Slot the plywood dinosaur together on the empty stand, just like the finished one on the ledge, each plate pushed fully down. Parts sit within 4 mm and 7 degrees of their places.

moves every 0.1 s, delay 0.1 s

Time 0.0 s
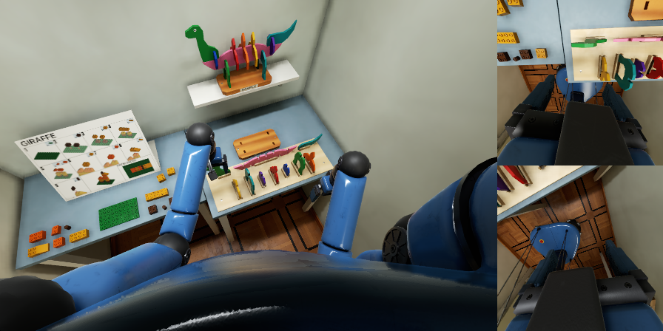C562 R571687315500600500599500515094e550653241 L467687339500600500599500515094e452648263

hold
B499499504
B498495515
B496490529
B494485543
B493481554
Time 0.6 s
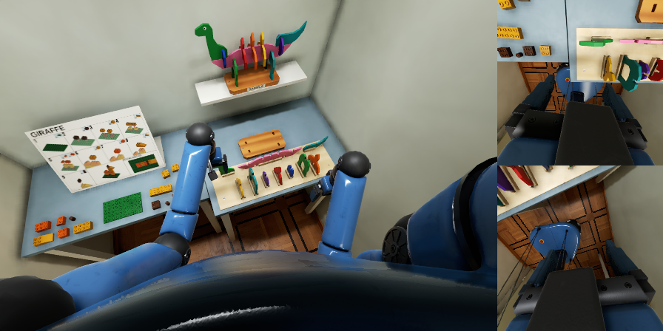C562 R571686314500600500599500515094e551653241 L468687338500600500599500515094e453648262

B492478563
B492476569
B491476571
B492476571
B492477567
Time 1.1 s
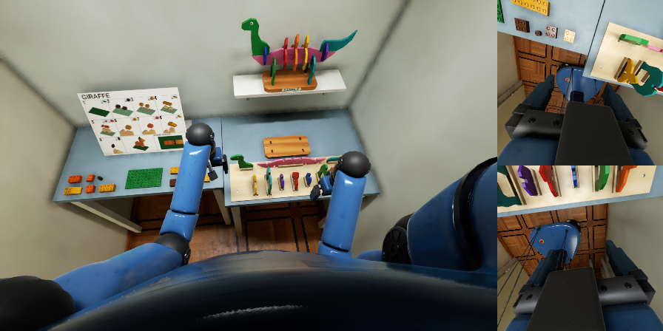C562 R571687315500600500599500515094e550653241 L467687339500600500599500515094e452648263

B493479561
B494483551
B495487540
B496492526
B498496513
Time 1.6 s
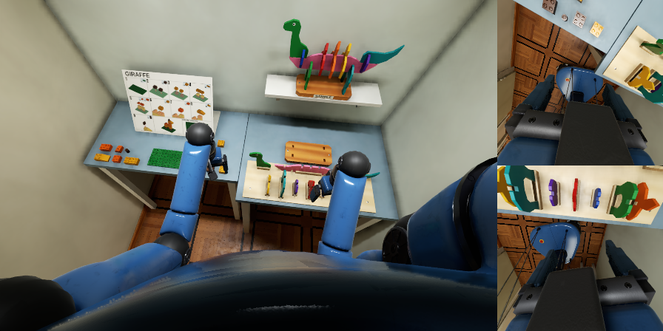C562 R571687315500600500599500515094e550653241 L467687339500600500599500515094e452648264

hold
hold
hold
hold
hold
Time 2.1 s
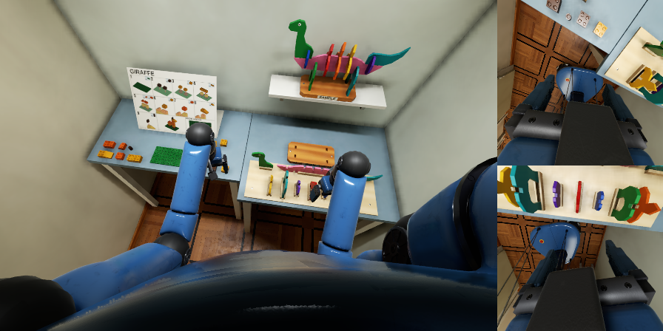C562 R571687314500600500599500515094e551653241 L467687339500600500599500515094e452648263

R506501503502502500460
R513503508503504500460
R524505515506507500460
R535507522509510500500
R543509526511513500500
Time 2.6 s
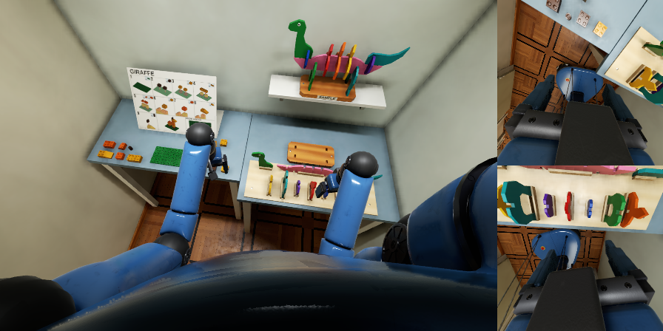C562 R581689321500600509600500505079e551653245 L467687339500600500599500515094e452648263

R545510527512514500460
R540514524511512499462
R531517519509510499500
R518516512505506499500
R508514505502502499500
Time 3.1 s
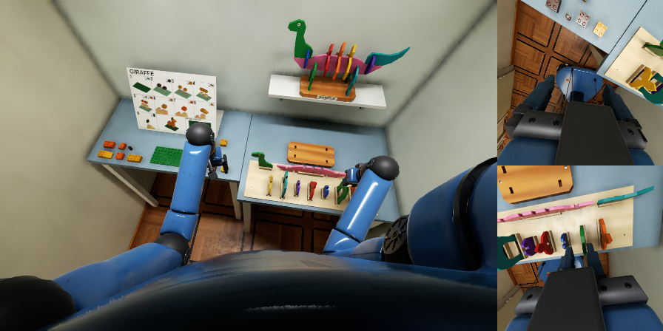C562 R600697332503597525599500485026e554653252 L467687339500600500599500515094e452648263

R503508501
hold
hold
R499507500
R499515500
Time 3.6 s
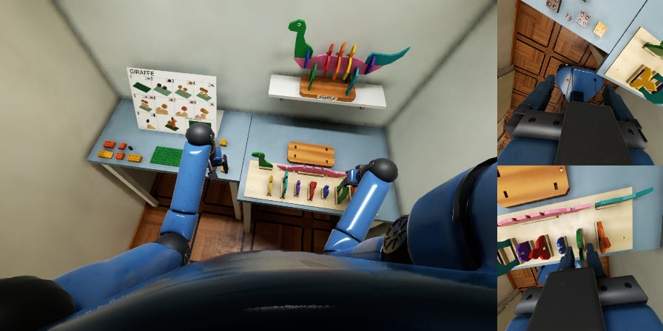C562 R600700332504597526599500485026e554653251 L467687339500600500599500515094e452648263

R500520500
R500522500500501500474
R500516500
R500507500
hold
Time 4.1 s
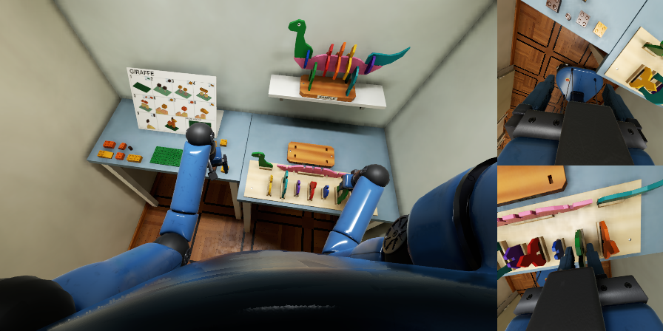C562 R600709333504597525599500484013e554653251 L467687339500600500599500515094e452648263

hold
hold
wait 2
R500494500
R499486500
R498475502500500502500
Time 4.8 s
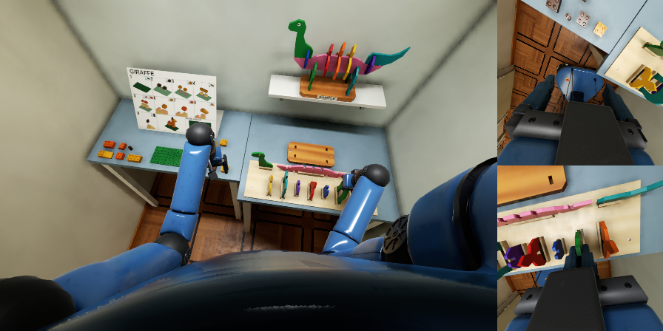C562 R600706333504597526599500484011e554653251 L467687339500600500599500515094e452648263

R496465505500500505500
R491462514501500507500
R485466523501499508500
R480477534501499508500
R476489541502500508500
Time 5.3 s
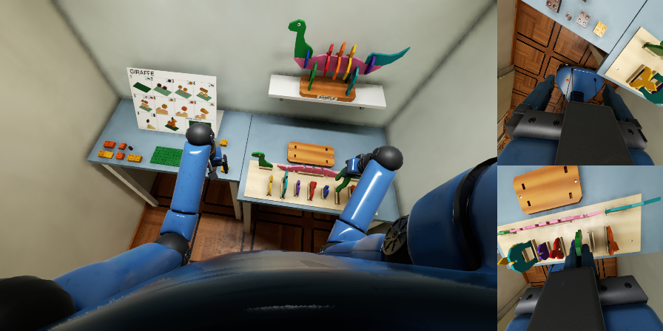C562 R594689343492596527598512485011e559652260 L467687339500600500599500515094e452648263

R474499544502500508500
R474503544501500507500
R474505544501500507500
R474505544502500507500
R475505543502500507500
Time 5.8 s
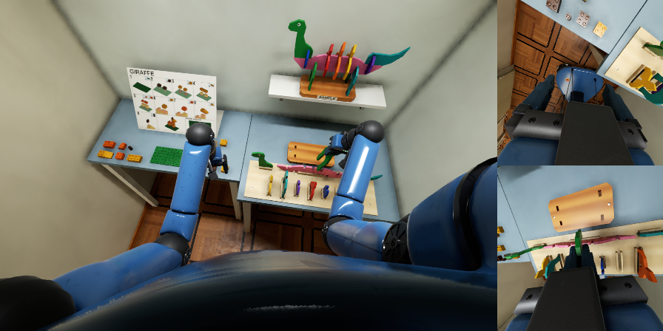C562 R581690365481594528596524485011e563649273 L467687339500600500599500515094e452648263

R475506543502500506500
R476511541502500507500
R479518536502500507500
R485525525502500506500
R491529513501500505500
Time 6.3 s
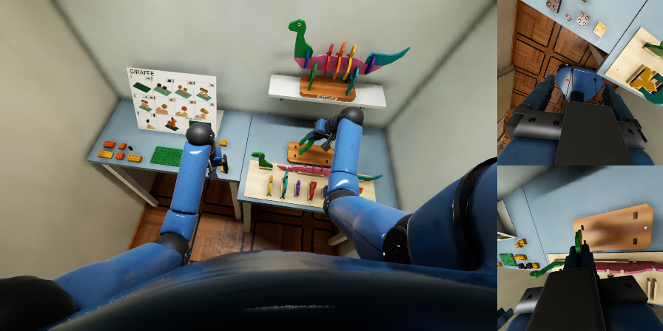C562 R569697386469590531592537486011e565643290 L467687339500600500599500515094e452648263

R497524505501501504500
R500516500
R501508499
hold
hold
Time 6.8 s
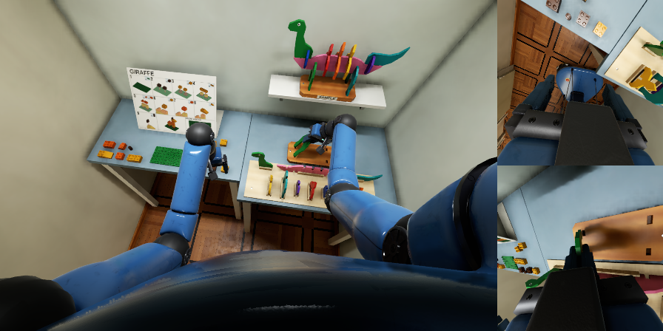C562 R567706389465588532590541486011e566640294 L467687339500600500599500515094e452648263

hold
R502503499
R503506499500499501500
R505506499
R505503499500500498500
R500501500499500492500
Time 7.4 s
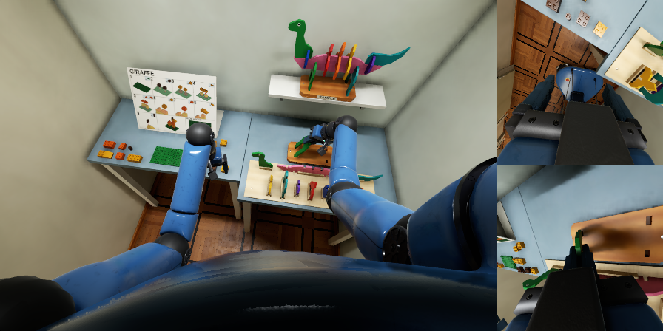C562 R568708388464588532590542487011e567640295 L467687339500600500599500515094e452648263

R494499501498500486500
R488500501497500482500
R484502502497500481500
R482507502497500482500
R481511502497500484500
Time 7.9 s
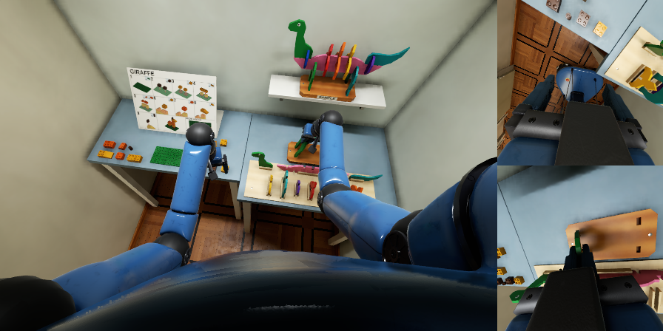C561 R564707390491596528598514485011e558641295 L467687339500600500599500515094e453648264

R487511501498500490500
hold
hold
hold
R501504500499500500515
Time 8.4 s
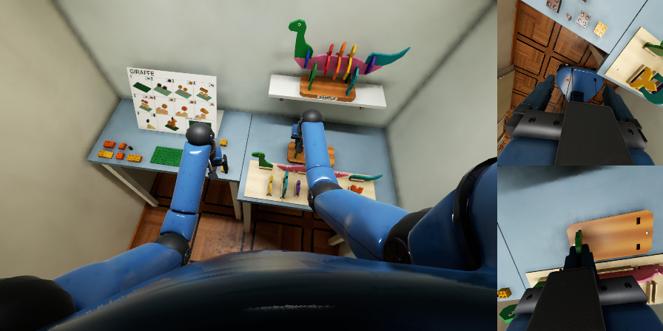C562 R559709390503596527599501485011e555641296 L467687339500600500599500515094e452648263

hold
R500504500
hold
hold
hold
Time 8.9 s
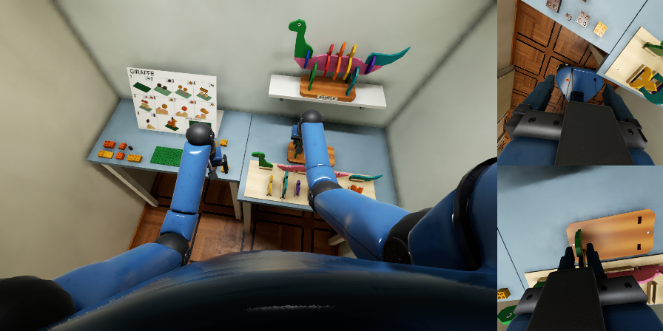C562 R560710390503597526599501485026e555641295 L467687339500600500599500515094e452648263

R500495499
R500489499
R499480497
R497470493
R493469483
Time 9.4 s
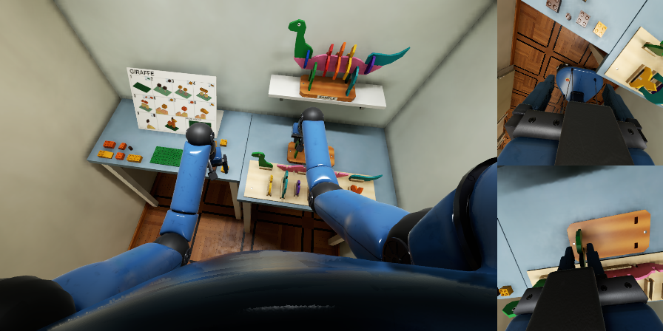C562 R559705389503597526599501485026e555641294 L467687339500600500599500515094e452648263

R489475470
R485483459
R483490453
R482495451
R481496451
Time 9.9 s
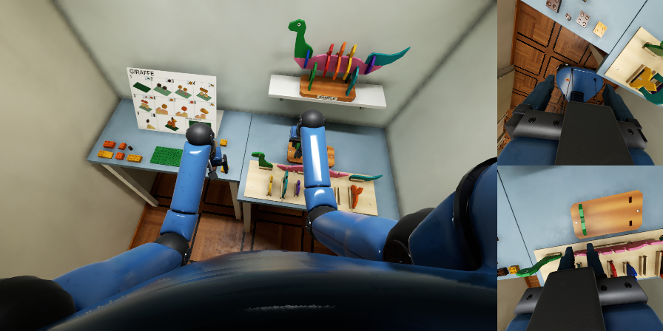C562 R553693372503596526599501485026e552649278 L467687339500600500599500515094e452648263

R481497452
R482497453
R485503458
R488512468499500499500
R493517480
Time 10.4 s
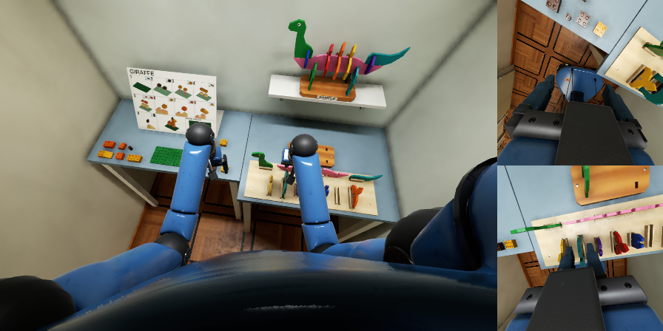C562 R543693345504596526599501485026e553653252 L467687339500600500599500515094e452648263

R497517491
R499513498
hold
hold
hold
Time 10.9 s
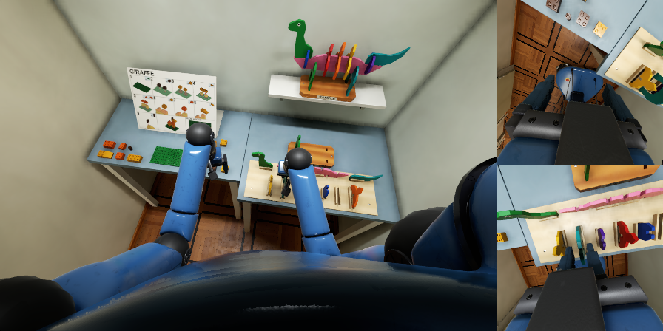C562 R541699342504597525599500485026e553653249 L467687339500600500599500515094e452648263

hold
hold
hold
R500507500
R500514500
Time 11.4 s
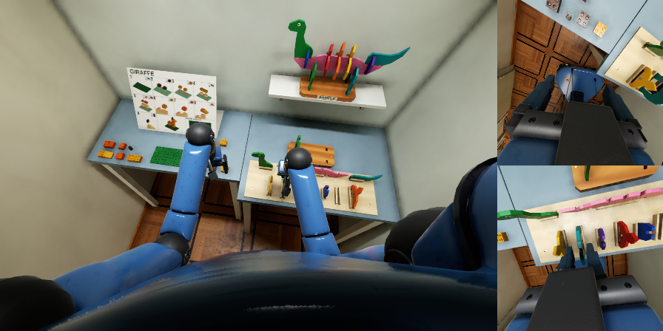C562 R541699342504597526599500485026e553653249 L467687339500600500599500515094e452648263

R500520499
R500522499500500500474
R500516500
R500507500
hold
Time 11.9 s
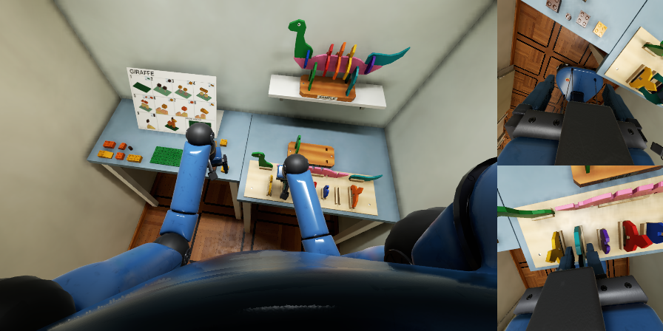C562 R541708342504597525599500485026e553653248 L467687339500600500599500515094e452648263

hold
hold
hold
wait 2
R500494500
R500486500
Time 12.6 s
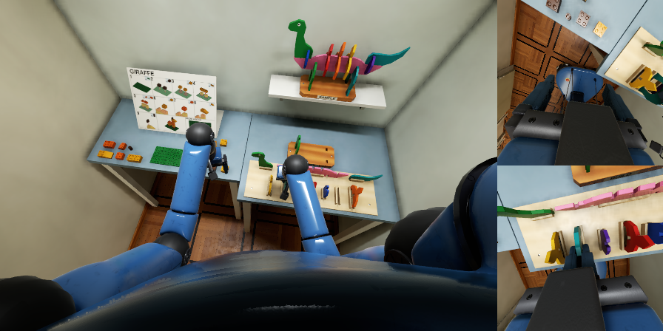C562 R541709342504597525599500485011e553653248 L467687339500600500599500515094e452648263

R502474501500500498500
R505465504499500495500
R512462511499500493500
R521465518499500492500
R530477526498500492500
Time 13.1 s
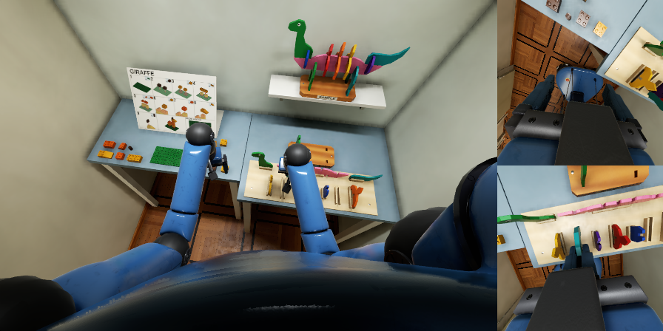C562 R545692345512596525599492485011e552653255 L467687339500600500599500515094e452648263

R536490532498500492500
R538499534499500492500
R538503535500500493500
R537505534500500494500
R537505534500500493500
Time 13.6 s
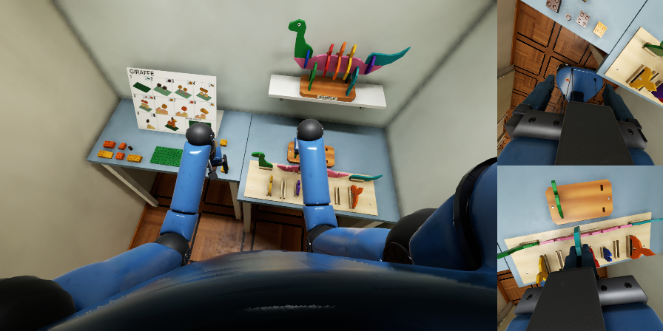C562 R565689363524594522597478485011e553650273 L467687339500600500599500515094e452648263

R537505534500500493500
R537506534499500493500
R535511532499500493500
R531517528500500493500
R522525519500500493500
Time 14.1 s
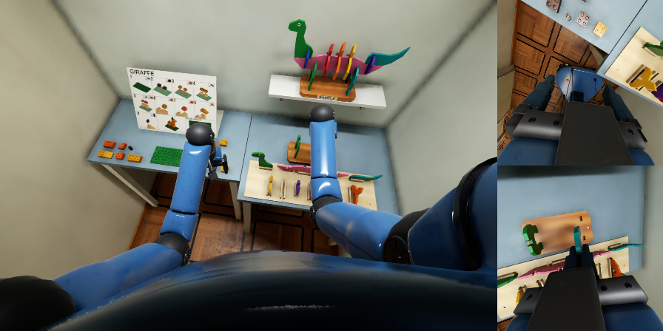C562 R583693379535591520593467486011e556645288 L467687339500600500599500515094e452648263

R512529511500499494500
R504524504
R500516500500500499500
R499508499
hold
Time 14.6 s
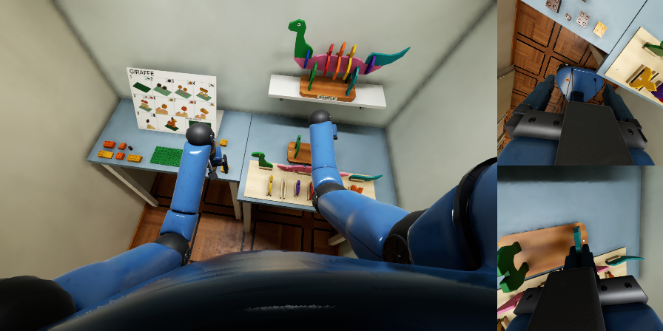C562 R590705385543588519590459486011e557641295 L467687339500600500599500515094e452648263

hold
R498504501
R496507501501500499500
R495506501
R495504500500500502500
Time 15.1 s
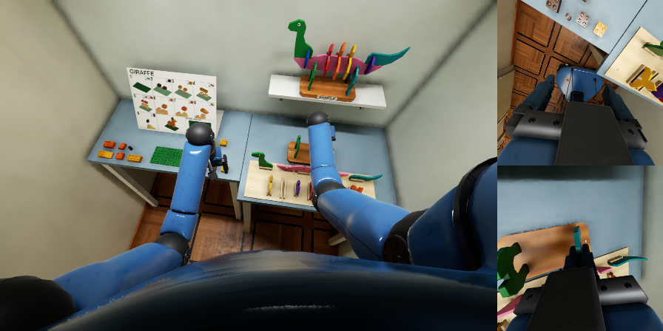C562 R589707385543588520590459486011e557641295 L467687339500600500599500515094e452648263

R500500500501500508500
R505499499502500514500
R511499498503500518500
R515501497503500519500
R518506496502500518500
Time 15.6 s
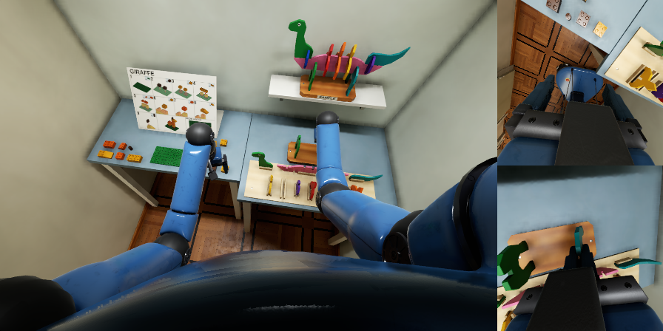C562 R591707385523594523597480485011e563641294 L467687339500600500599500515094e452648263

R519510496502500516500
R513510497501500510500
R505505499500500504500
hold
hold
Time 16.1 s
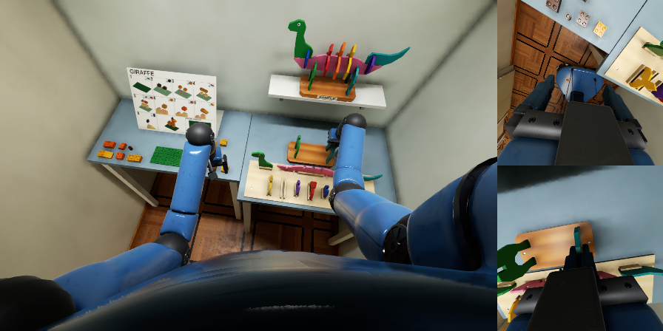C562 R597709384504596526599500485011e568640294 L467687339500600500599500515094e452648263

R500503499500500500515
hold
hold
hold
hold
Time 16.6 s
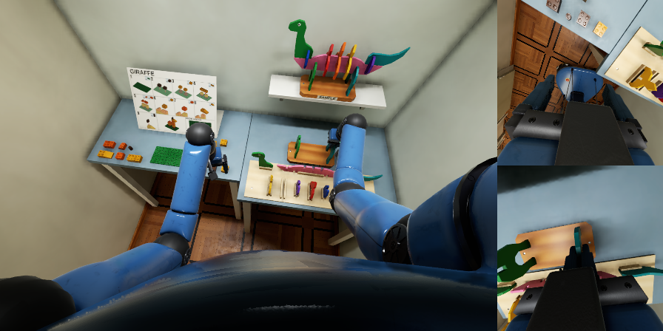C562 R597709384504596526599500485019e569640294 L467687339500600500599500515094e452648263

hold
R499498500
R499493500
R500488499500499499500
R500485499499494499500
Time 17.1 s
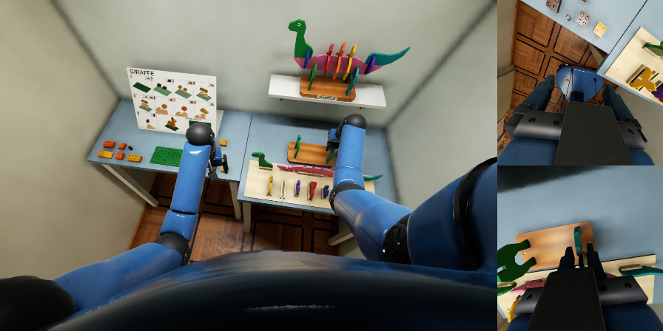C562 R597709384504596526599500485026e568640294 L467687339500600500599500515094e452648263

R499484499498489499500
R498484498497485499500
R496486496497483498500
R494488494498483498500
R492490492497483498500
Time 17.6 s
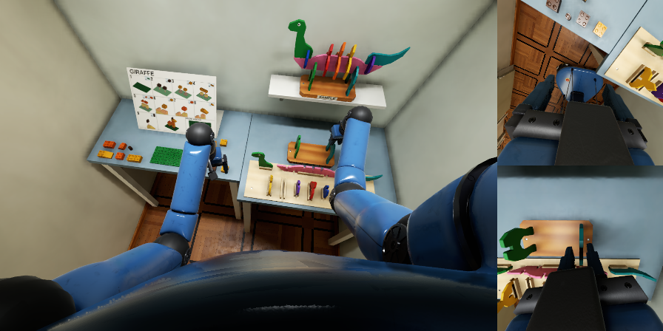C562 R596700383502597523600497507026e568640294 L467687339500600500599500515094e452648263

R491492491497483498500
R490495490497483498500
R488499488497483499500
R487501486497483499500
R486502485498483498500
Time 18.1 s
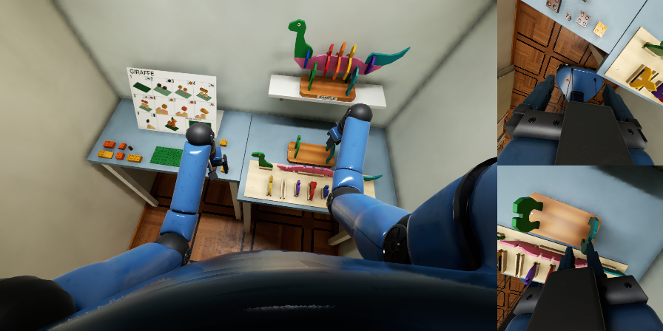C562 R590697377498598517591495542026e566643290 L467687339500600500599500515094e452648263

R485503485498483498500
R485504484497483498500
R485503484497483498500
R486504485497483498500
R487505486497483499500
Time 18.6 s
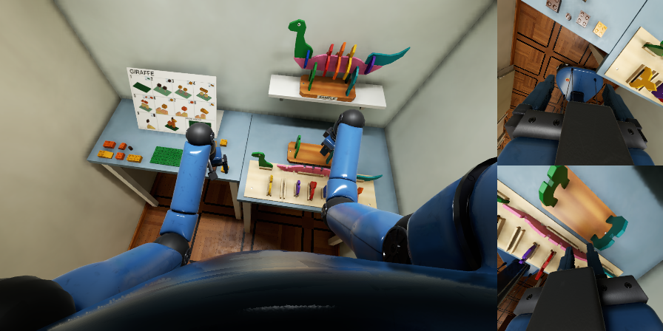C562 R582699368497599512572494569026e562646284 L467687339500600500599500515094e452648263

R488506487497483499500
R489508488497483498500
R490510489497483498500
R492512491498483498500
R494514493498483498500
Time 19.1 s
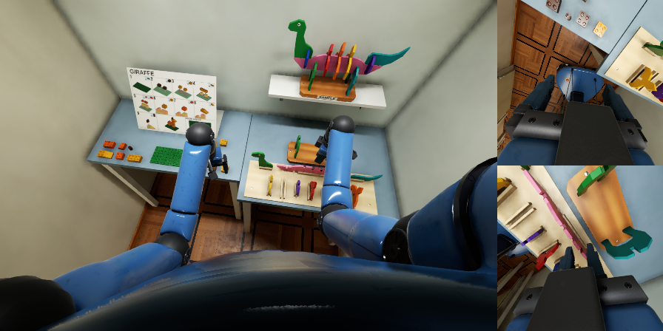C562 R576703362497600505545496589026e560647280 L467687339500600500599500515094e452648263

R495515494497483498500
R497515496497485499500
R499514497498487499500
R500511499499490499500
R500508499499494499500
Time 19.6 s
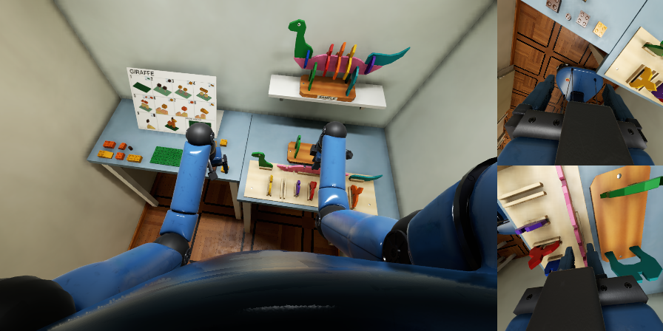C562 R574711359499600501520499598026e559647281 L467687339500600500599500515094e452648263

hold
R499501500
hold
hold
R500505500
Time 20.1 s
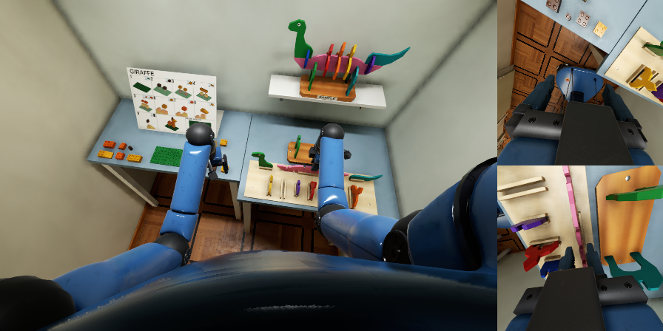C562 R574713359500600500515500599026e559647281 L467687339500600500599500515094e452648263

R500511500
R500517501
R501519501501501500474
R500513500
R500506500
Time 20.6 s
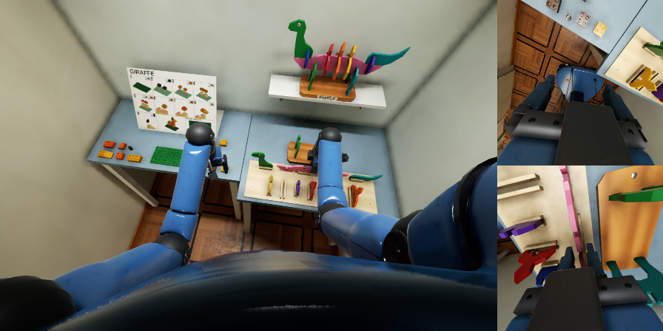C562 R574720360500600500516500599026e559647282 L467687339500600500599500515094e452648263

hold
R500500500
hold
hold
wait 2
R500494500
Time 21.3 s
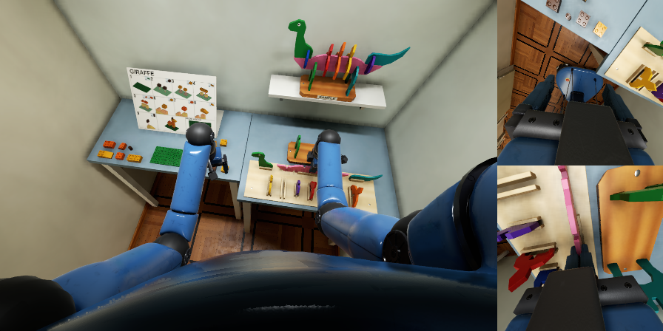C562 R574722360500600500516500599008e559647282 L467687339500600500599500515094e452648263

R500485500
R500472502
R501461505
R502455512
R503454519
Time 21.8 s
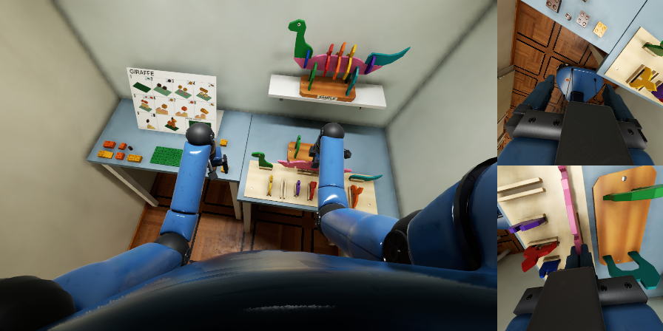C562 R574708361500600501516499599008e559646283 L467687339500600500599500515094e452648263

R504458528
R505464535
R506470539
R506477537
R505488528
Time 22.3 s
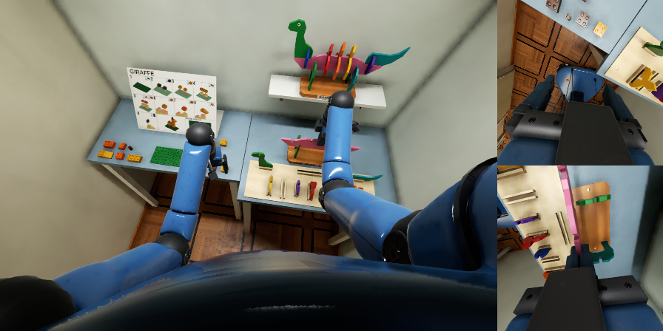C562 R577688379500600500516500599008e563636302 L467687339500600500599500515094e452648263

R503498519
R501506509
R500510502
R500507500
hold
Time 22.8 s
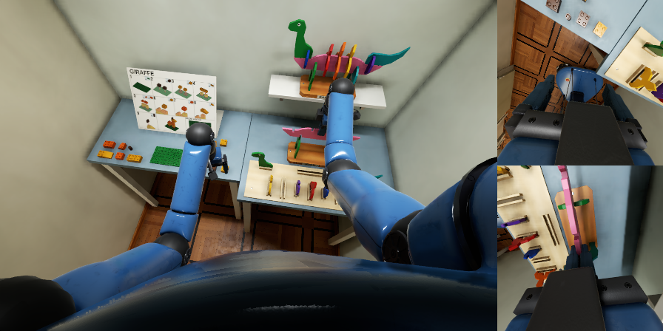C562 R578690386500600500516500599008e564632307 L467687339500600500599500515094e452648263

hold
R500500499
R500501499
R500508499499499501500
R500514499
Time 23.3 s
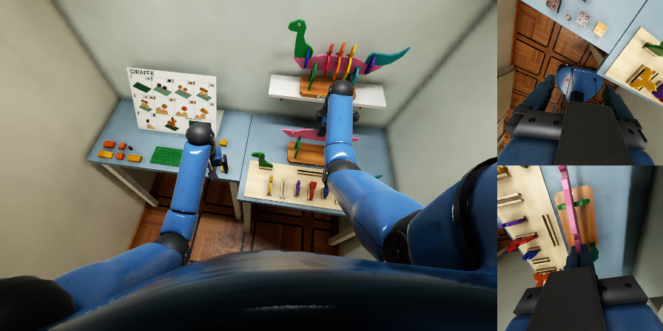C562 R578691386499600500515500599008e564632307 L467687339500600500599500515094e452648263

R500515500500500500500
R500513500
R500512500
R500512499
R500510499
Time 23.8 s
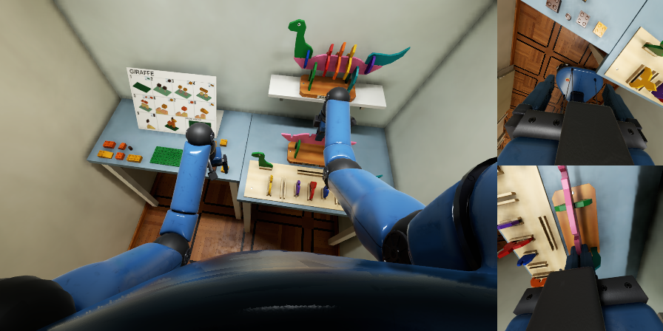C562 R578699386499600500515500599008e564631308 L467687339500600500599500515094e452648263

R500508500
R500504500
R500503500
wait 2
R500503500500500500519
hold
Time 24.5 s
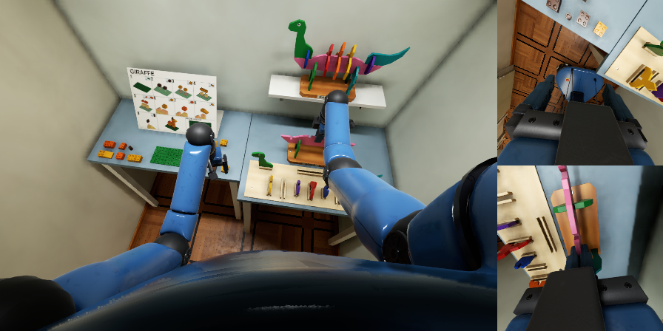C562 R578701386500600500515500599008e564631309 L467687339500600500599500515094e452648263

hold
hold
hold
hold
R500496500
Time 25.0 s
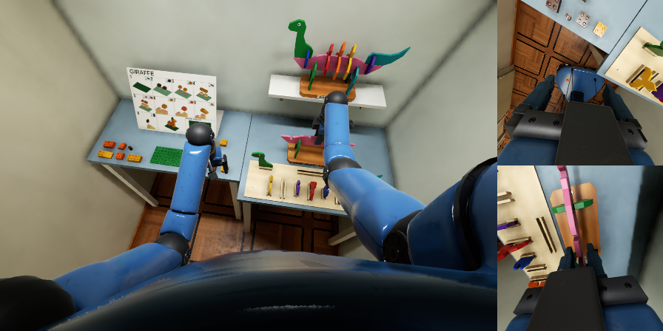C562 R578702386500600500515500599027e564631308 L467687338500600500599500515094e452648262

R500491499500501500500
R500485499500504501500
R500480498501509501500
R500478497502514501500
R500479494502516502500
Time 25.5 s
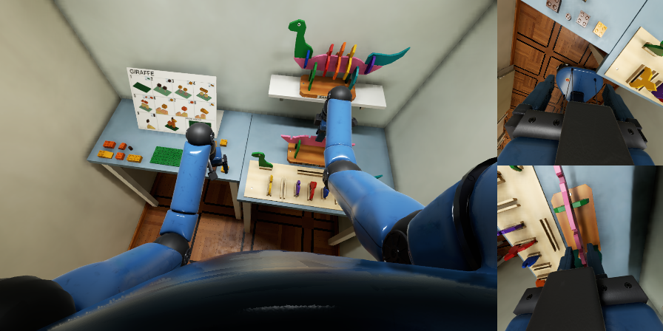C562 R578693385498600502528499596027e564633305 L467687339500600500599500515094e452648263

R501481491502517502500
R501484488502517502500
R502488486503517502500
R503493483503517502500
R503498479502517502500
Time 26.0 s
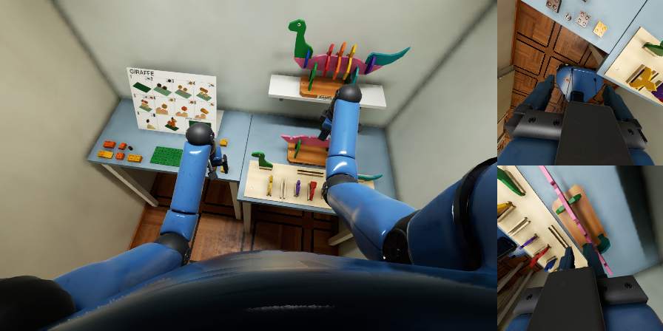C562 R579686378496600508557495582027e564639296 L467687339500600500599500515094e452648263

R503502477502517502500
R503505474502517502500
R504508471502517502500
R504510470502516502500
R504511470502516502500
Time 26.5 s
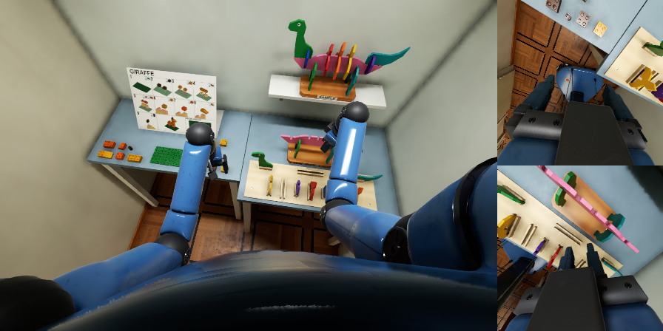C562 R581689364496599514581495559027e562647280 L467687339500600500599500515094e452648263

R505511470502517502500
R505511470503517501500
R504511470503517501500
R504511470502517502500
R505512471502517502500
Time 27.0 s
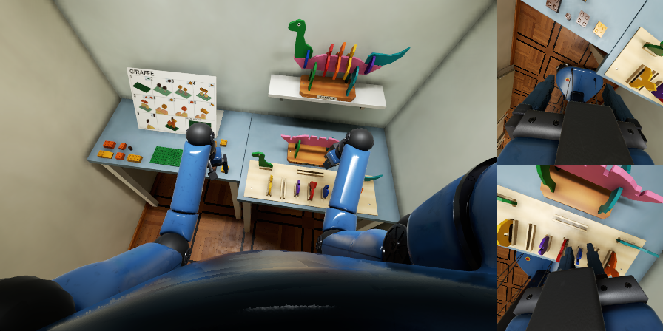C562 R583694349498598519594495533027e558652265 L467687339500600500599500515094e452648263

R504514474502517502500
R503516478502517502500
R503519483503517502500
R503522487503516501500
R502523492502515501500
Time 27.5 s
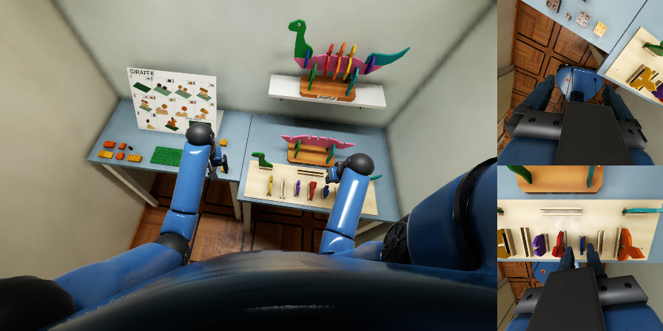C562 R585705336502597525600499497027e552653248 L467687339500600500599500515094e452648263

R501520496501511501500
R500514498501507501500
R500508499
R500503500500501500500
hold
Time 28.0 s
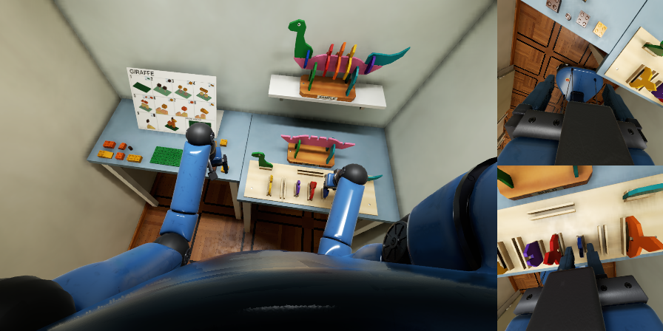C562 R586712335504597526599500485027e551653246 L467687339500600500599500515094e452648263

hold
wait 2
R500504500
R500510500
R500516500
R500518500500501499474
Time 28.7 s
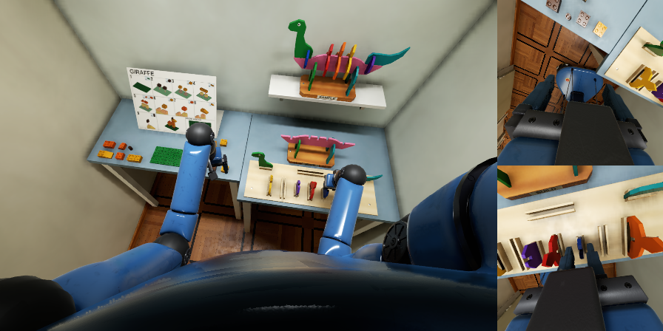C562 R586715335504597525599500485027e552653247 L467687339500600500599500515094e452648263

R500513500
R499506500
hold
R500500499
hold
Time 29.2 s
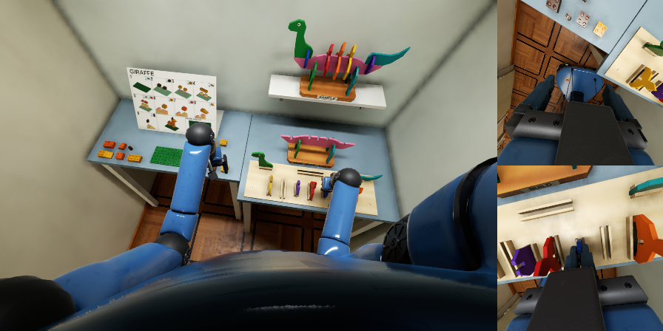C562 R585719335505597525599499484008e552653247 L467687339500600500599500515094e452648263

hold
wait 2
R500493500
R500485500
R498472503
R496462507
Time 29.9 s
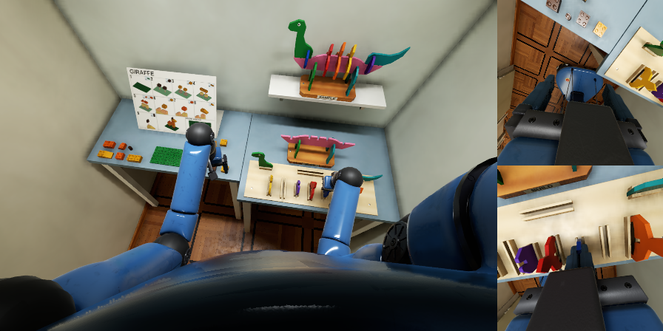C562 R585715335505597525599499484007e551653247 L467687339500600500599500515094e452648263

R491458516
R484461525
R479469533
R475476539500499501500
R473481542
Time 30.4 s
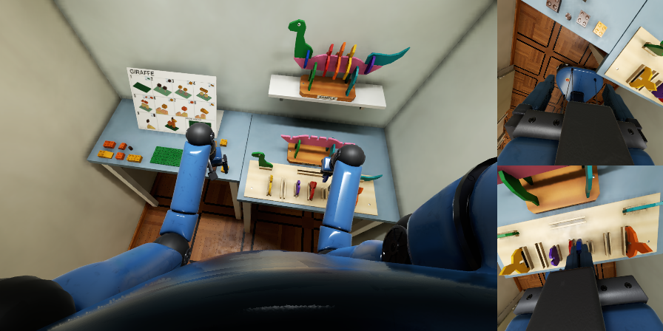C562 R577695348505597525599499484007e555653259 L467687339500600500599500515094e452648263

R473482543
R474482542
R473481542
R473481542
R474482541
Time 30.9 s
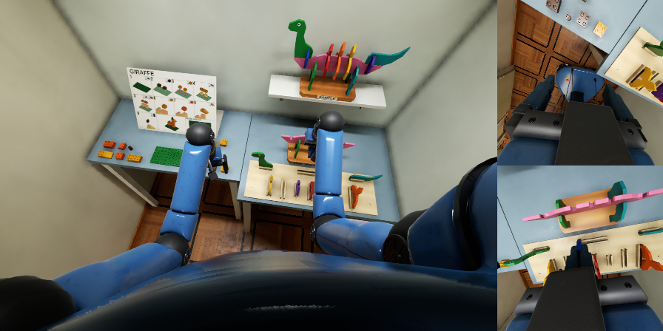C562 R564686369504597525599500485007e555649277 L467687339500600500599500515094e452648263

R475484540
R477488536
R483500526
R489512516
R495517508
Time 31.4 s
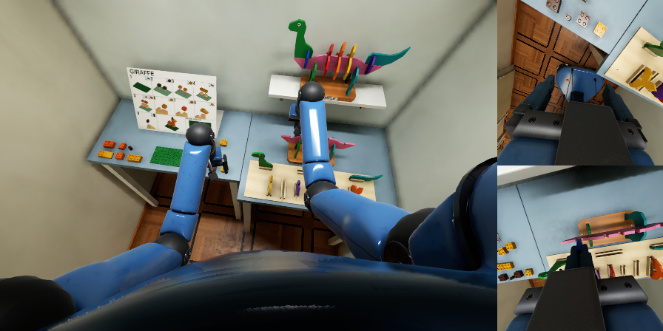C562 R551681390504597525599500485007e551640297 L467687339500600500599500515094e452648263

R499514502
R501507499
R501502499
hold
hold
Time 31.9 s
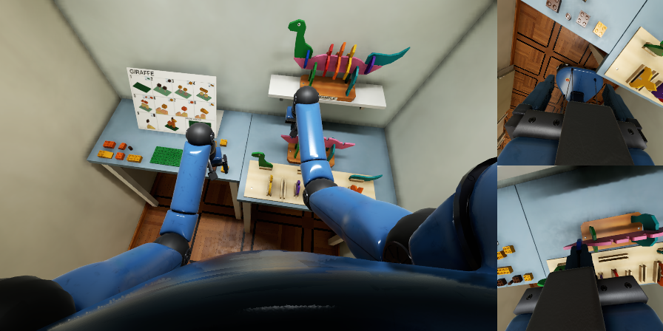C562 R550686391504597526599500485007e551640297 L467687339500600500599500515094e452648263

R500506500
R500511500501499500500
R500512499
R500512499
R500512500
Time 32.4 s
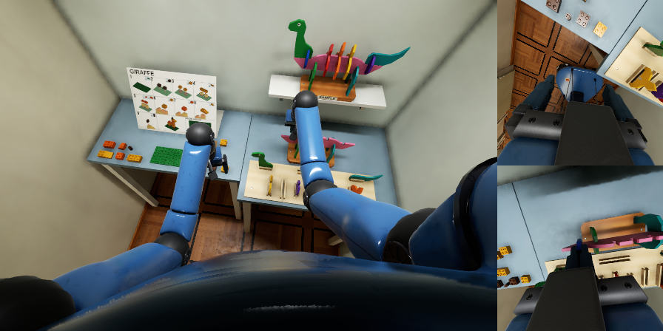C562 R550691391504596526599500486007e551640296 L467687339500600500599500515094e452648263

R500512500
R500510500
R500508500
hold
hold
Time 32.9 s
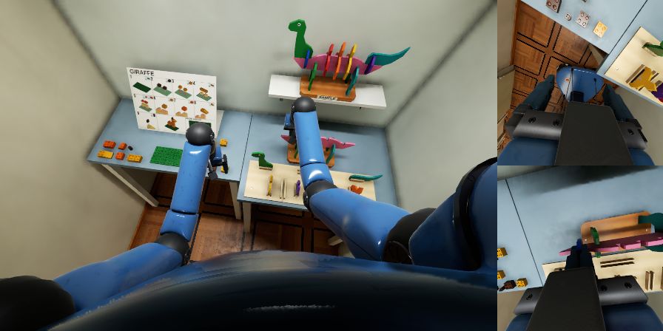C562 R550696391504596526599500486007e551640296 L467687339500600500599500515094e452648263

hold
R500501499500500500519
hold
hold
R500500500
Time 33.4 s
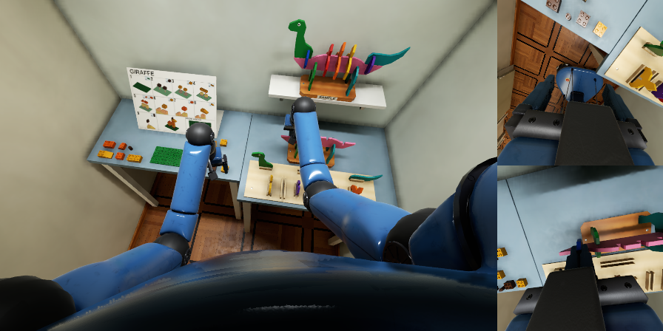C562 R550696391504596527599500486007e551641296 L467687339500600500599500515094e452648263

hold
hold
R500498500
R500493500
R499486498
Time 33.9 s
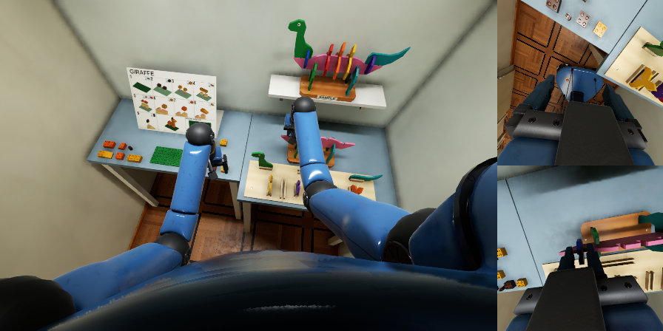C562 R550695391504596526599500486026e551641296 L467687339500600500599500515094e452648263

R496477493
R493475485
R487483473
R481495462499500500500
R478503456
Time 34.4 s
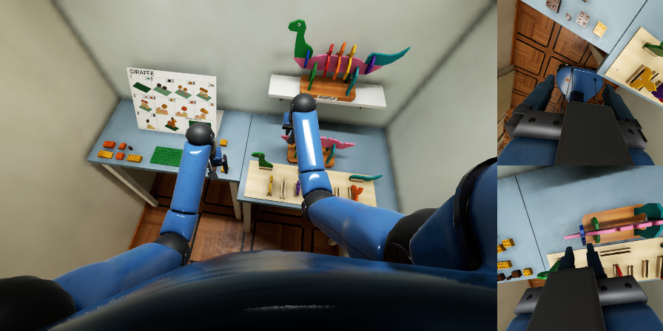C562 R545686380504596526599500486026e549645286 L467687339500600500599500515094e452648263

R477507454
R477509454
R477509454
R477509455
R479511457
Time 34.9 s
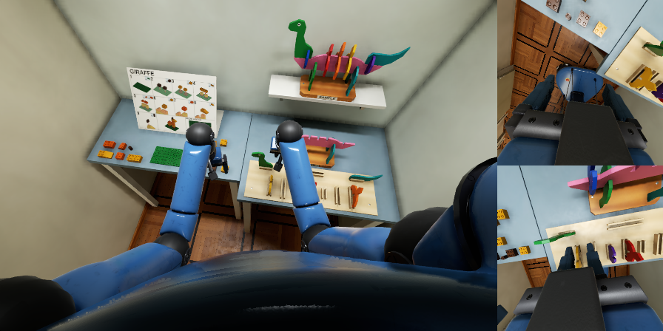C562 R533690357504596526599500485026e549651268 L467687339500600500599500515094e452648263

R483517466
R489523477
R494521488
R498515497
R500508500
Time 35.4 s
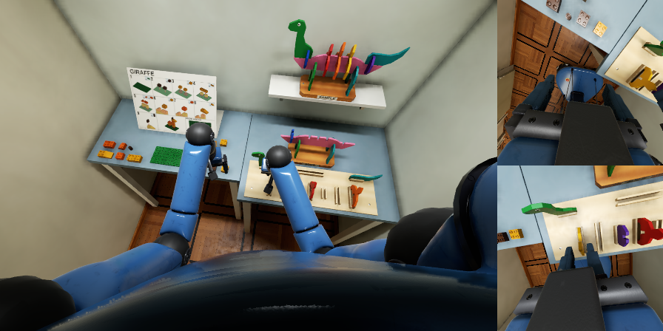C562 R526700344504596526599500486026e551653254 L467687339500600500599500515094e452648263

hold
hold
hold
R500499500500501500500
R500501500
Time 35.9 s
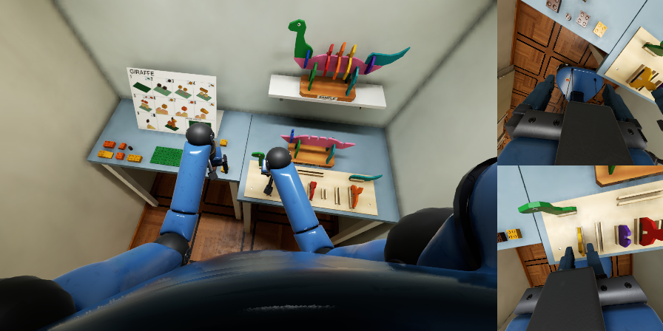C562 R526701344504596526599500485026e551653254 L467687339500600500599500515094e452648263

R500509500
R500517500
R499522500
R499523500500500500474
R500516500
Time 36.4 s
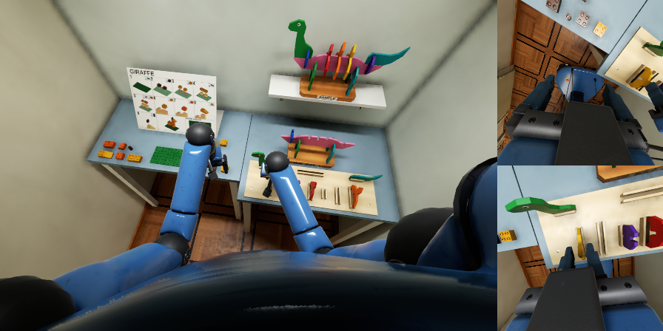C562 R526710344504597526599500485026e551653254 L467687339500600500599500515094e452648263

R500506500
R500501500
hold
hold
hold
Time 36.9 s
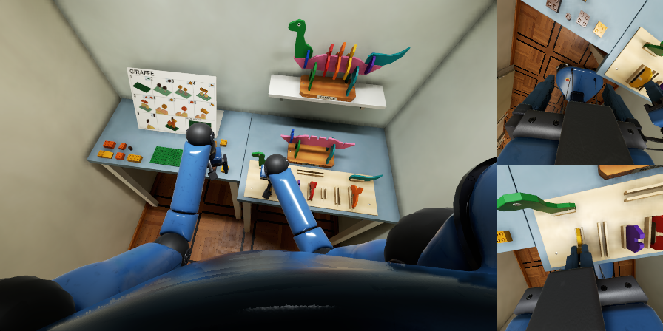C562 R526712344504597526599500485007e551653254 L467687339500600500599500515094e452648263

hold
R500493500
R500485500
R502473501
R506462504
R515458510
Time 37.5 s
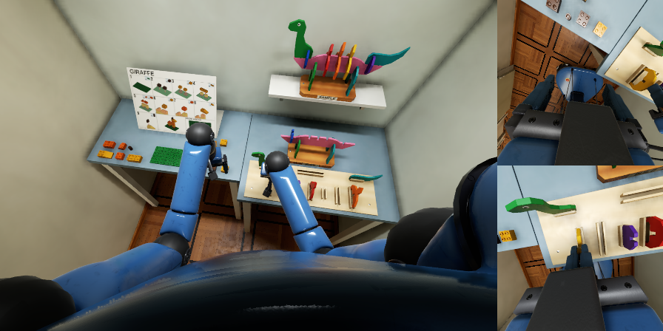C562 R527705344504596526599500485007e551653254 L467687339500600500599500515094e452648263

R524460516
R532468522
R538475526
R541480528
R541481528
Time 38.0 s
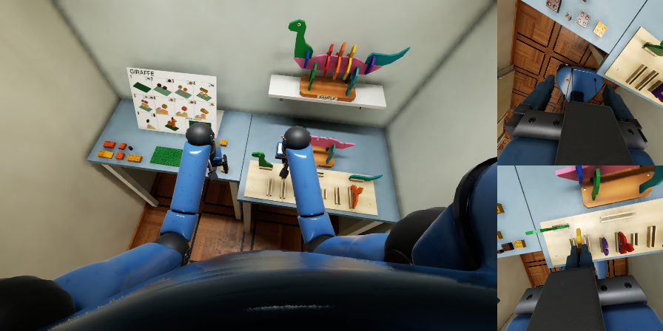C562 R541686354503597526599500485007e551652263 L467687339500600500599500515094e452648263

R540481527
R541481527
R541481527
R541481528
R540481528
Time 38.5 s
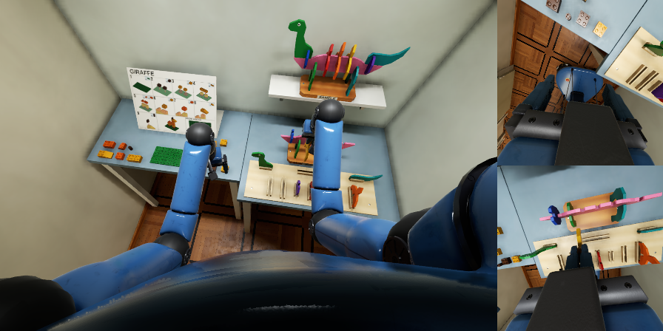C562 R566674371504597526599500485007e557646284 L467687339500600500599500515094e452648263

R540483527
R537492524
R532503521
R523518515
R513528508
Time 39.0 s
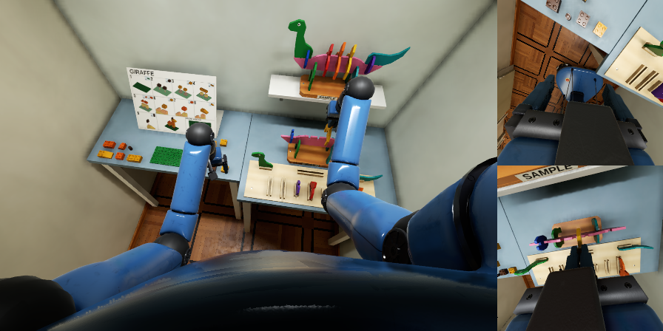C562 R584670383504597525599500485007e564640295 L467687339500600500599500515094e452648263

R504526503
R500517500
R499508499
hold
hold
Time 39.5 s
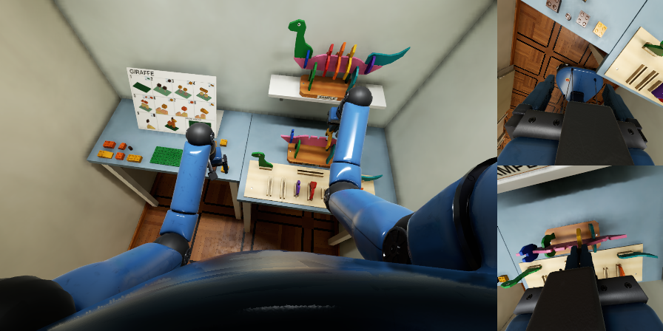C562 R588681385504597526599500485007e565640295 L467687339500600500599500515094e452648263

hold
hold
R500506500
R500512500
R499513500500499501500
R500512500
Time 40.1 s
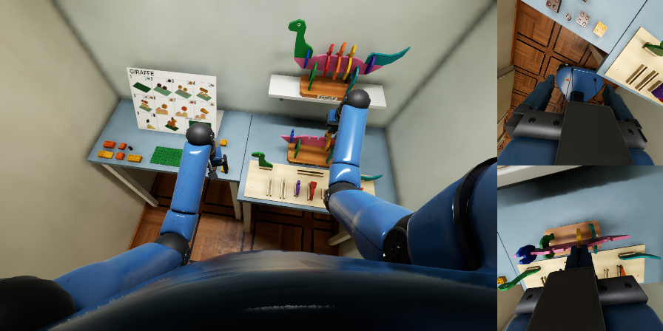C562 R588685385504597526599500485007e565640294 L467687339500600500599500515094e452648263

R500512500501500500500
R500512499
R500511499
R500509500
hold
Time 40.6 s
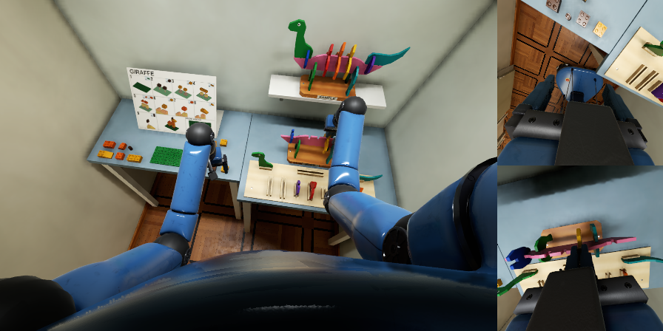C562 R588691386503596526599501485007e565641293 L467687339500600500599500515094e452648263

hold
hold
R500503500499500500519
hold
hold
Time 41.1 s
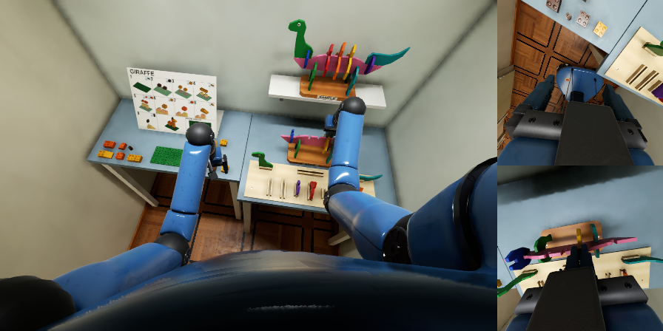C562 R588691386504596526599500485007e565641294 L467687339500600500599500515094e452648263

hold
hold
hold
R500498499
R500492499
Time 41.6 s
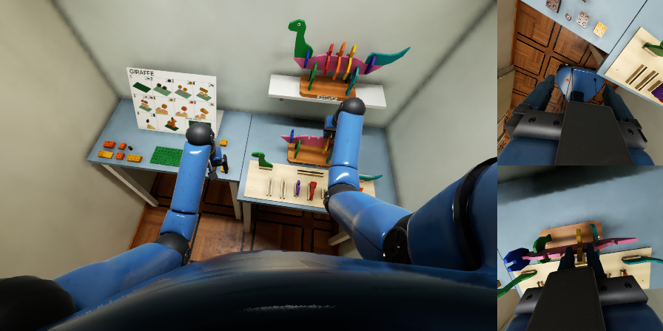C562 R588692385504597526599500485026e565641293 L467687339500600500599500515094e452648263

R499485499
R498474496
R496469489
R492478477
R488492464
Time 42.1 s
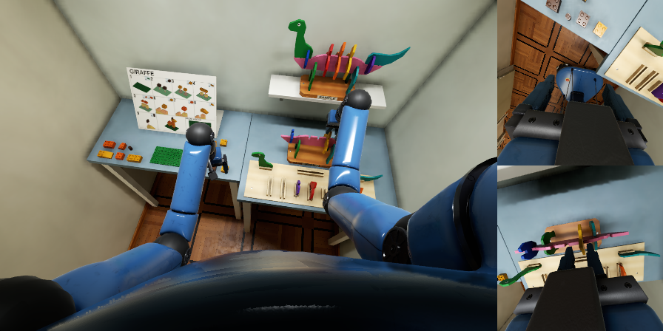C562 R587680382504596526599500485026e564642292 L467687339500600500599500515094e452648263

R485504455
R483511451
R482514450
R483515450
R483517451
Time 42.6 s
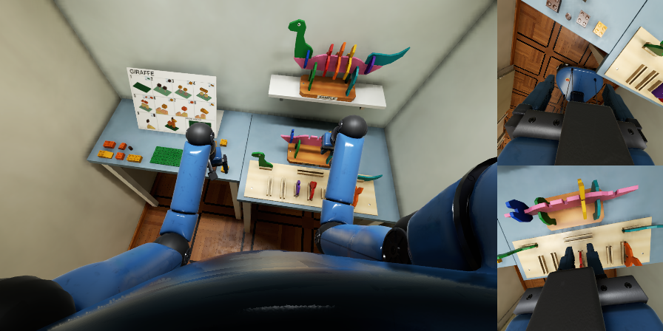C562 R577685354504596526599500485026e556652264 L467687339500600500599500515094e452648263

R484520454
R488527464
R492534476
R496529488
R498519496
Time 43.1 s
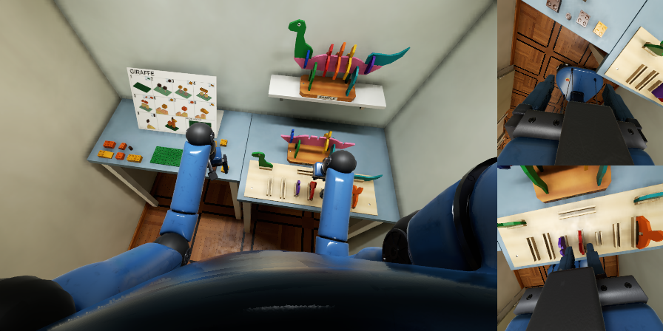C562 R571700337504596526599500485026e552653245 L467687339500600500599500515094e452648263

R500509500
R500503500
hold
hold
hold
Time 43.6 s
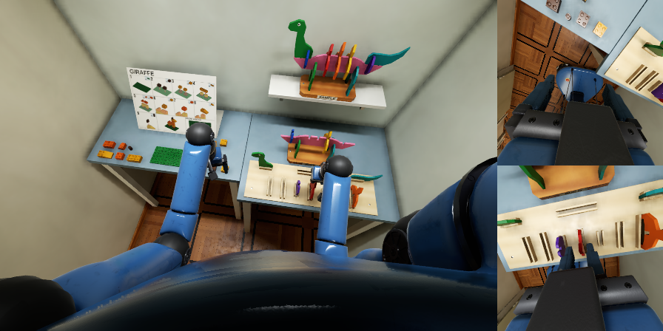C562 R571702337504597526599500485026e552653244 L467687339500600500599500515094e452648263

R500508500
R500516501500501500500
R500522500
R500524500500500499474
R500517499
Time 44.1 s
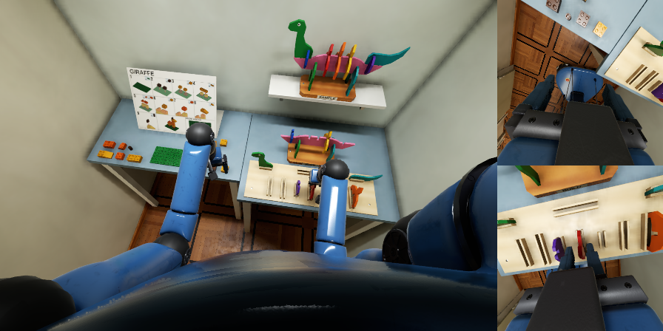C562 R571711337504597526599500485026e552653244 L467687339500600500599500515094e452648263

R500507500
hold
R500500500
hold
hold
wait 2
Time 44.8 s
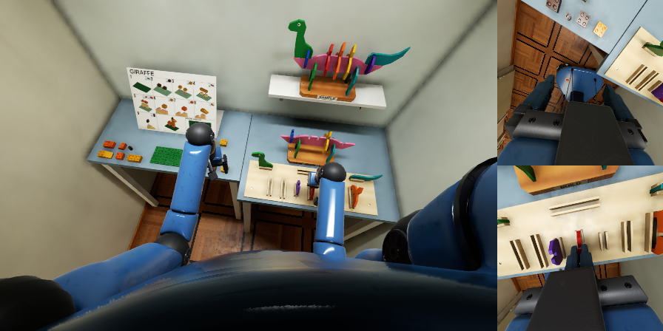C562 R571713337504597526599500485007e552653244 L467687339500600500599500515094e452648263

R500494500
R500487500
R500476501
R499466504
R499459512
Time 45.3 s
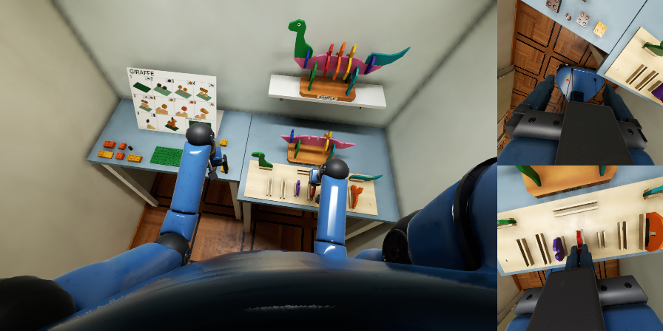C562 R571703338505596526599499485007e552653245 L467687339500600500599500515094e452648263

R499459520
R499463530
R499469538
R499473541
R499475542
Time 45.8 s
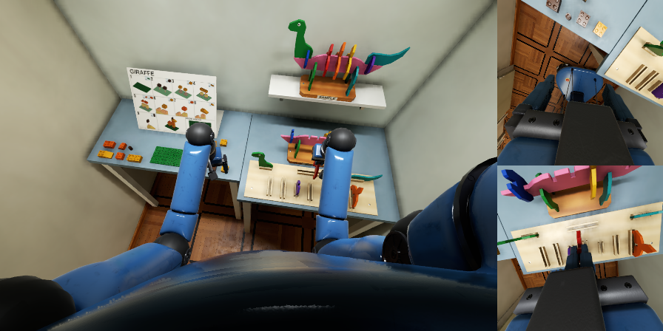C562 R570684355505597526599499485007e555652265 L467687339500600500599500515094e452648263

R498476543
R498476543
R499477542
R499480542
R498492537
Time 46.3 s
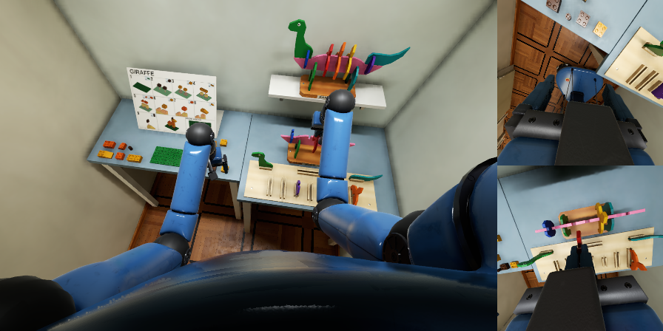C562 R570673376504597525599499485007e557646285 L467687339500600500599500515094e452648263

R499505530
R500518519
R500526510501500501500
R500524503
R500515499
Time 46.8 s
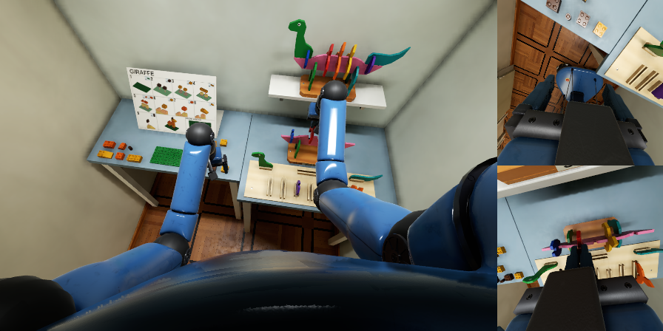C562 R569681388504597526599500485007e558640295 L467687339500600500599500515094e452648263

R500507499
hold
hold
hold
hold
R500505500500499500500
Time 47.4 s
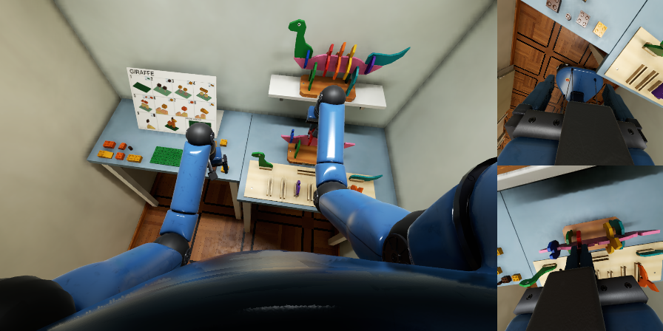C562 R569682388504596526599500485007e558641295 L467687339500600500599500515094e452648263

R500511500
R500513499
R500513499
R500513500
R500512499
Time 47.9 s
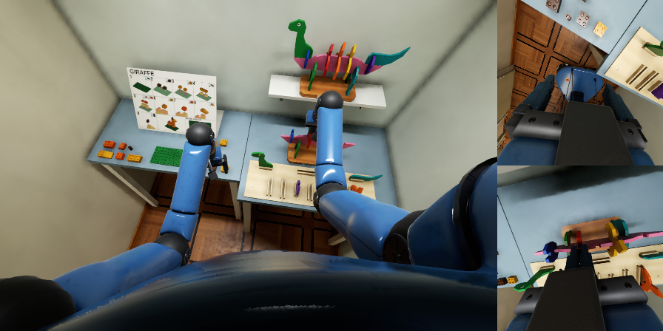C562 R569689388503597526599500485007e558641294 L467687339500600500599500515094e452648263

R500510499
R500509500
R500505500
hold
hold
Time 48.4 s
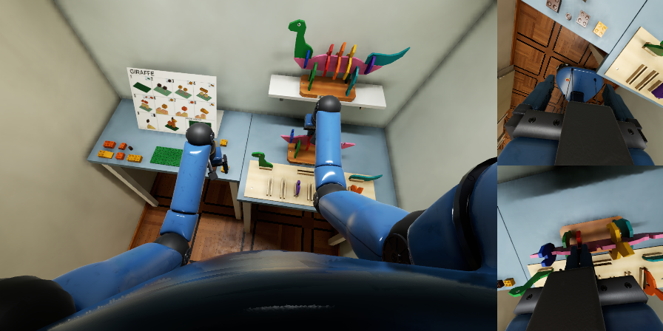C562 R569692389503596526599500485007e558641294 L467687339500600500599500515094e452648263

R500503500499500500519
hold
hold
hold
hold
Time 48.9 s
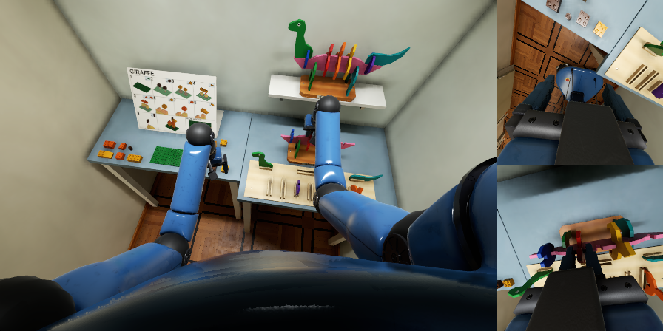C562 R569693388503597525599500485026e558641294 L467687339500600500599500515094e452648263

R500495500
R500489499
R499481497
R499472495
R497474488
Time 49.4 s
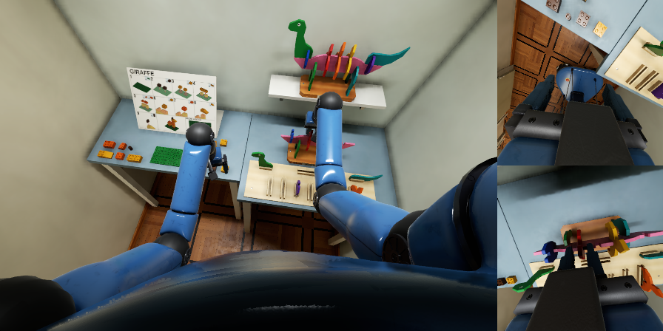C562 R569685387504597526599500485026e558641294 L467687339500600500599500515094e452648263

R494485478
R491499468
R489511460
R489518456
R489520455
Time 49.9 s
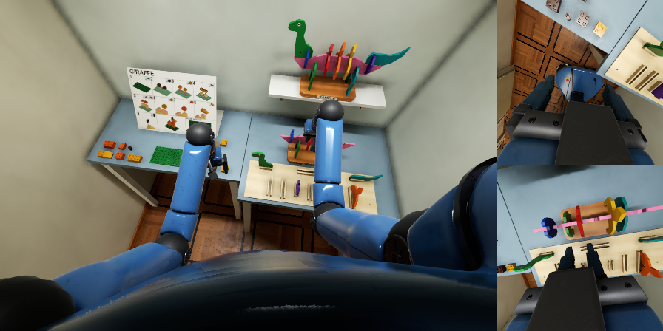C562 R564686369504597526599500486026e555649277 L467687339500600500599500515094e452648263

R489520456
R488519456
R488522457
R490525460
R492529468
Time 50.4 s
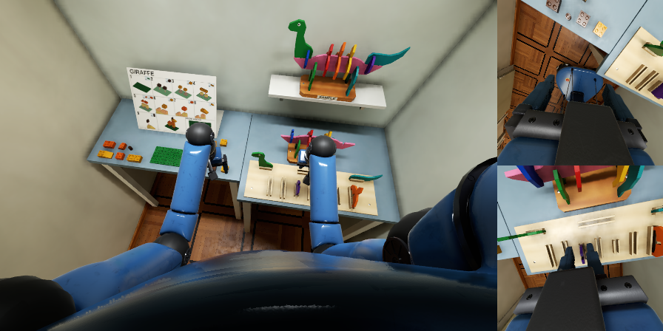C562 R558698346504597526599500485026e553653252 L467687339500600500599500515094e452648263

R494534478
R497530489500501500500
R499521496
R500511499
hold
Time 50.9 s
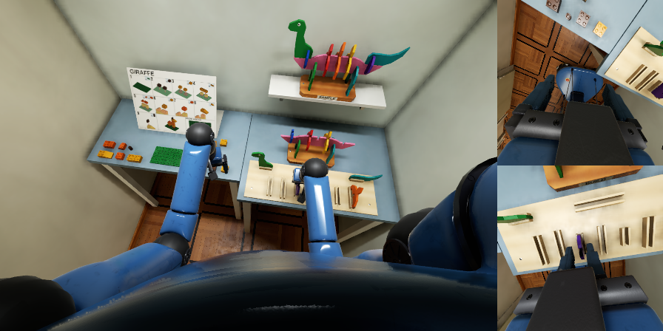C562 R556711339504597526599500485026e553653244 L467687339500600500599500515094e452648263

hold
hold
hold
R499505500
R499511501
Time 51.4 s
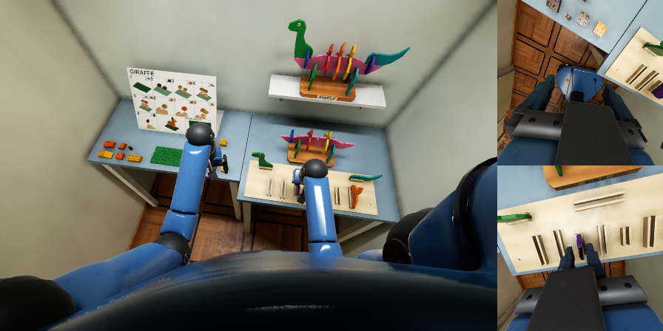C562 R556711339504597526599500485026e553653244 L467687339500600500599500515094e452648263

R500516501
R500518500500500499474
R500513499
R500506500
hold
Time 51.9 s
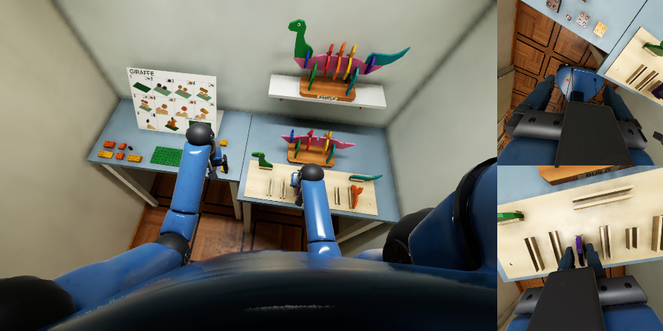C562 R556719340505597526599499485016e553653245 L467687339500600500599500515094e452648263

hold
hold
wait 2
R500493499
R500485500
R502472502
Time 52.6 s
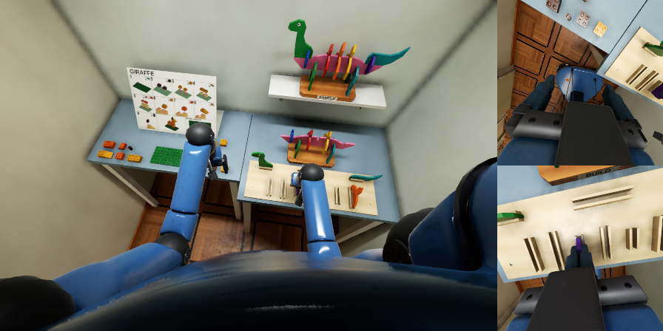C562 R556717339505597525599499485007e553653245 L467687339500600500599500515094e452648263

R506462504
R514458512
R522461520
R530468527
R536476531
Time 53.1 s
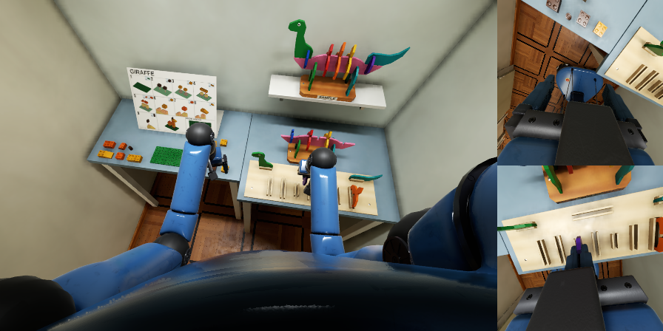C562 R562699345505597526599499485007e553653251 L467687339500600500599500515094e452648263

R538481532500500500500
R538482532
R538482532
R538481532
R538481533500500500500
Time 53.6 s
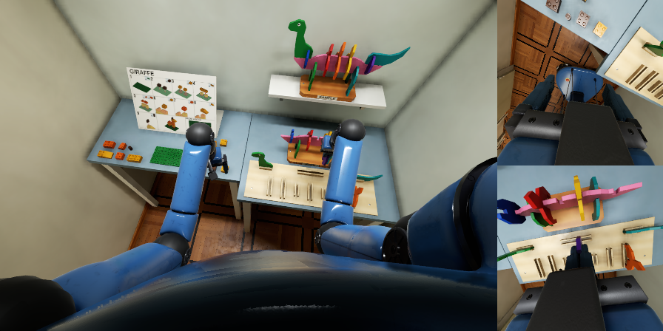C562 R582688362504597525599500485007e559650272 L467687339500600500599500515094e452648263

R537482533
R536484531
R533488527
R524500520
R515513513
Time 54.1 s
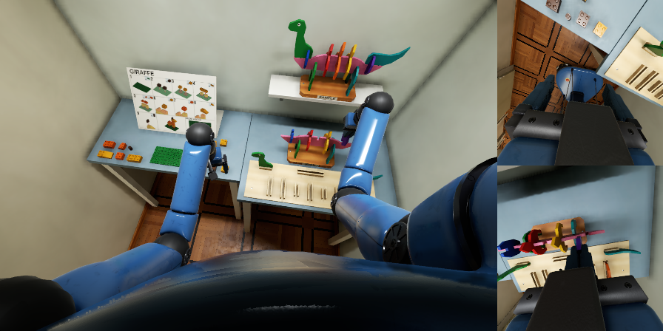C562 R604679380504597525599500485007e572639294 L467687339500600500599500515094e452648263

R507517506
R501514501
R499507499
R499502499
hold
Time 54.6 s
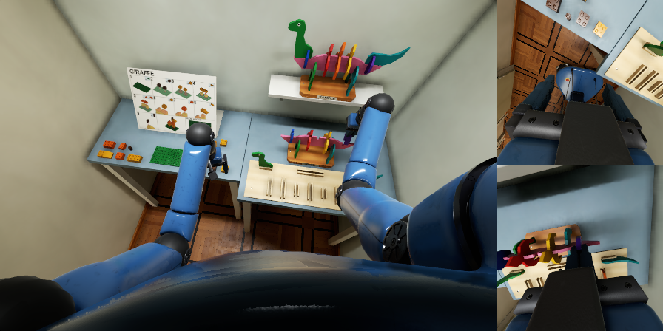C562 R607686383504597525599500485007e573639295 L467687339500600500599500515094e452648263

hold
R500506500
R500512500
R500513500
R500512500
R500512500
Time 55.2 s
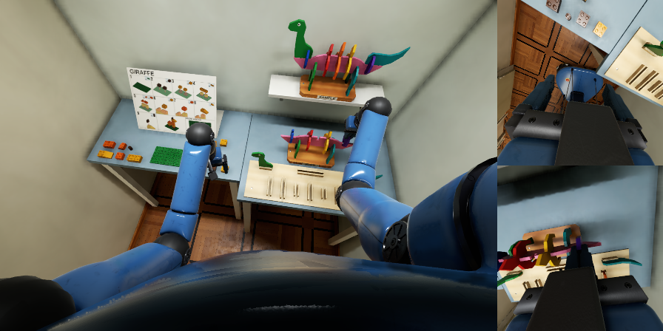C562 R607691383504597525599500485007e572639295 L467687339500600500599500515094e452648263

R500512500
R500510500
R500507500
R500503499
R500501499
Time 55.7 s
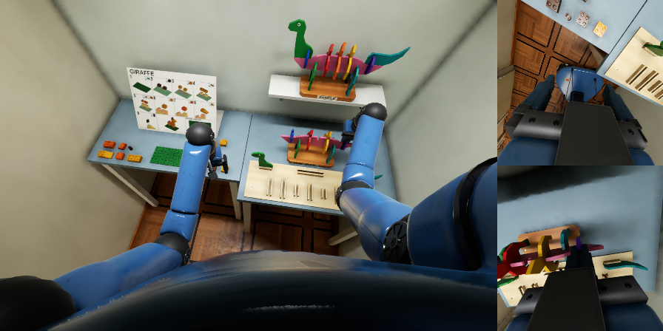C562 R607696383504597525599500485007e572639295 L467687339500600500599500515094e452648263

hold
hold
R500501500500500500519
hold
hold
hold
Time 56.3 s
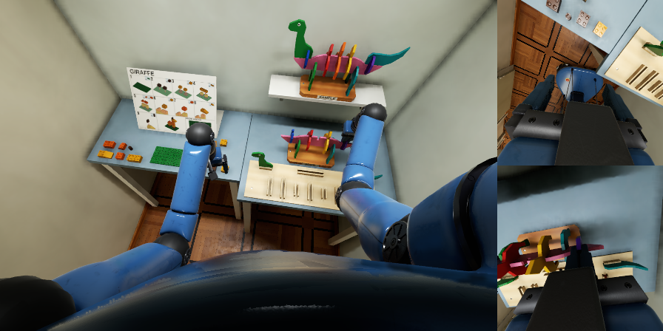C562 R607696383504597526599500485011e572639294 L467687339500600500599500515094e452648263

hold
hold
hold
R500494499
R500488499
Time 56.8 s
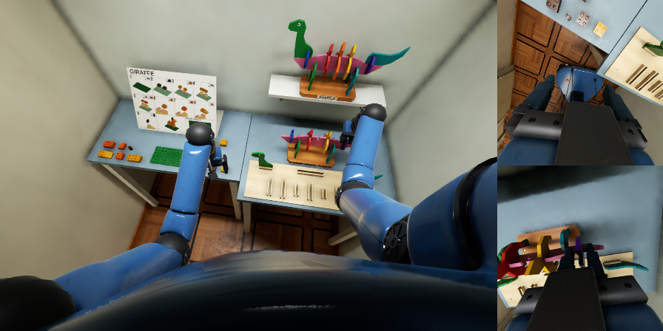C562 R607696383504597526599500485026e572639294 L467687339500600500599500515094e452648263

R501480494
R502474487
R504479474
R506491461
R508500453
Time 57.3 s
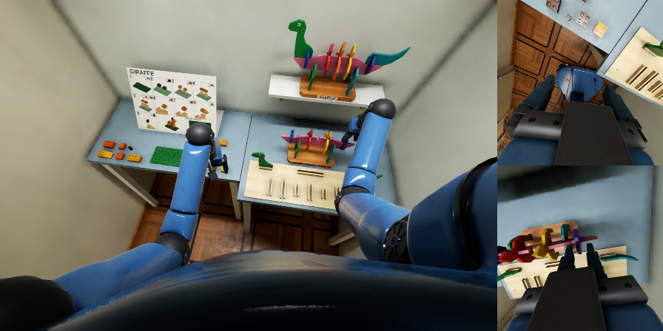C562 R608686374504596526599500485026e571643286 L467687339500600500599500515094e452648263

R509505450
R509507449
R508508450
R508508450
R509509451
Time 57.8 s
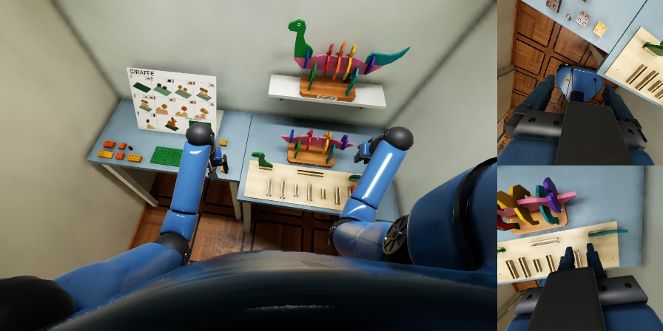C562 R612689347504596526599500485026e565651266 L467687339500600500599500515094e452648263

R507514460
R505521471
R503521484
R501517494
R500510499
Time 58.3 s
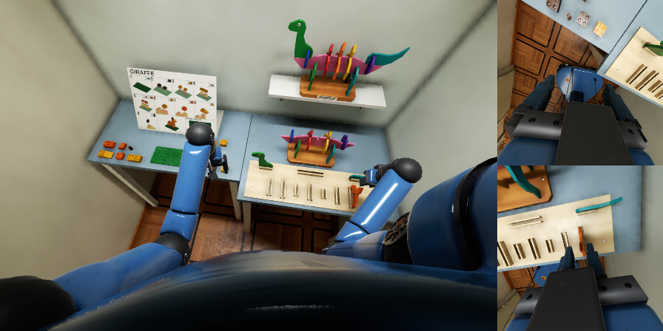C562 R615698331504596526599500485026e559653257 L467687339500600500599500515094e452648263

hold
hold
hold
hold
R500508500
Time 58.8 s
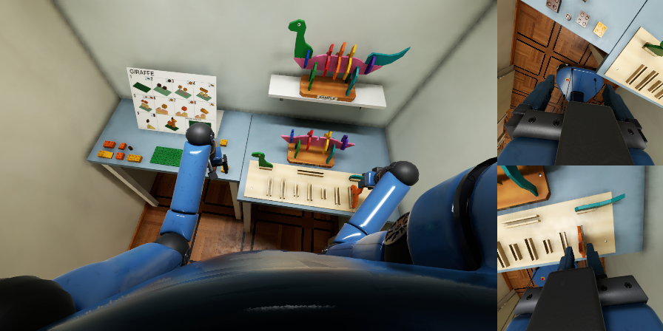C562 R615699330504597526599500485026e559653257 L467687339500600500599500515094e452648263

R500517500
R500523500
R500524500500500500474
R500517499
R500507500
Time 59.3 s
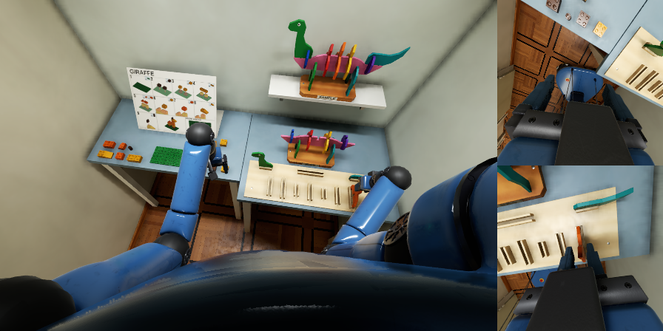C562 R615710330504597525599500485026e559653256 L467687339500600500599500515094e452648263

hold
R500500500
hold
hold
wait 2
R500493500
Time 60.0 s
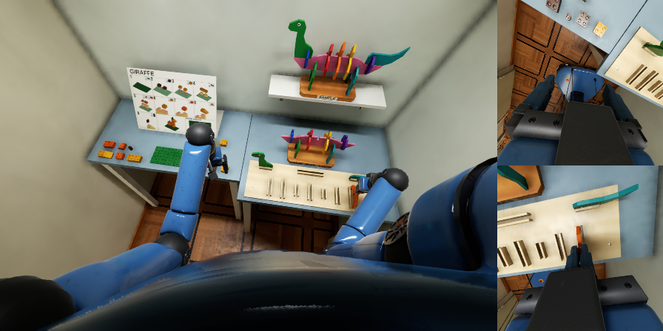C562 R615711330504597526599500485007e559653256 L467687339500600500599500515094e452648263

R500484500
R498471501
R494461504
R486456510
R478458517
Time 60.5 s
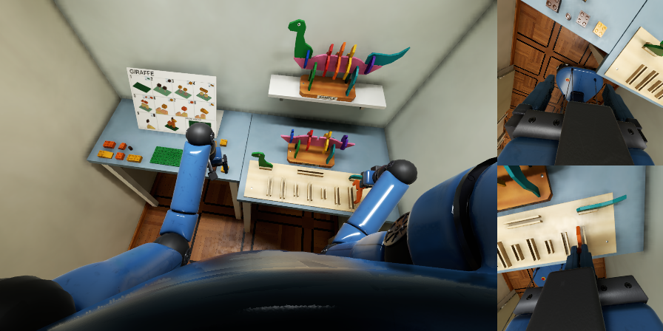C562 R613696332504597526599500485007e559653257 L467687339500600500599500515094e452648263

R470466524
R464475529
R460483531
R459486533
R461487534
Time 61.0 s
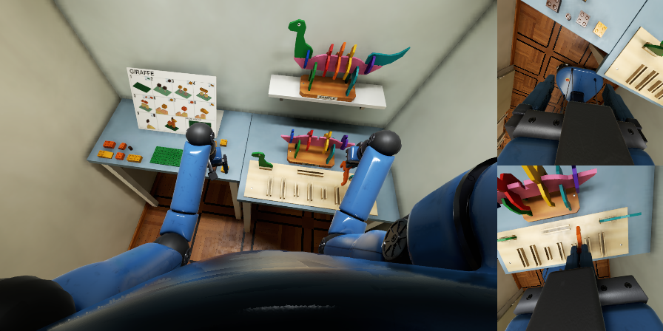C562 R593681348505597525599499485007e559652265 L467687339500600500599500515094e452648263

R463486535
R468483538
R475481542
R485479546
R495480546
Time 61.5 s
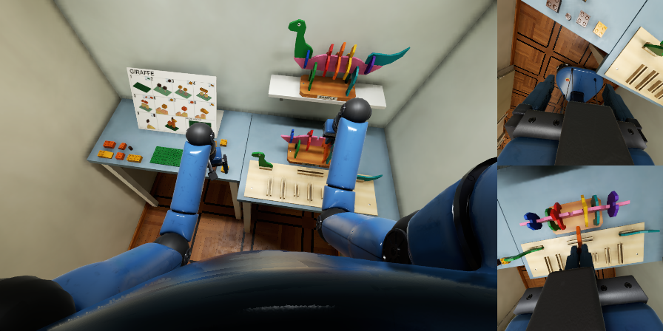C562 R578672368504597525599500485007e560648279 L467687339500600500599500515094e452648263

R502488542
R504501535
R504517522
R502528512
R501527504
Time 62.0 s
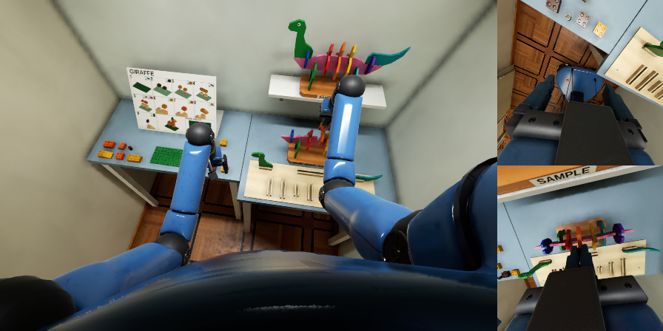C562 R578675387504597525599500485007e562640296 L467687339500600500599500515094e452648263

R500518500
R500509499
hold
hold
hold
R500505499
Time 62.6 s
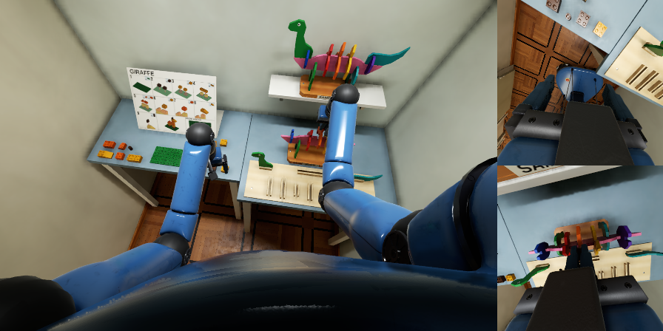C562 R578680387504597526599500485007e561640295 L467687339500600500599500515094e452648263

R500510499500499501500
R500512499
R500512499
R500513500
R500512500
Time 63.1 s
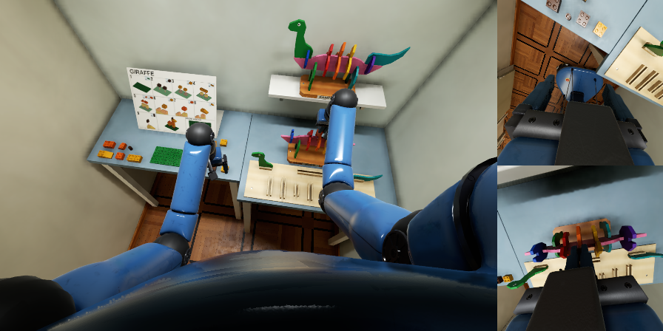C562 R578685387503597526599501486007e562641294 L467687339500600500599500515094e452648263

R500510499
R500508499
R500505500
hold
hold
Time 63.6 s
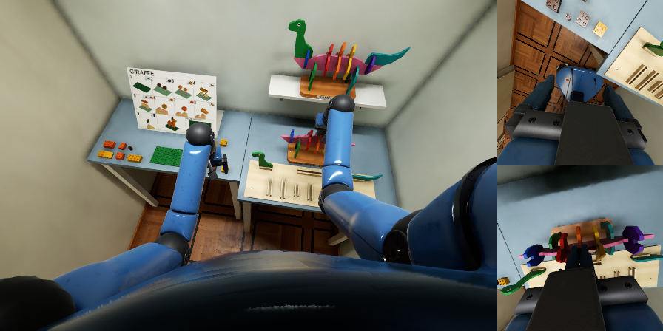C562 R579690387503597526599501486007e562641294 L467687339500600500599500515094e452648263

hold
hold
hold
hold
R500502500500500500519
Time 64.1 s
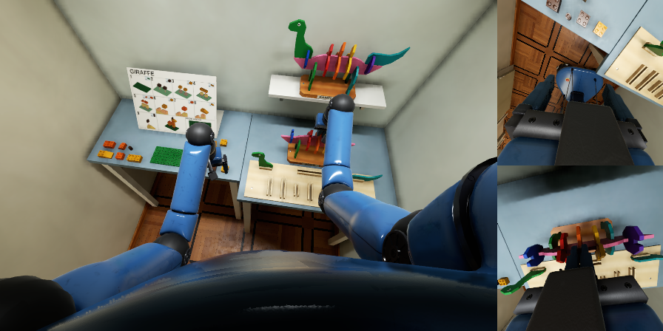C562 R579690387503597526599501486007e562641294 L467687339500600500599500515094e452648263

hold
hold
R500501500
hold
hold
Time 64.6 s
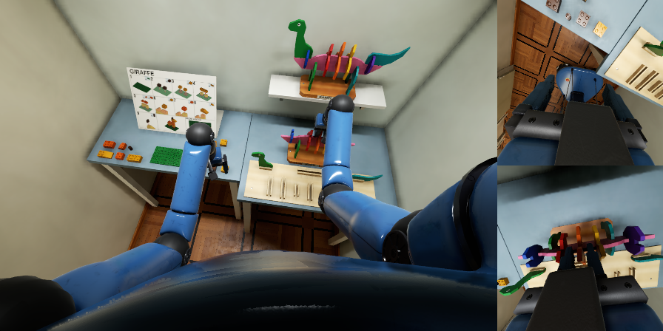C562 R578691387503597526599501486026e561641293 L467687339500600500599500515094e452648263

R500496499
R500491499
R500484499500498500500
R501476500499493499500
R503474498498487498500
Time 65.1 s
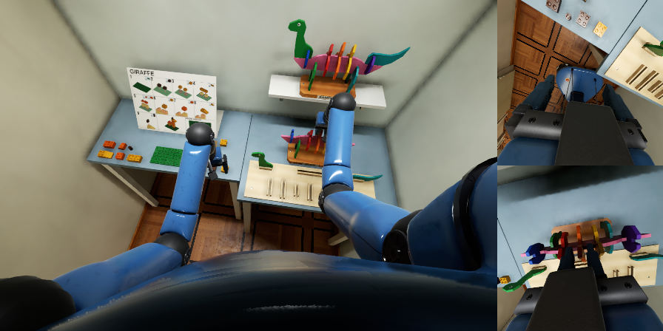C562 R578686386503597526599500488026e562641294 L467687339500600500599500515094e452648263

R506477495497484498500
R510484492497483498500
R514491490498483498500
R518499487498483498500
R522506484497483498500
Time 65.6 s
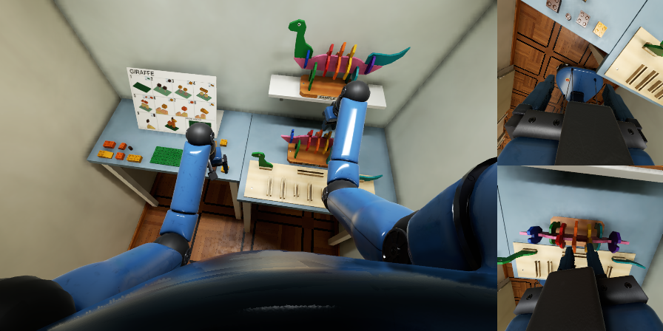C562 R584677383499598522598496519026e565640295 L467687339500600500599500515094e452648263

R524511482497483498500
R526515481497483498500
R527517481497483498500
R527517481497483498500
R527517481498483498500
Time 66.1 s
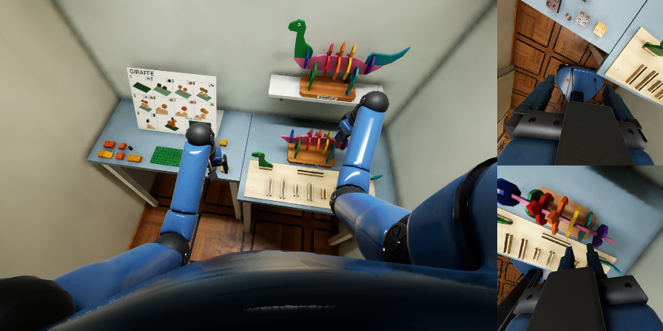C562 R598684373497599516586495550026e570641291 L467687339500600500599500515094e452648263

R528518480498483498500
R528517480497483498500
R527517481497483498500
R527517481498483498500
R527518481498482497500
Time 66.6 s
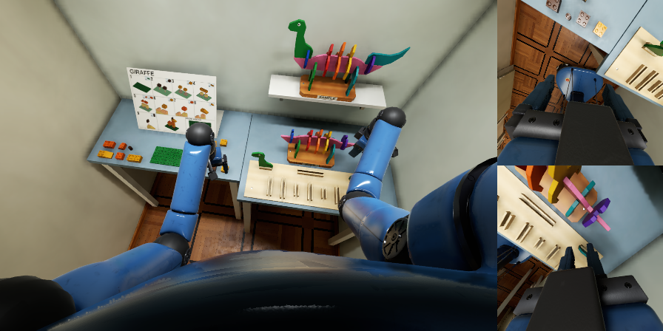C562 R611693363495599510568496573026e575642288 L467687339500600500599500515094e452648263

R525519483497482497500
R522521484497483498500
R518523487498483498500
R514526490498483498500
R511528493498484497500
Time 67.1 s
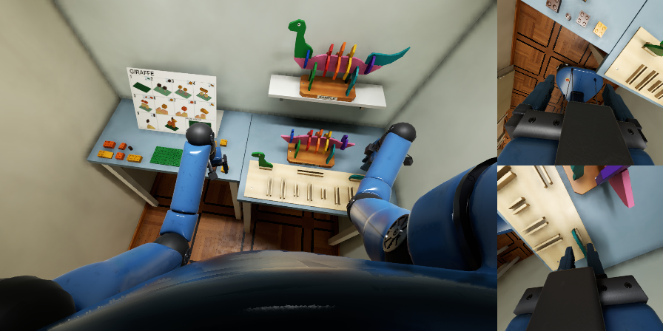C562 R625706354497600504537498593026e580640287 L467687339500600500599500515094e452648263

R507528495498485497500
R503523497498488498500
R501515499499493499500
R500508500500497500500
R500504499500499500500
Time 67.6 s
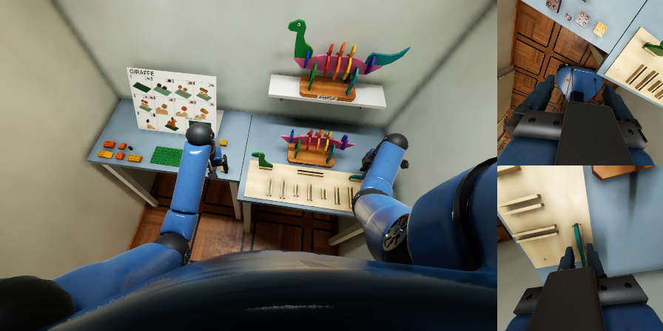C562 R628718352500600500516500599026e582639289 L467687339500600500599500515094e452648263

hold
hold
hold
R499505500
R499511500
R500516500
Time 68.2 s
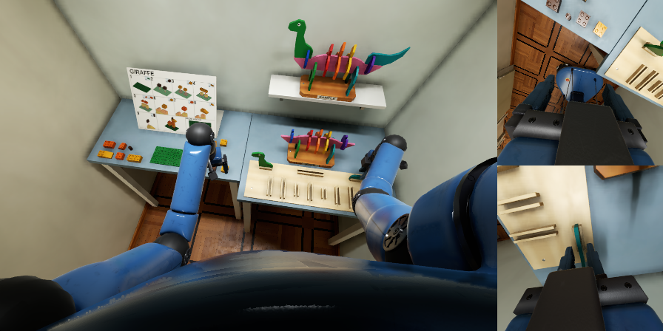C562 R628720352500600500515500599026e582638290 L467687339500600500599500515094e452648263

R500518500500500499474
R500513500
R500507500
hold
hold
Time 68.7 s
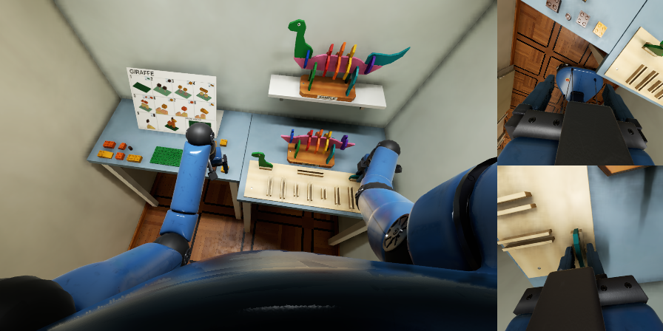C562 R628727352500600500515500599018e584636293 L467687339500600500599500515094e452648263

hold
hold
hold
hold
R500494500
R500487500
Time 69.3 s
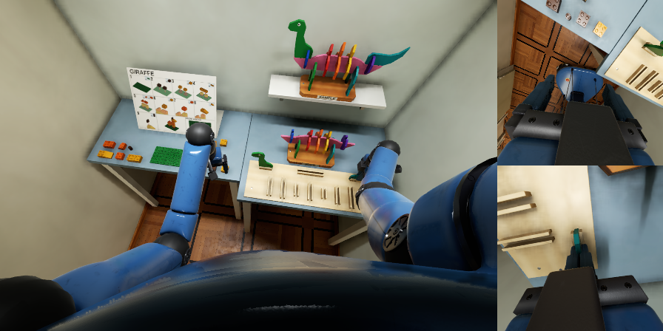C562 R628726351500600500515500599007e584636292 L467687339500600500599500515094e452648263

R499476501
R498465502
R497457506
R494455509
R491455515
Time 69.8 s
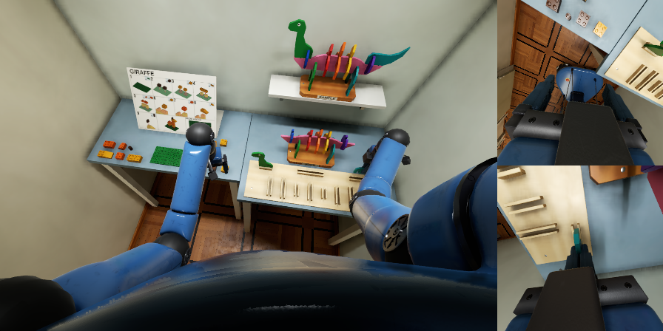C562 R626707354501600500516500599007e580640289 L467687339500600500599500515094e452648263

R489457520
R487460526
R484464529
R483468532
R482471533
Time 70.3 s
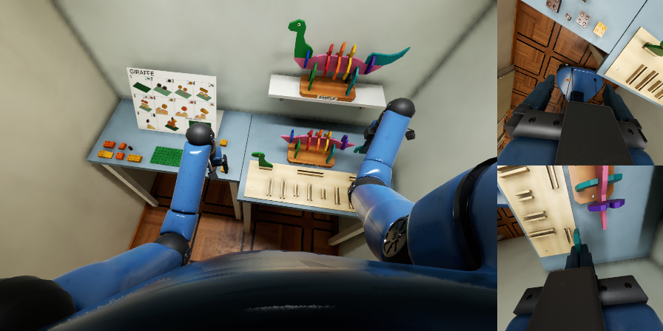C562 R619688367501600500516500599007e580636296 L467687339500600500599500515094e452648263

R483476530
R486484525
R491498517
R494511511
R497515505
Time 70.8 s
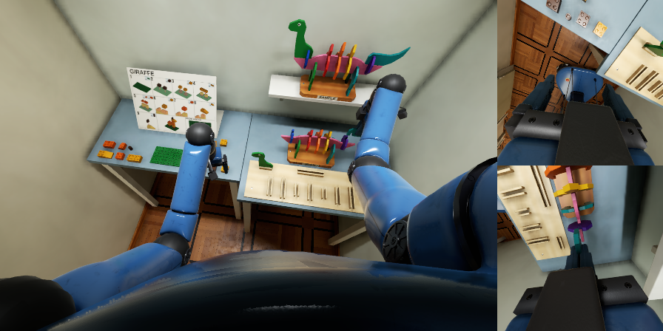C562 R612681380500600499516500599007e579627307 L467687339500600500599500515094e452648263

R499512501
R500506499
R500502499
hold
hold
R501506500
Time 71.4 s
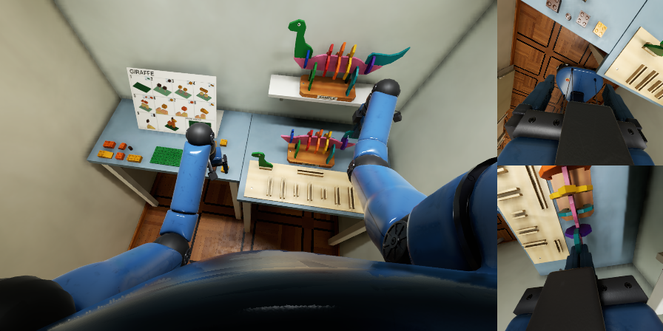C562 R612685381500600500516500599007e579627308 L467687339500600500599500515094e452648263

R501512500499499500500
R501513500
R500512500500500499500
R500513499
R500513499
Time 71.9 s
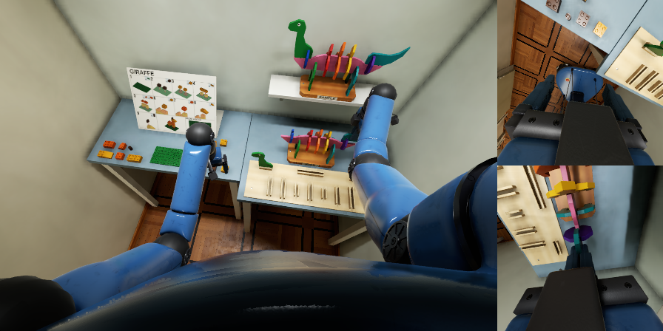C562 R612692381501600499515501599007e579626308 L467687339500600500599500515094e452648263

R500510500
R500507500
hold
R500502499
hold
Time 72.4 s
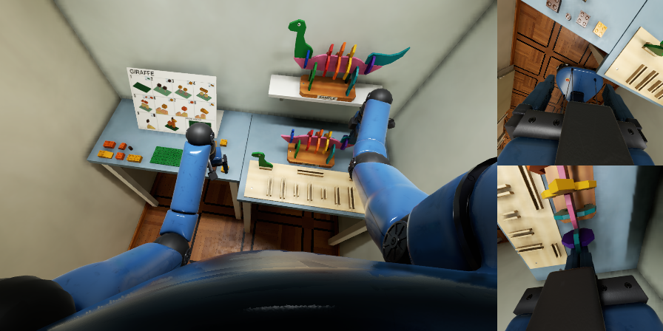C562 R612695381501600499515501599007e579626309 L467687339500600500599500515094e452648263

R500502499500500500500
hold
hold
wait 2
R500502499500500500519
hold
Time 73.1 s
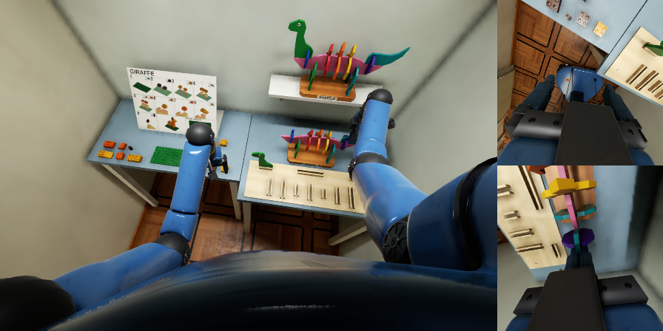C562 R612695381501600500515500599007e579626309 L467687339500600500599500515094e452648263

hold
hold
hold
hold
R499497500
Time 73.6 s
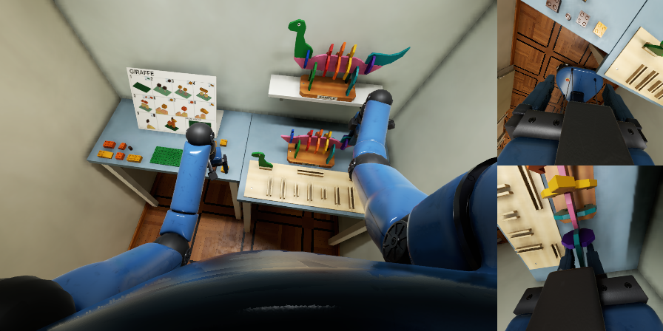C562 R612696381501600500515500599026e579626308 L467687339500600500599500515094e452648263

R499492500
R498484500
R494472499
R485465498
R471470496
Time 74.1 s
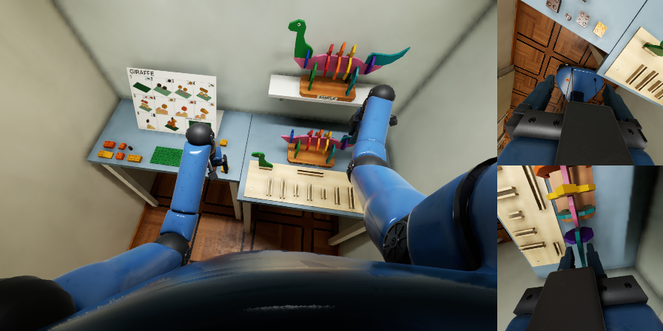C562 R610687380501600500515500599026e577629307 L467687339500600500599500515094e452648263

R459480494
R451490493
R448498493
R447501493
R448501493
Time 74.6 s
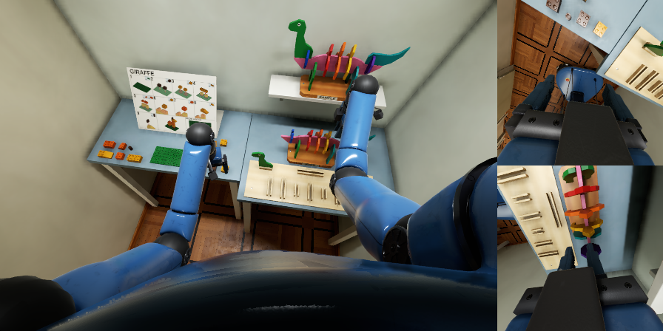C562 R589679378501600500515500599026e567635302 L467687339500600500599500515094e452648263

R448501493
R448501493
R448501493
R448500493500500501500
R448500493
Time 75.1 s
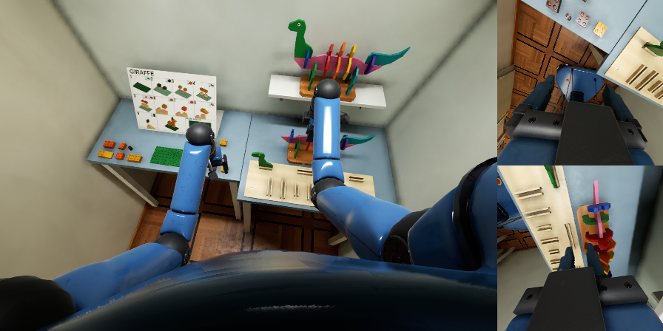C562 R557680374501600500515500599026e553640296 L467687339500600500599500515094e452648263

R449501493
R449501493
R449503493
R451510493
R457518494500500501500
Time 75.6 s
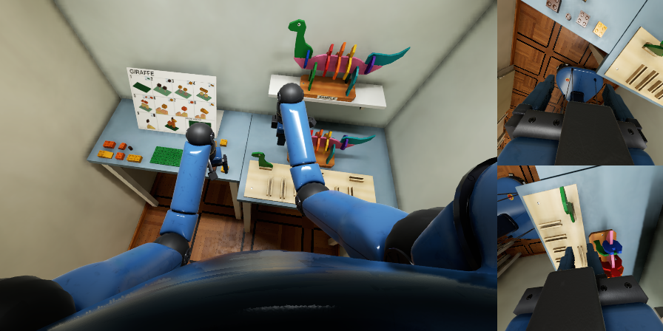C562 R529681370501600500515500599026e543641294 L467687339500600500599500515094e452648263

R470528496
R483533498
R493527499
R498516500
R500506500
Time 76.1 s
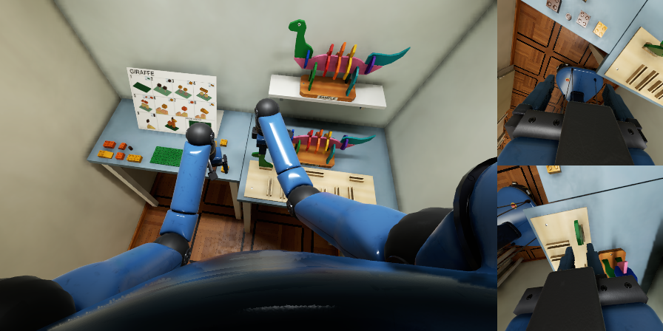C562 R517695369500600499515500599026e540641293 L467687339500600500599500515094e452648263

hold
hold
hold
R500509500
R500519500
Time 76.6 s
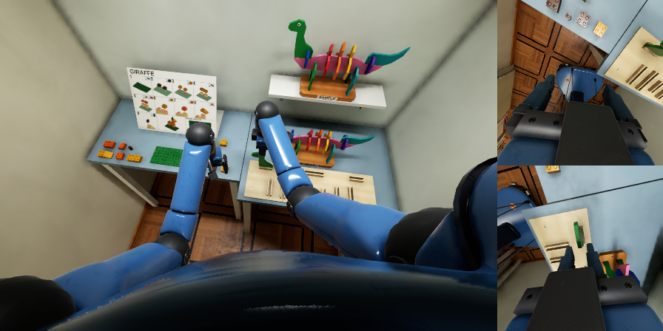C562 R517698369500600500515500599026e540641292 L467687339500600500599500515094e452648263

R500530499
R500537500501500500500
R500538500
R500533499501501500474
R500521499
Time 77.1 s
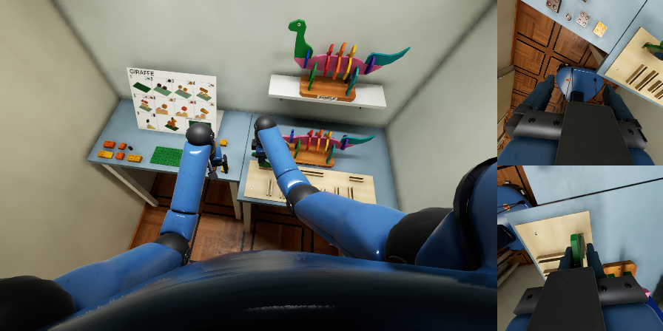C562 R517717368500600500516500599026e539641293 L467687339500600500599500515094e452648263

R500508500
hold
R500500500
hold
hold
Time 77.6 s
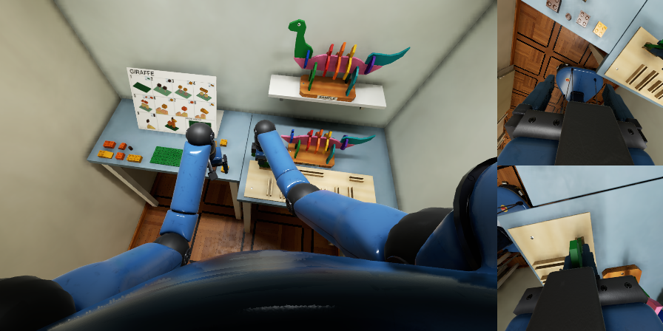C562 R517719369500600501516499599012e539640294 L467687339500600500599500515094e452648263

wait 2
R500494500
R500487500
R501476500
R502465502
R505458505
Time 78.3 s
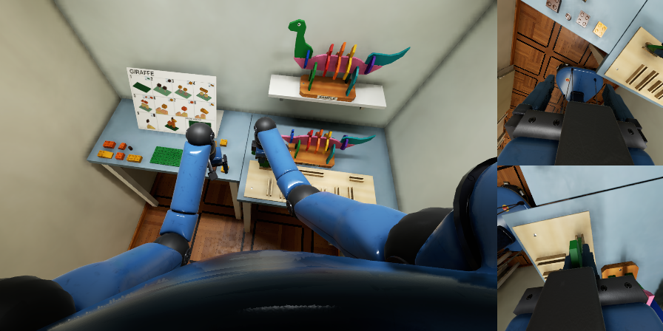C562 R517711369500600501516499599012e540641292 L467687339500600500599500515094e452648263

R508455507
R512455512499499500500
R516457516
R521461521
R524465523
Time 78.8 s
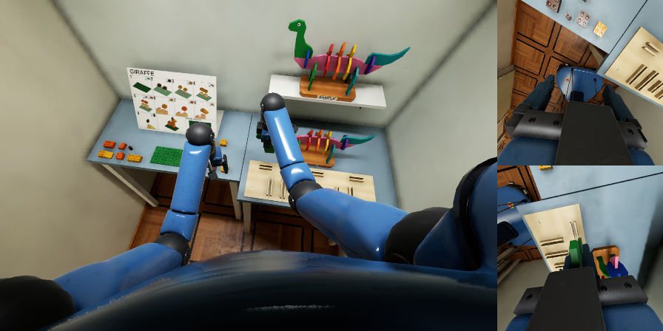C562 R522689374500600501515499599012e541639297 L467687339500600500599500515094e452648263

R526468525
R527470526
R524476524
R520484520500500500500
R515498514
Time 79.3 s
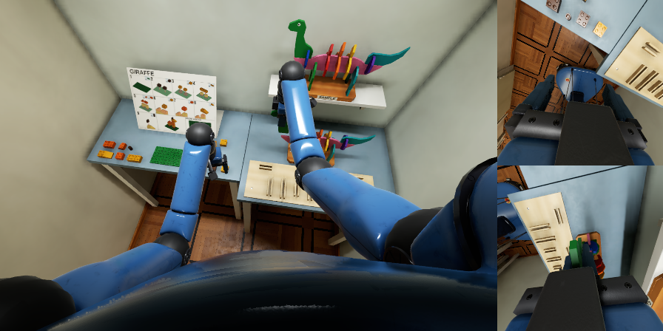C562 R536672387500600500515500599012e546630310 L467687339500600500599500515094e452648263

R509511509
R504515503
R501512501
hold
R499502499
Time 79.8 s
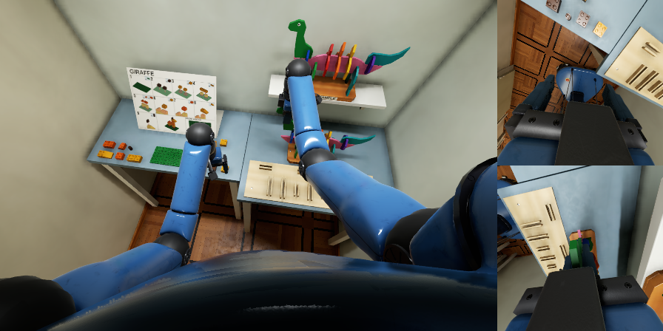C562 R541676392500600500515500599012e548627313 L467687339500600500599500515094e452648263

hold
hold
R500505499500500502500
R500511498500500503500
R500513499
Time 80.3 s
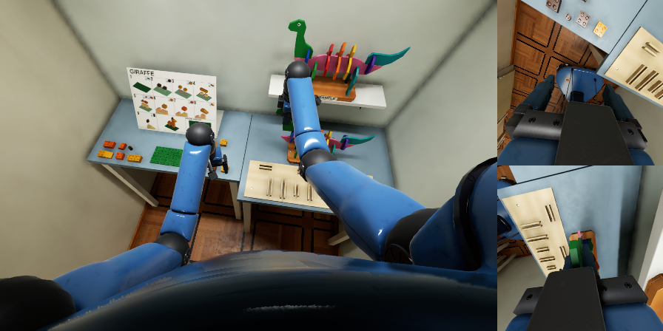C562 R540678392498600500515500599012e548628312 L467687339500600500599500515094e452648263

R500512500
R500512500
R500512499
R500510499
R500507500
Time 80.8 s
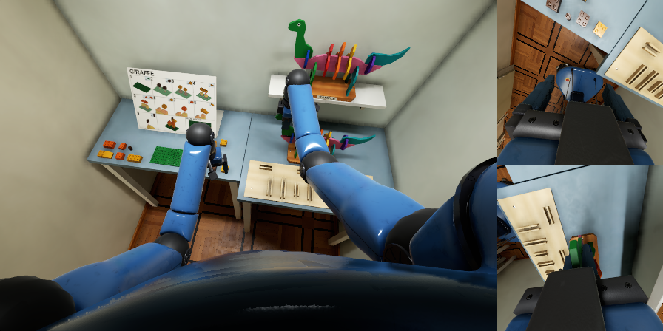C562 R540685391497600500515500599012e548629311 L467687339500600500599500515094e452648263

R500504500
hold
hold
R500501500500499500514
hold
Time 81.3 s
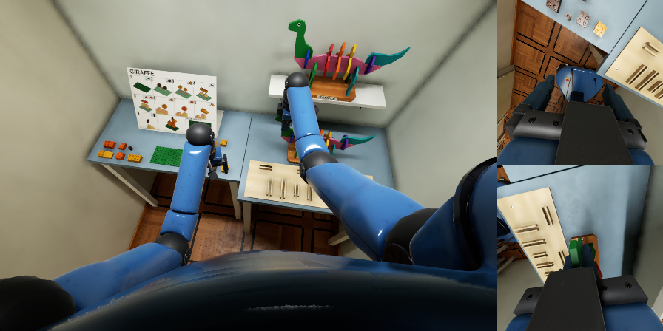C562 R540687392497600500515500599012e548629312 L467687339500600500599500515094e452648263

hold
hold
hold
hold
R503497499
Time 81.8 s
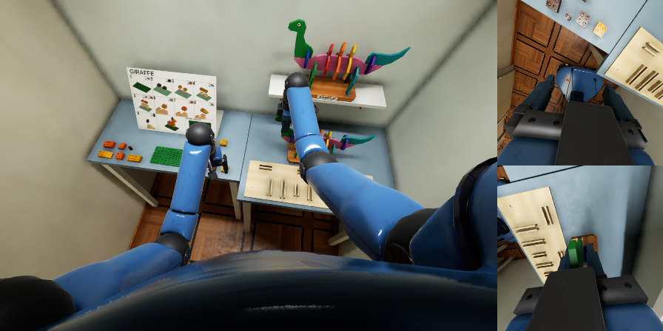C562 R540687391497600500514500599026e548629311 L467687339500600500599500515094e452648263

R507494498
R514488497
R522481496
R524481488
R519488477501500500500
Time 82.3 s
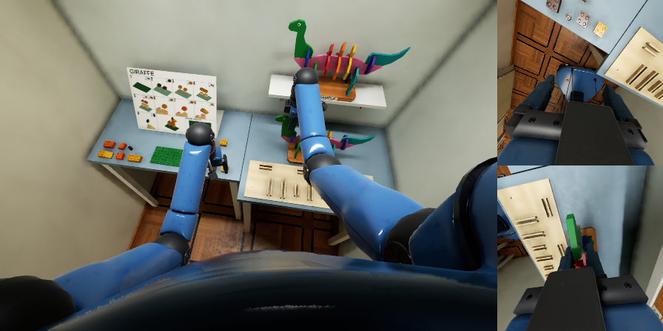C562 R549680389497600501514500599026e552631309 L467687339500600500599500515094e452648263

R512496465
R508502456502500500500
R506505450502500500540
R506505448502500499540
R507505449502500499540
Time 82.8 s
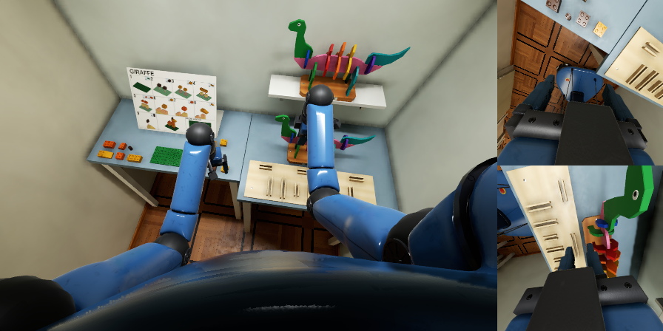C562 R554680368497600504514496599027e554643291 L467687339500600500599500515094e452648263

R507506449501500500540
R507506449501500500540
R506505449502500499531
R506504452502500499500
R506504455502500500500
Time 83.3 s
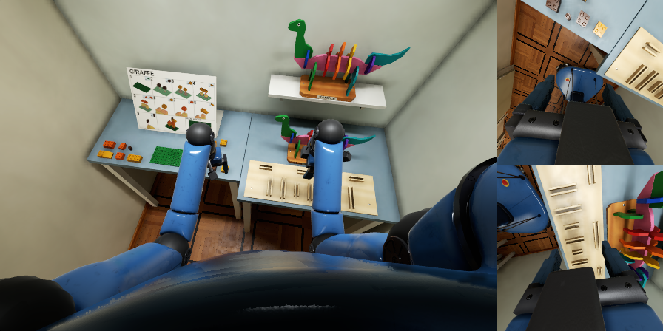C562 R557683340499600509514491599087e554652263 L467687339500600500599500515094e452648263

R505504464
R503503477
R502501488500500500500
hold
hold
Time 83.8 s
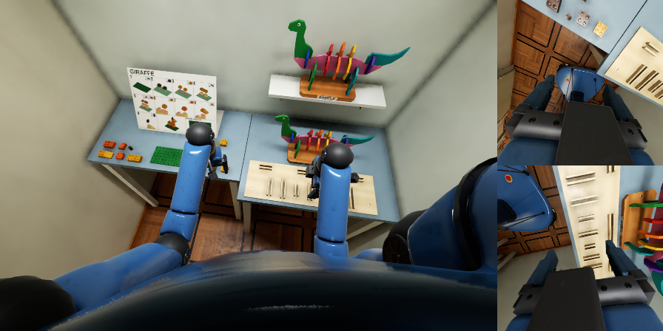C562 R559684326498599511514489598094e552653245 L467687339500600500599500515094e452648263

hold
hold
R500500499
hold
hold
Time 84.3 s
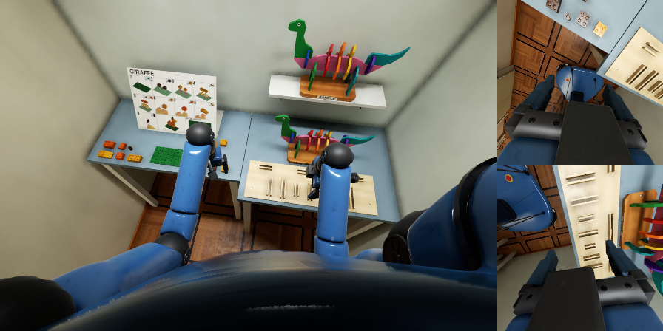C562 R559684326498599511514490598094e552653245 L467687339500600500599500515094e452648263

hold
hold
hold
hold
hold
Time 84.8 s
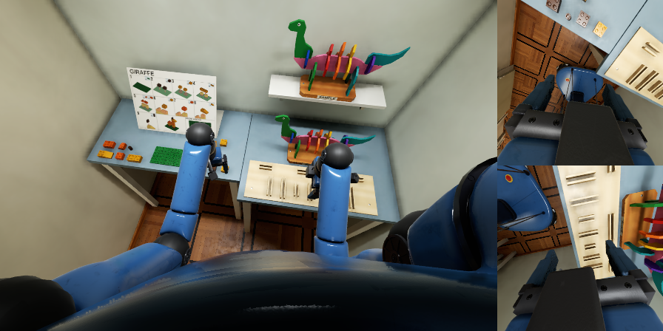C562 R559684326498599511514490598094e552653245 L467687339500600500599500515094e452648263

hold
hold
hold
hold
hold
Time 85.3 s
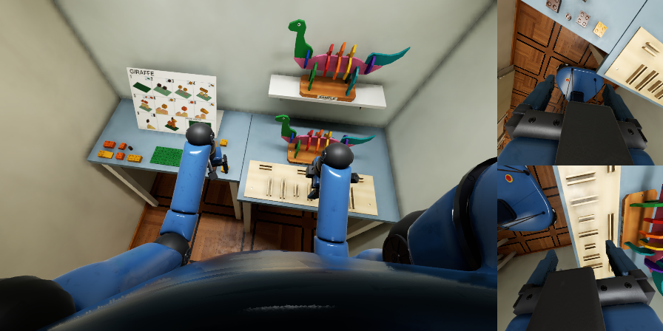C562 R559684326498599511514490598094e552653245 L467687339500600500599500515094e452648263

done
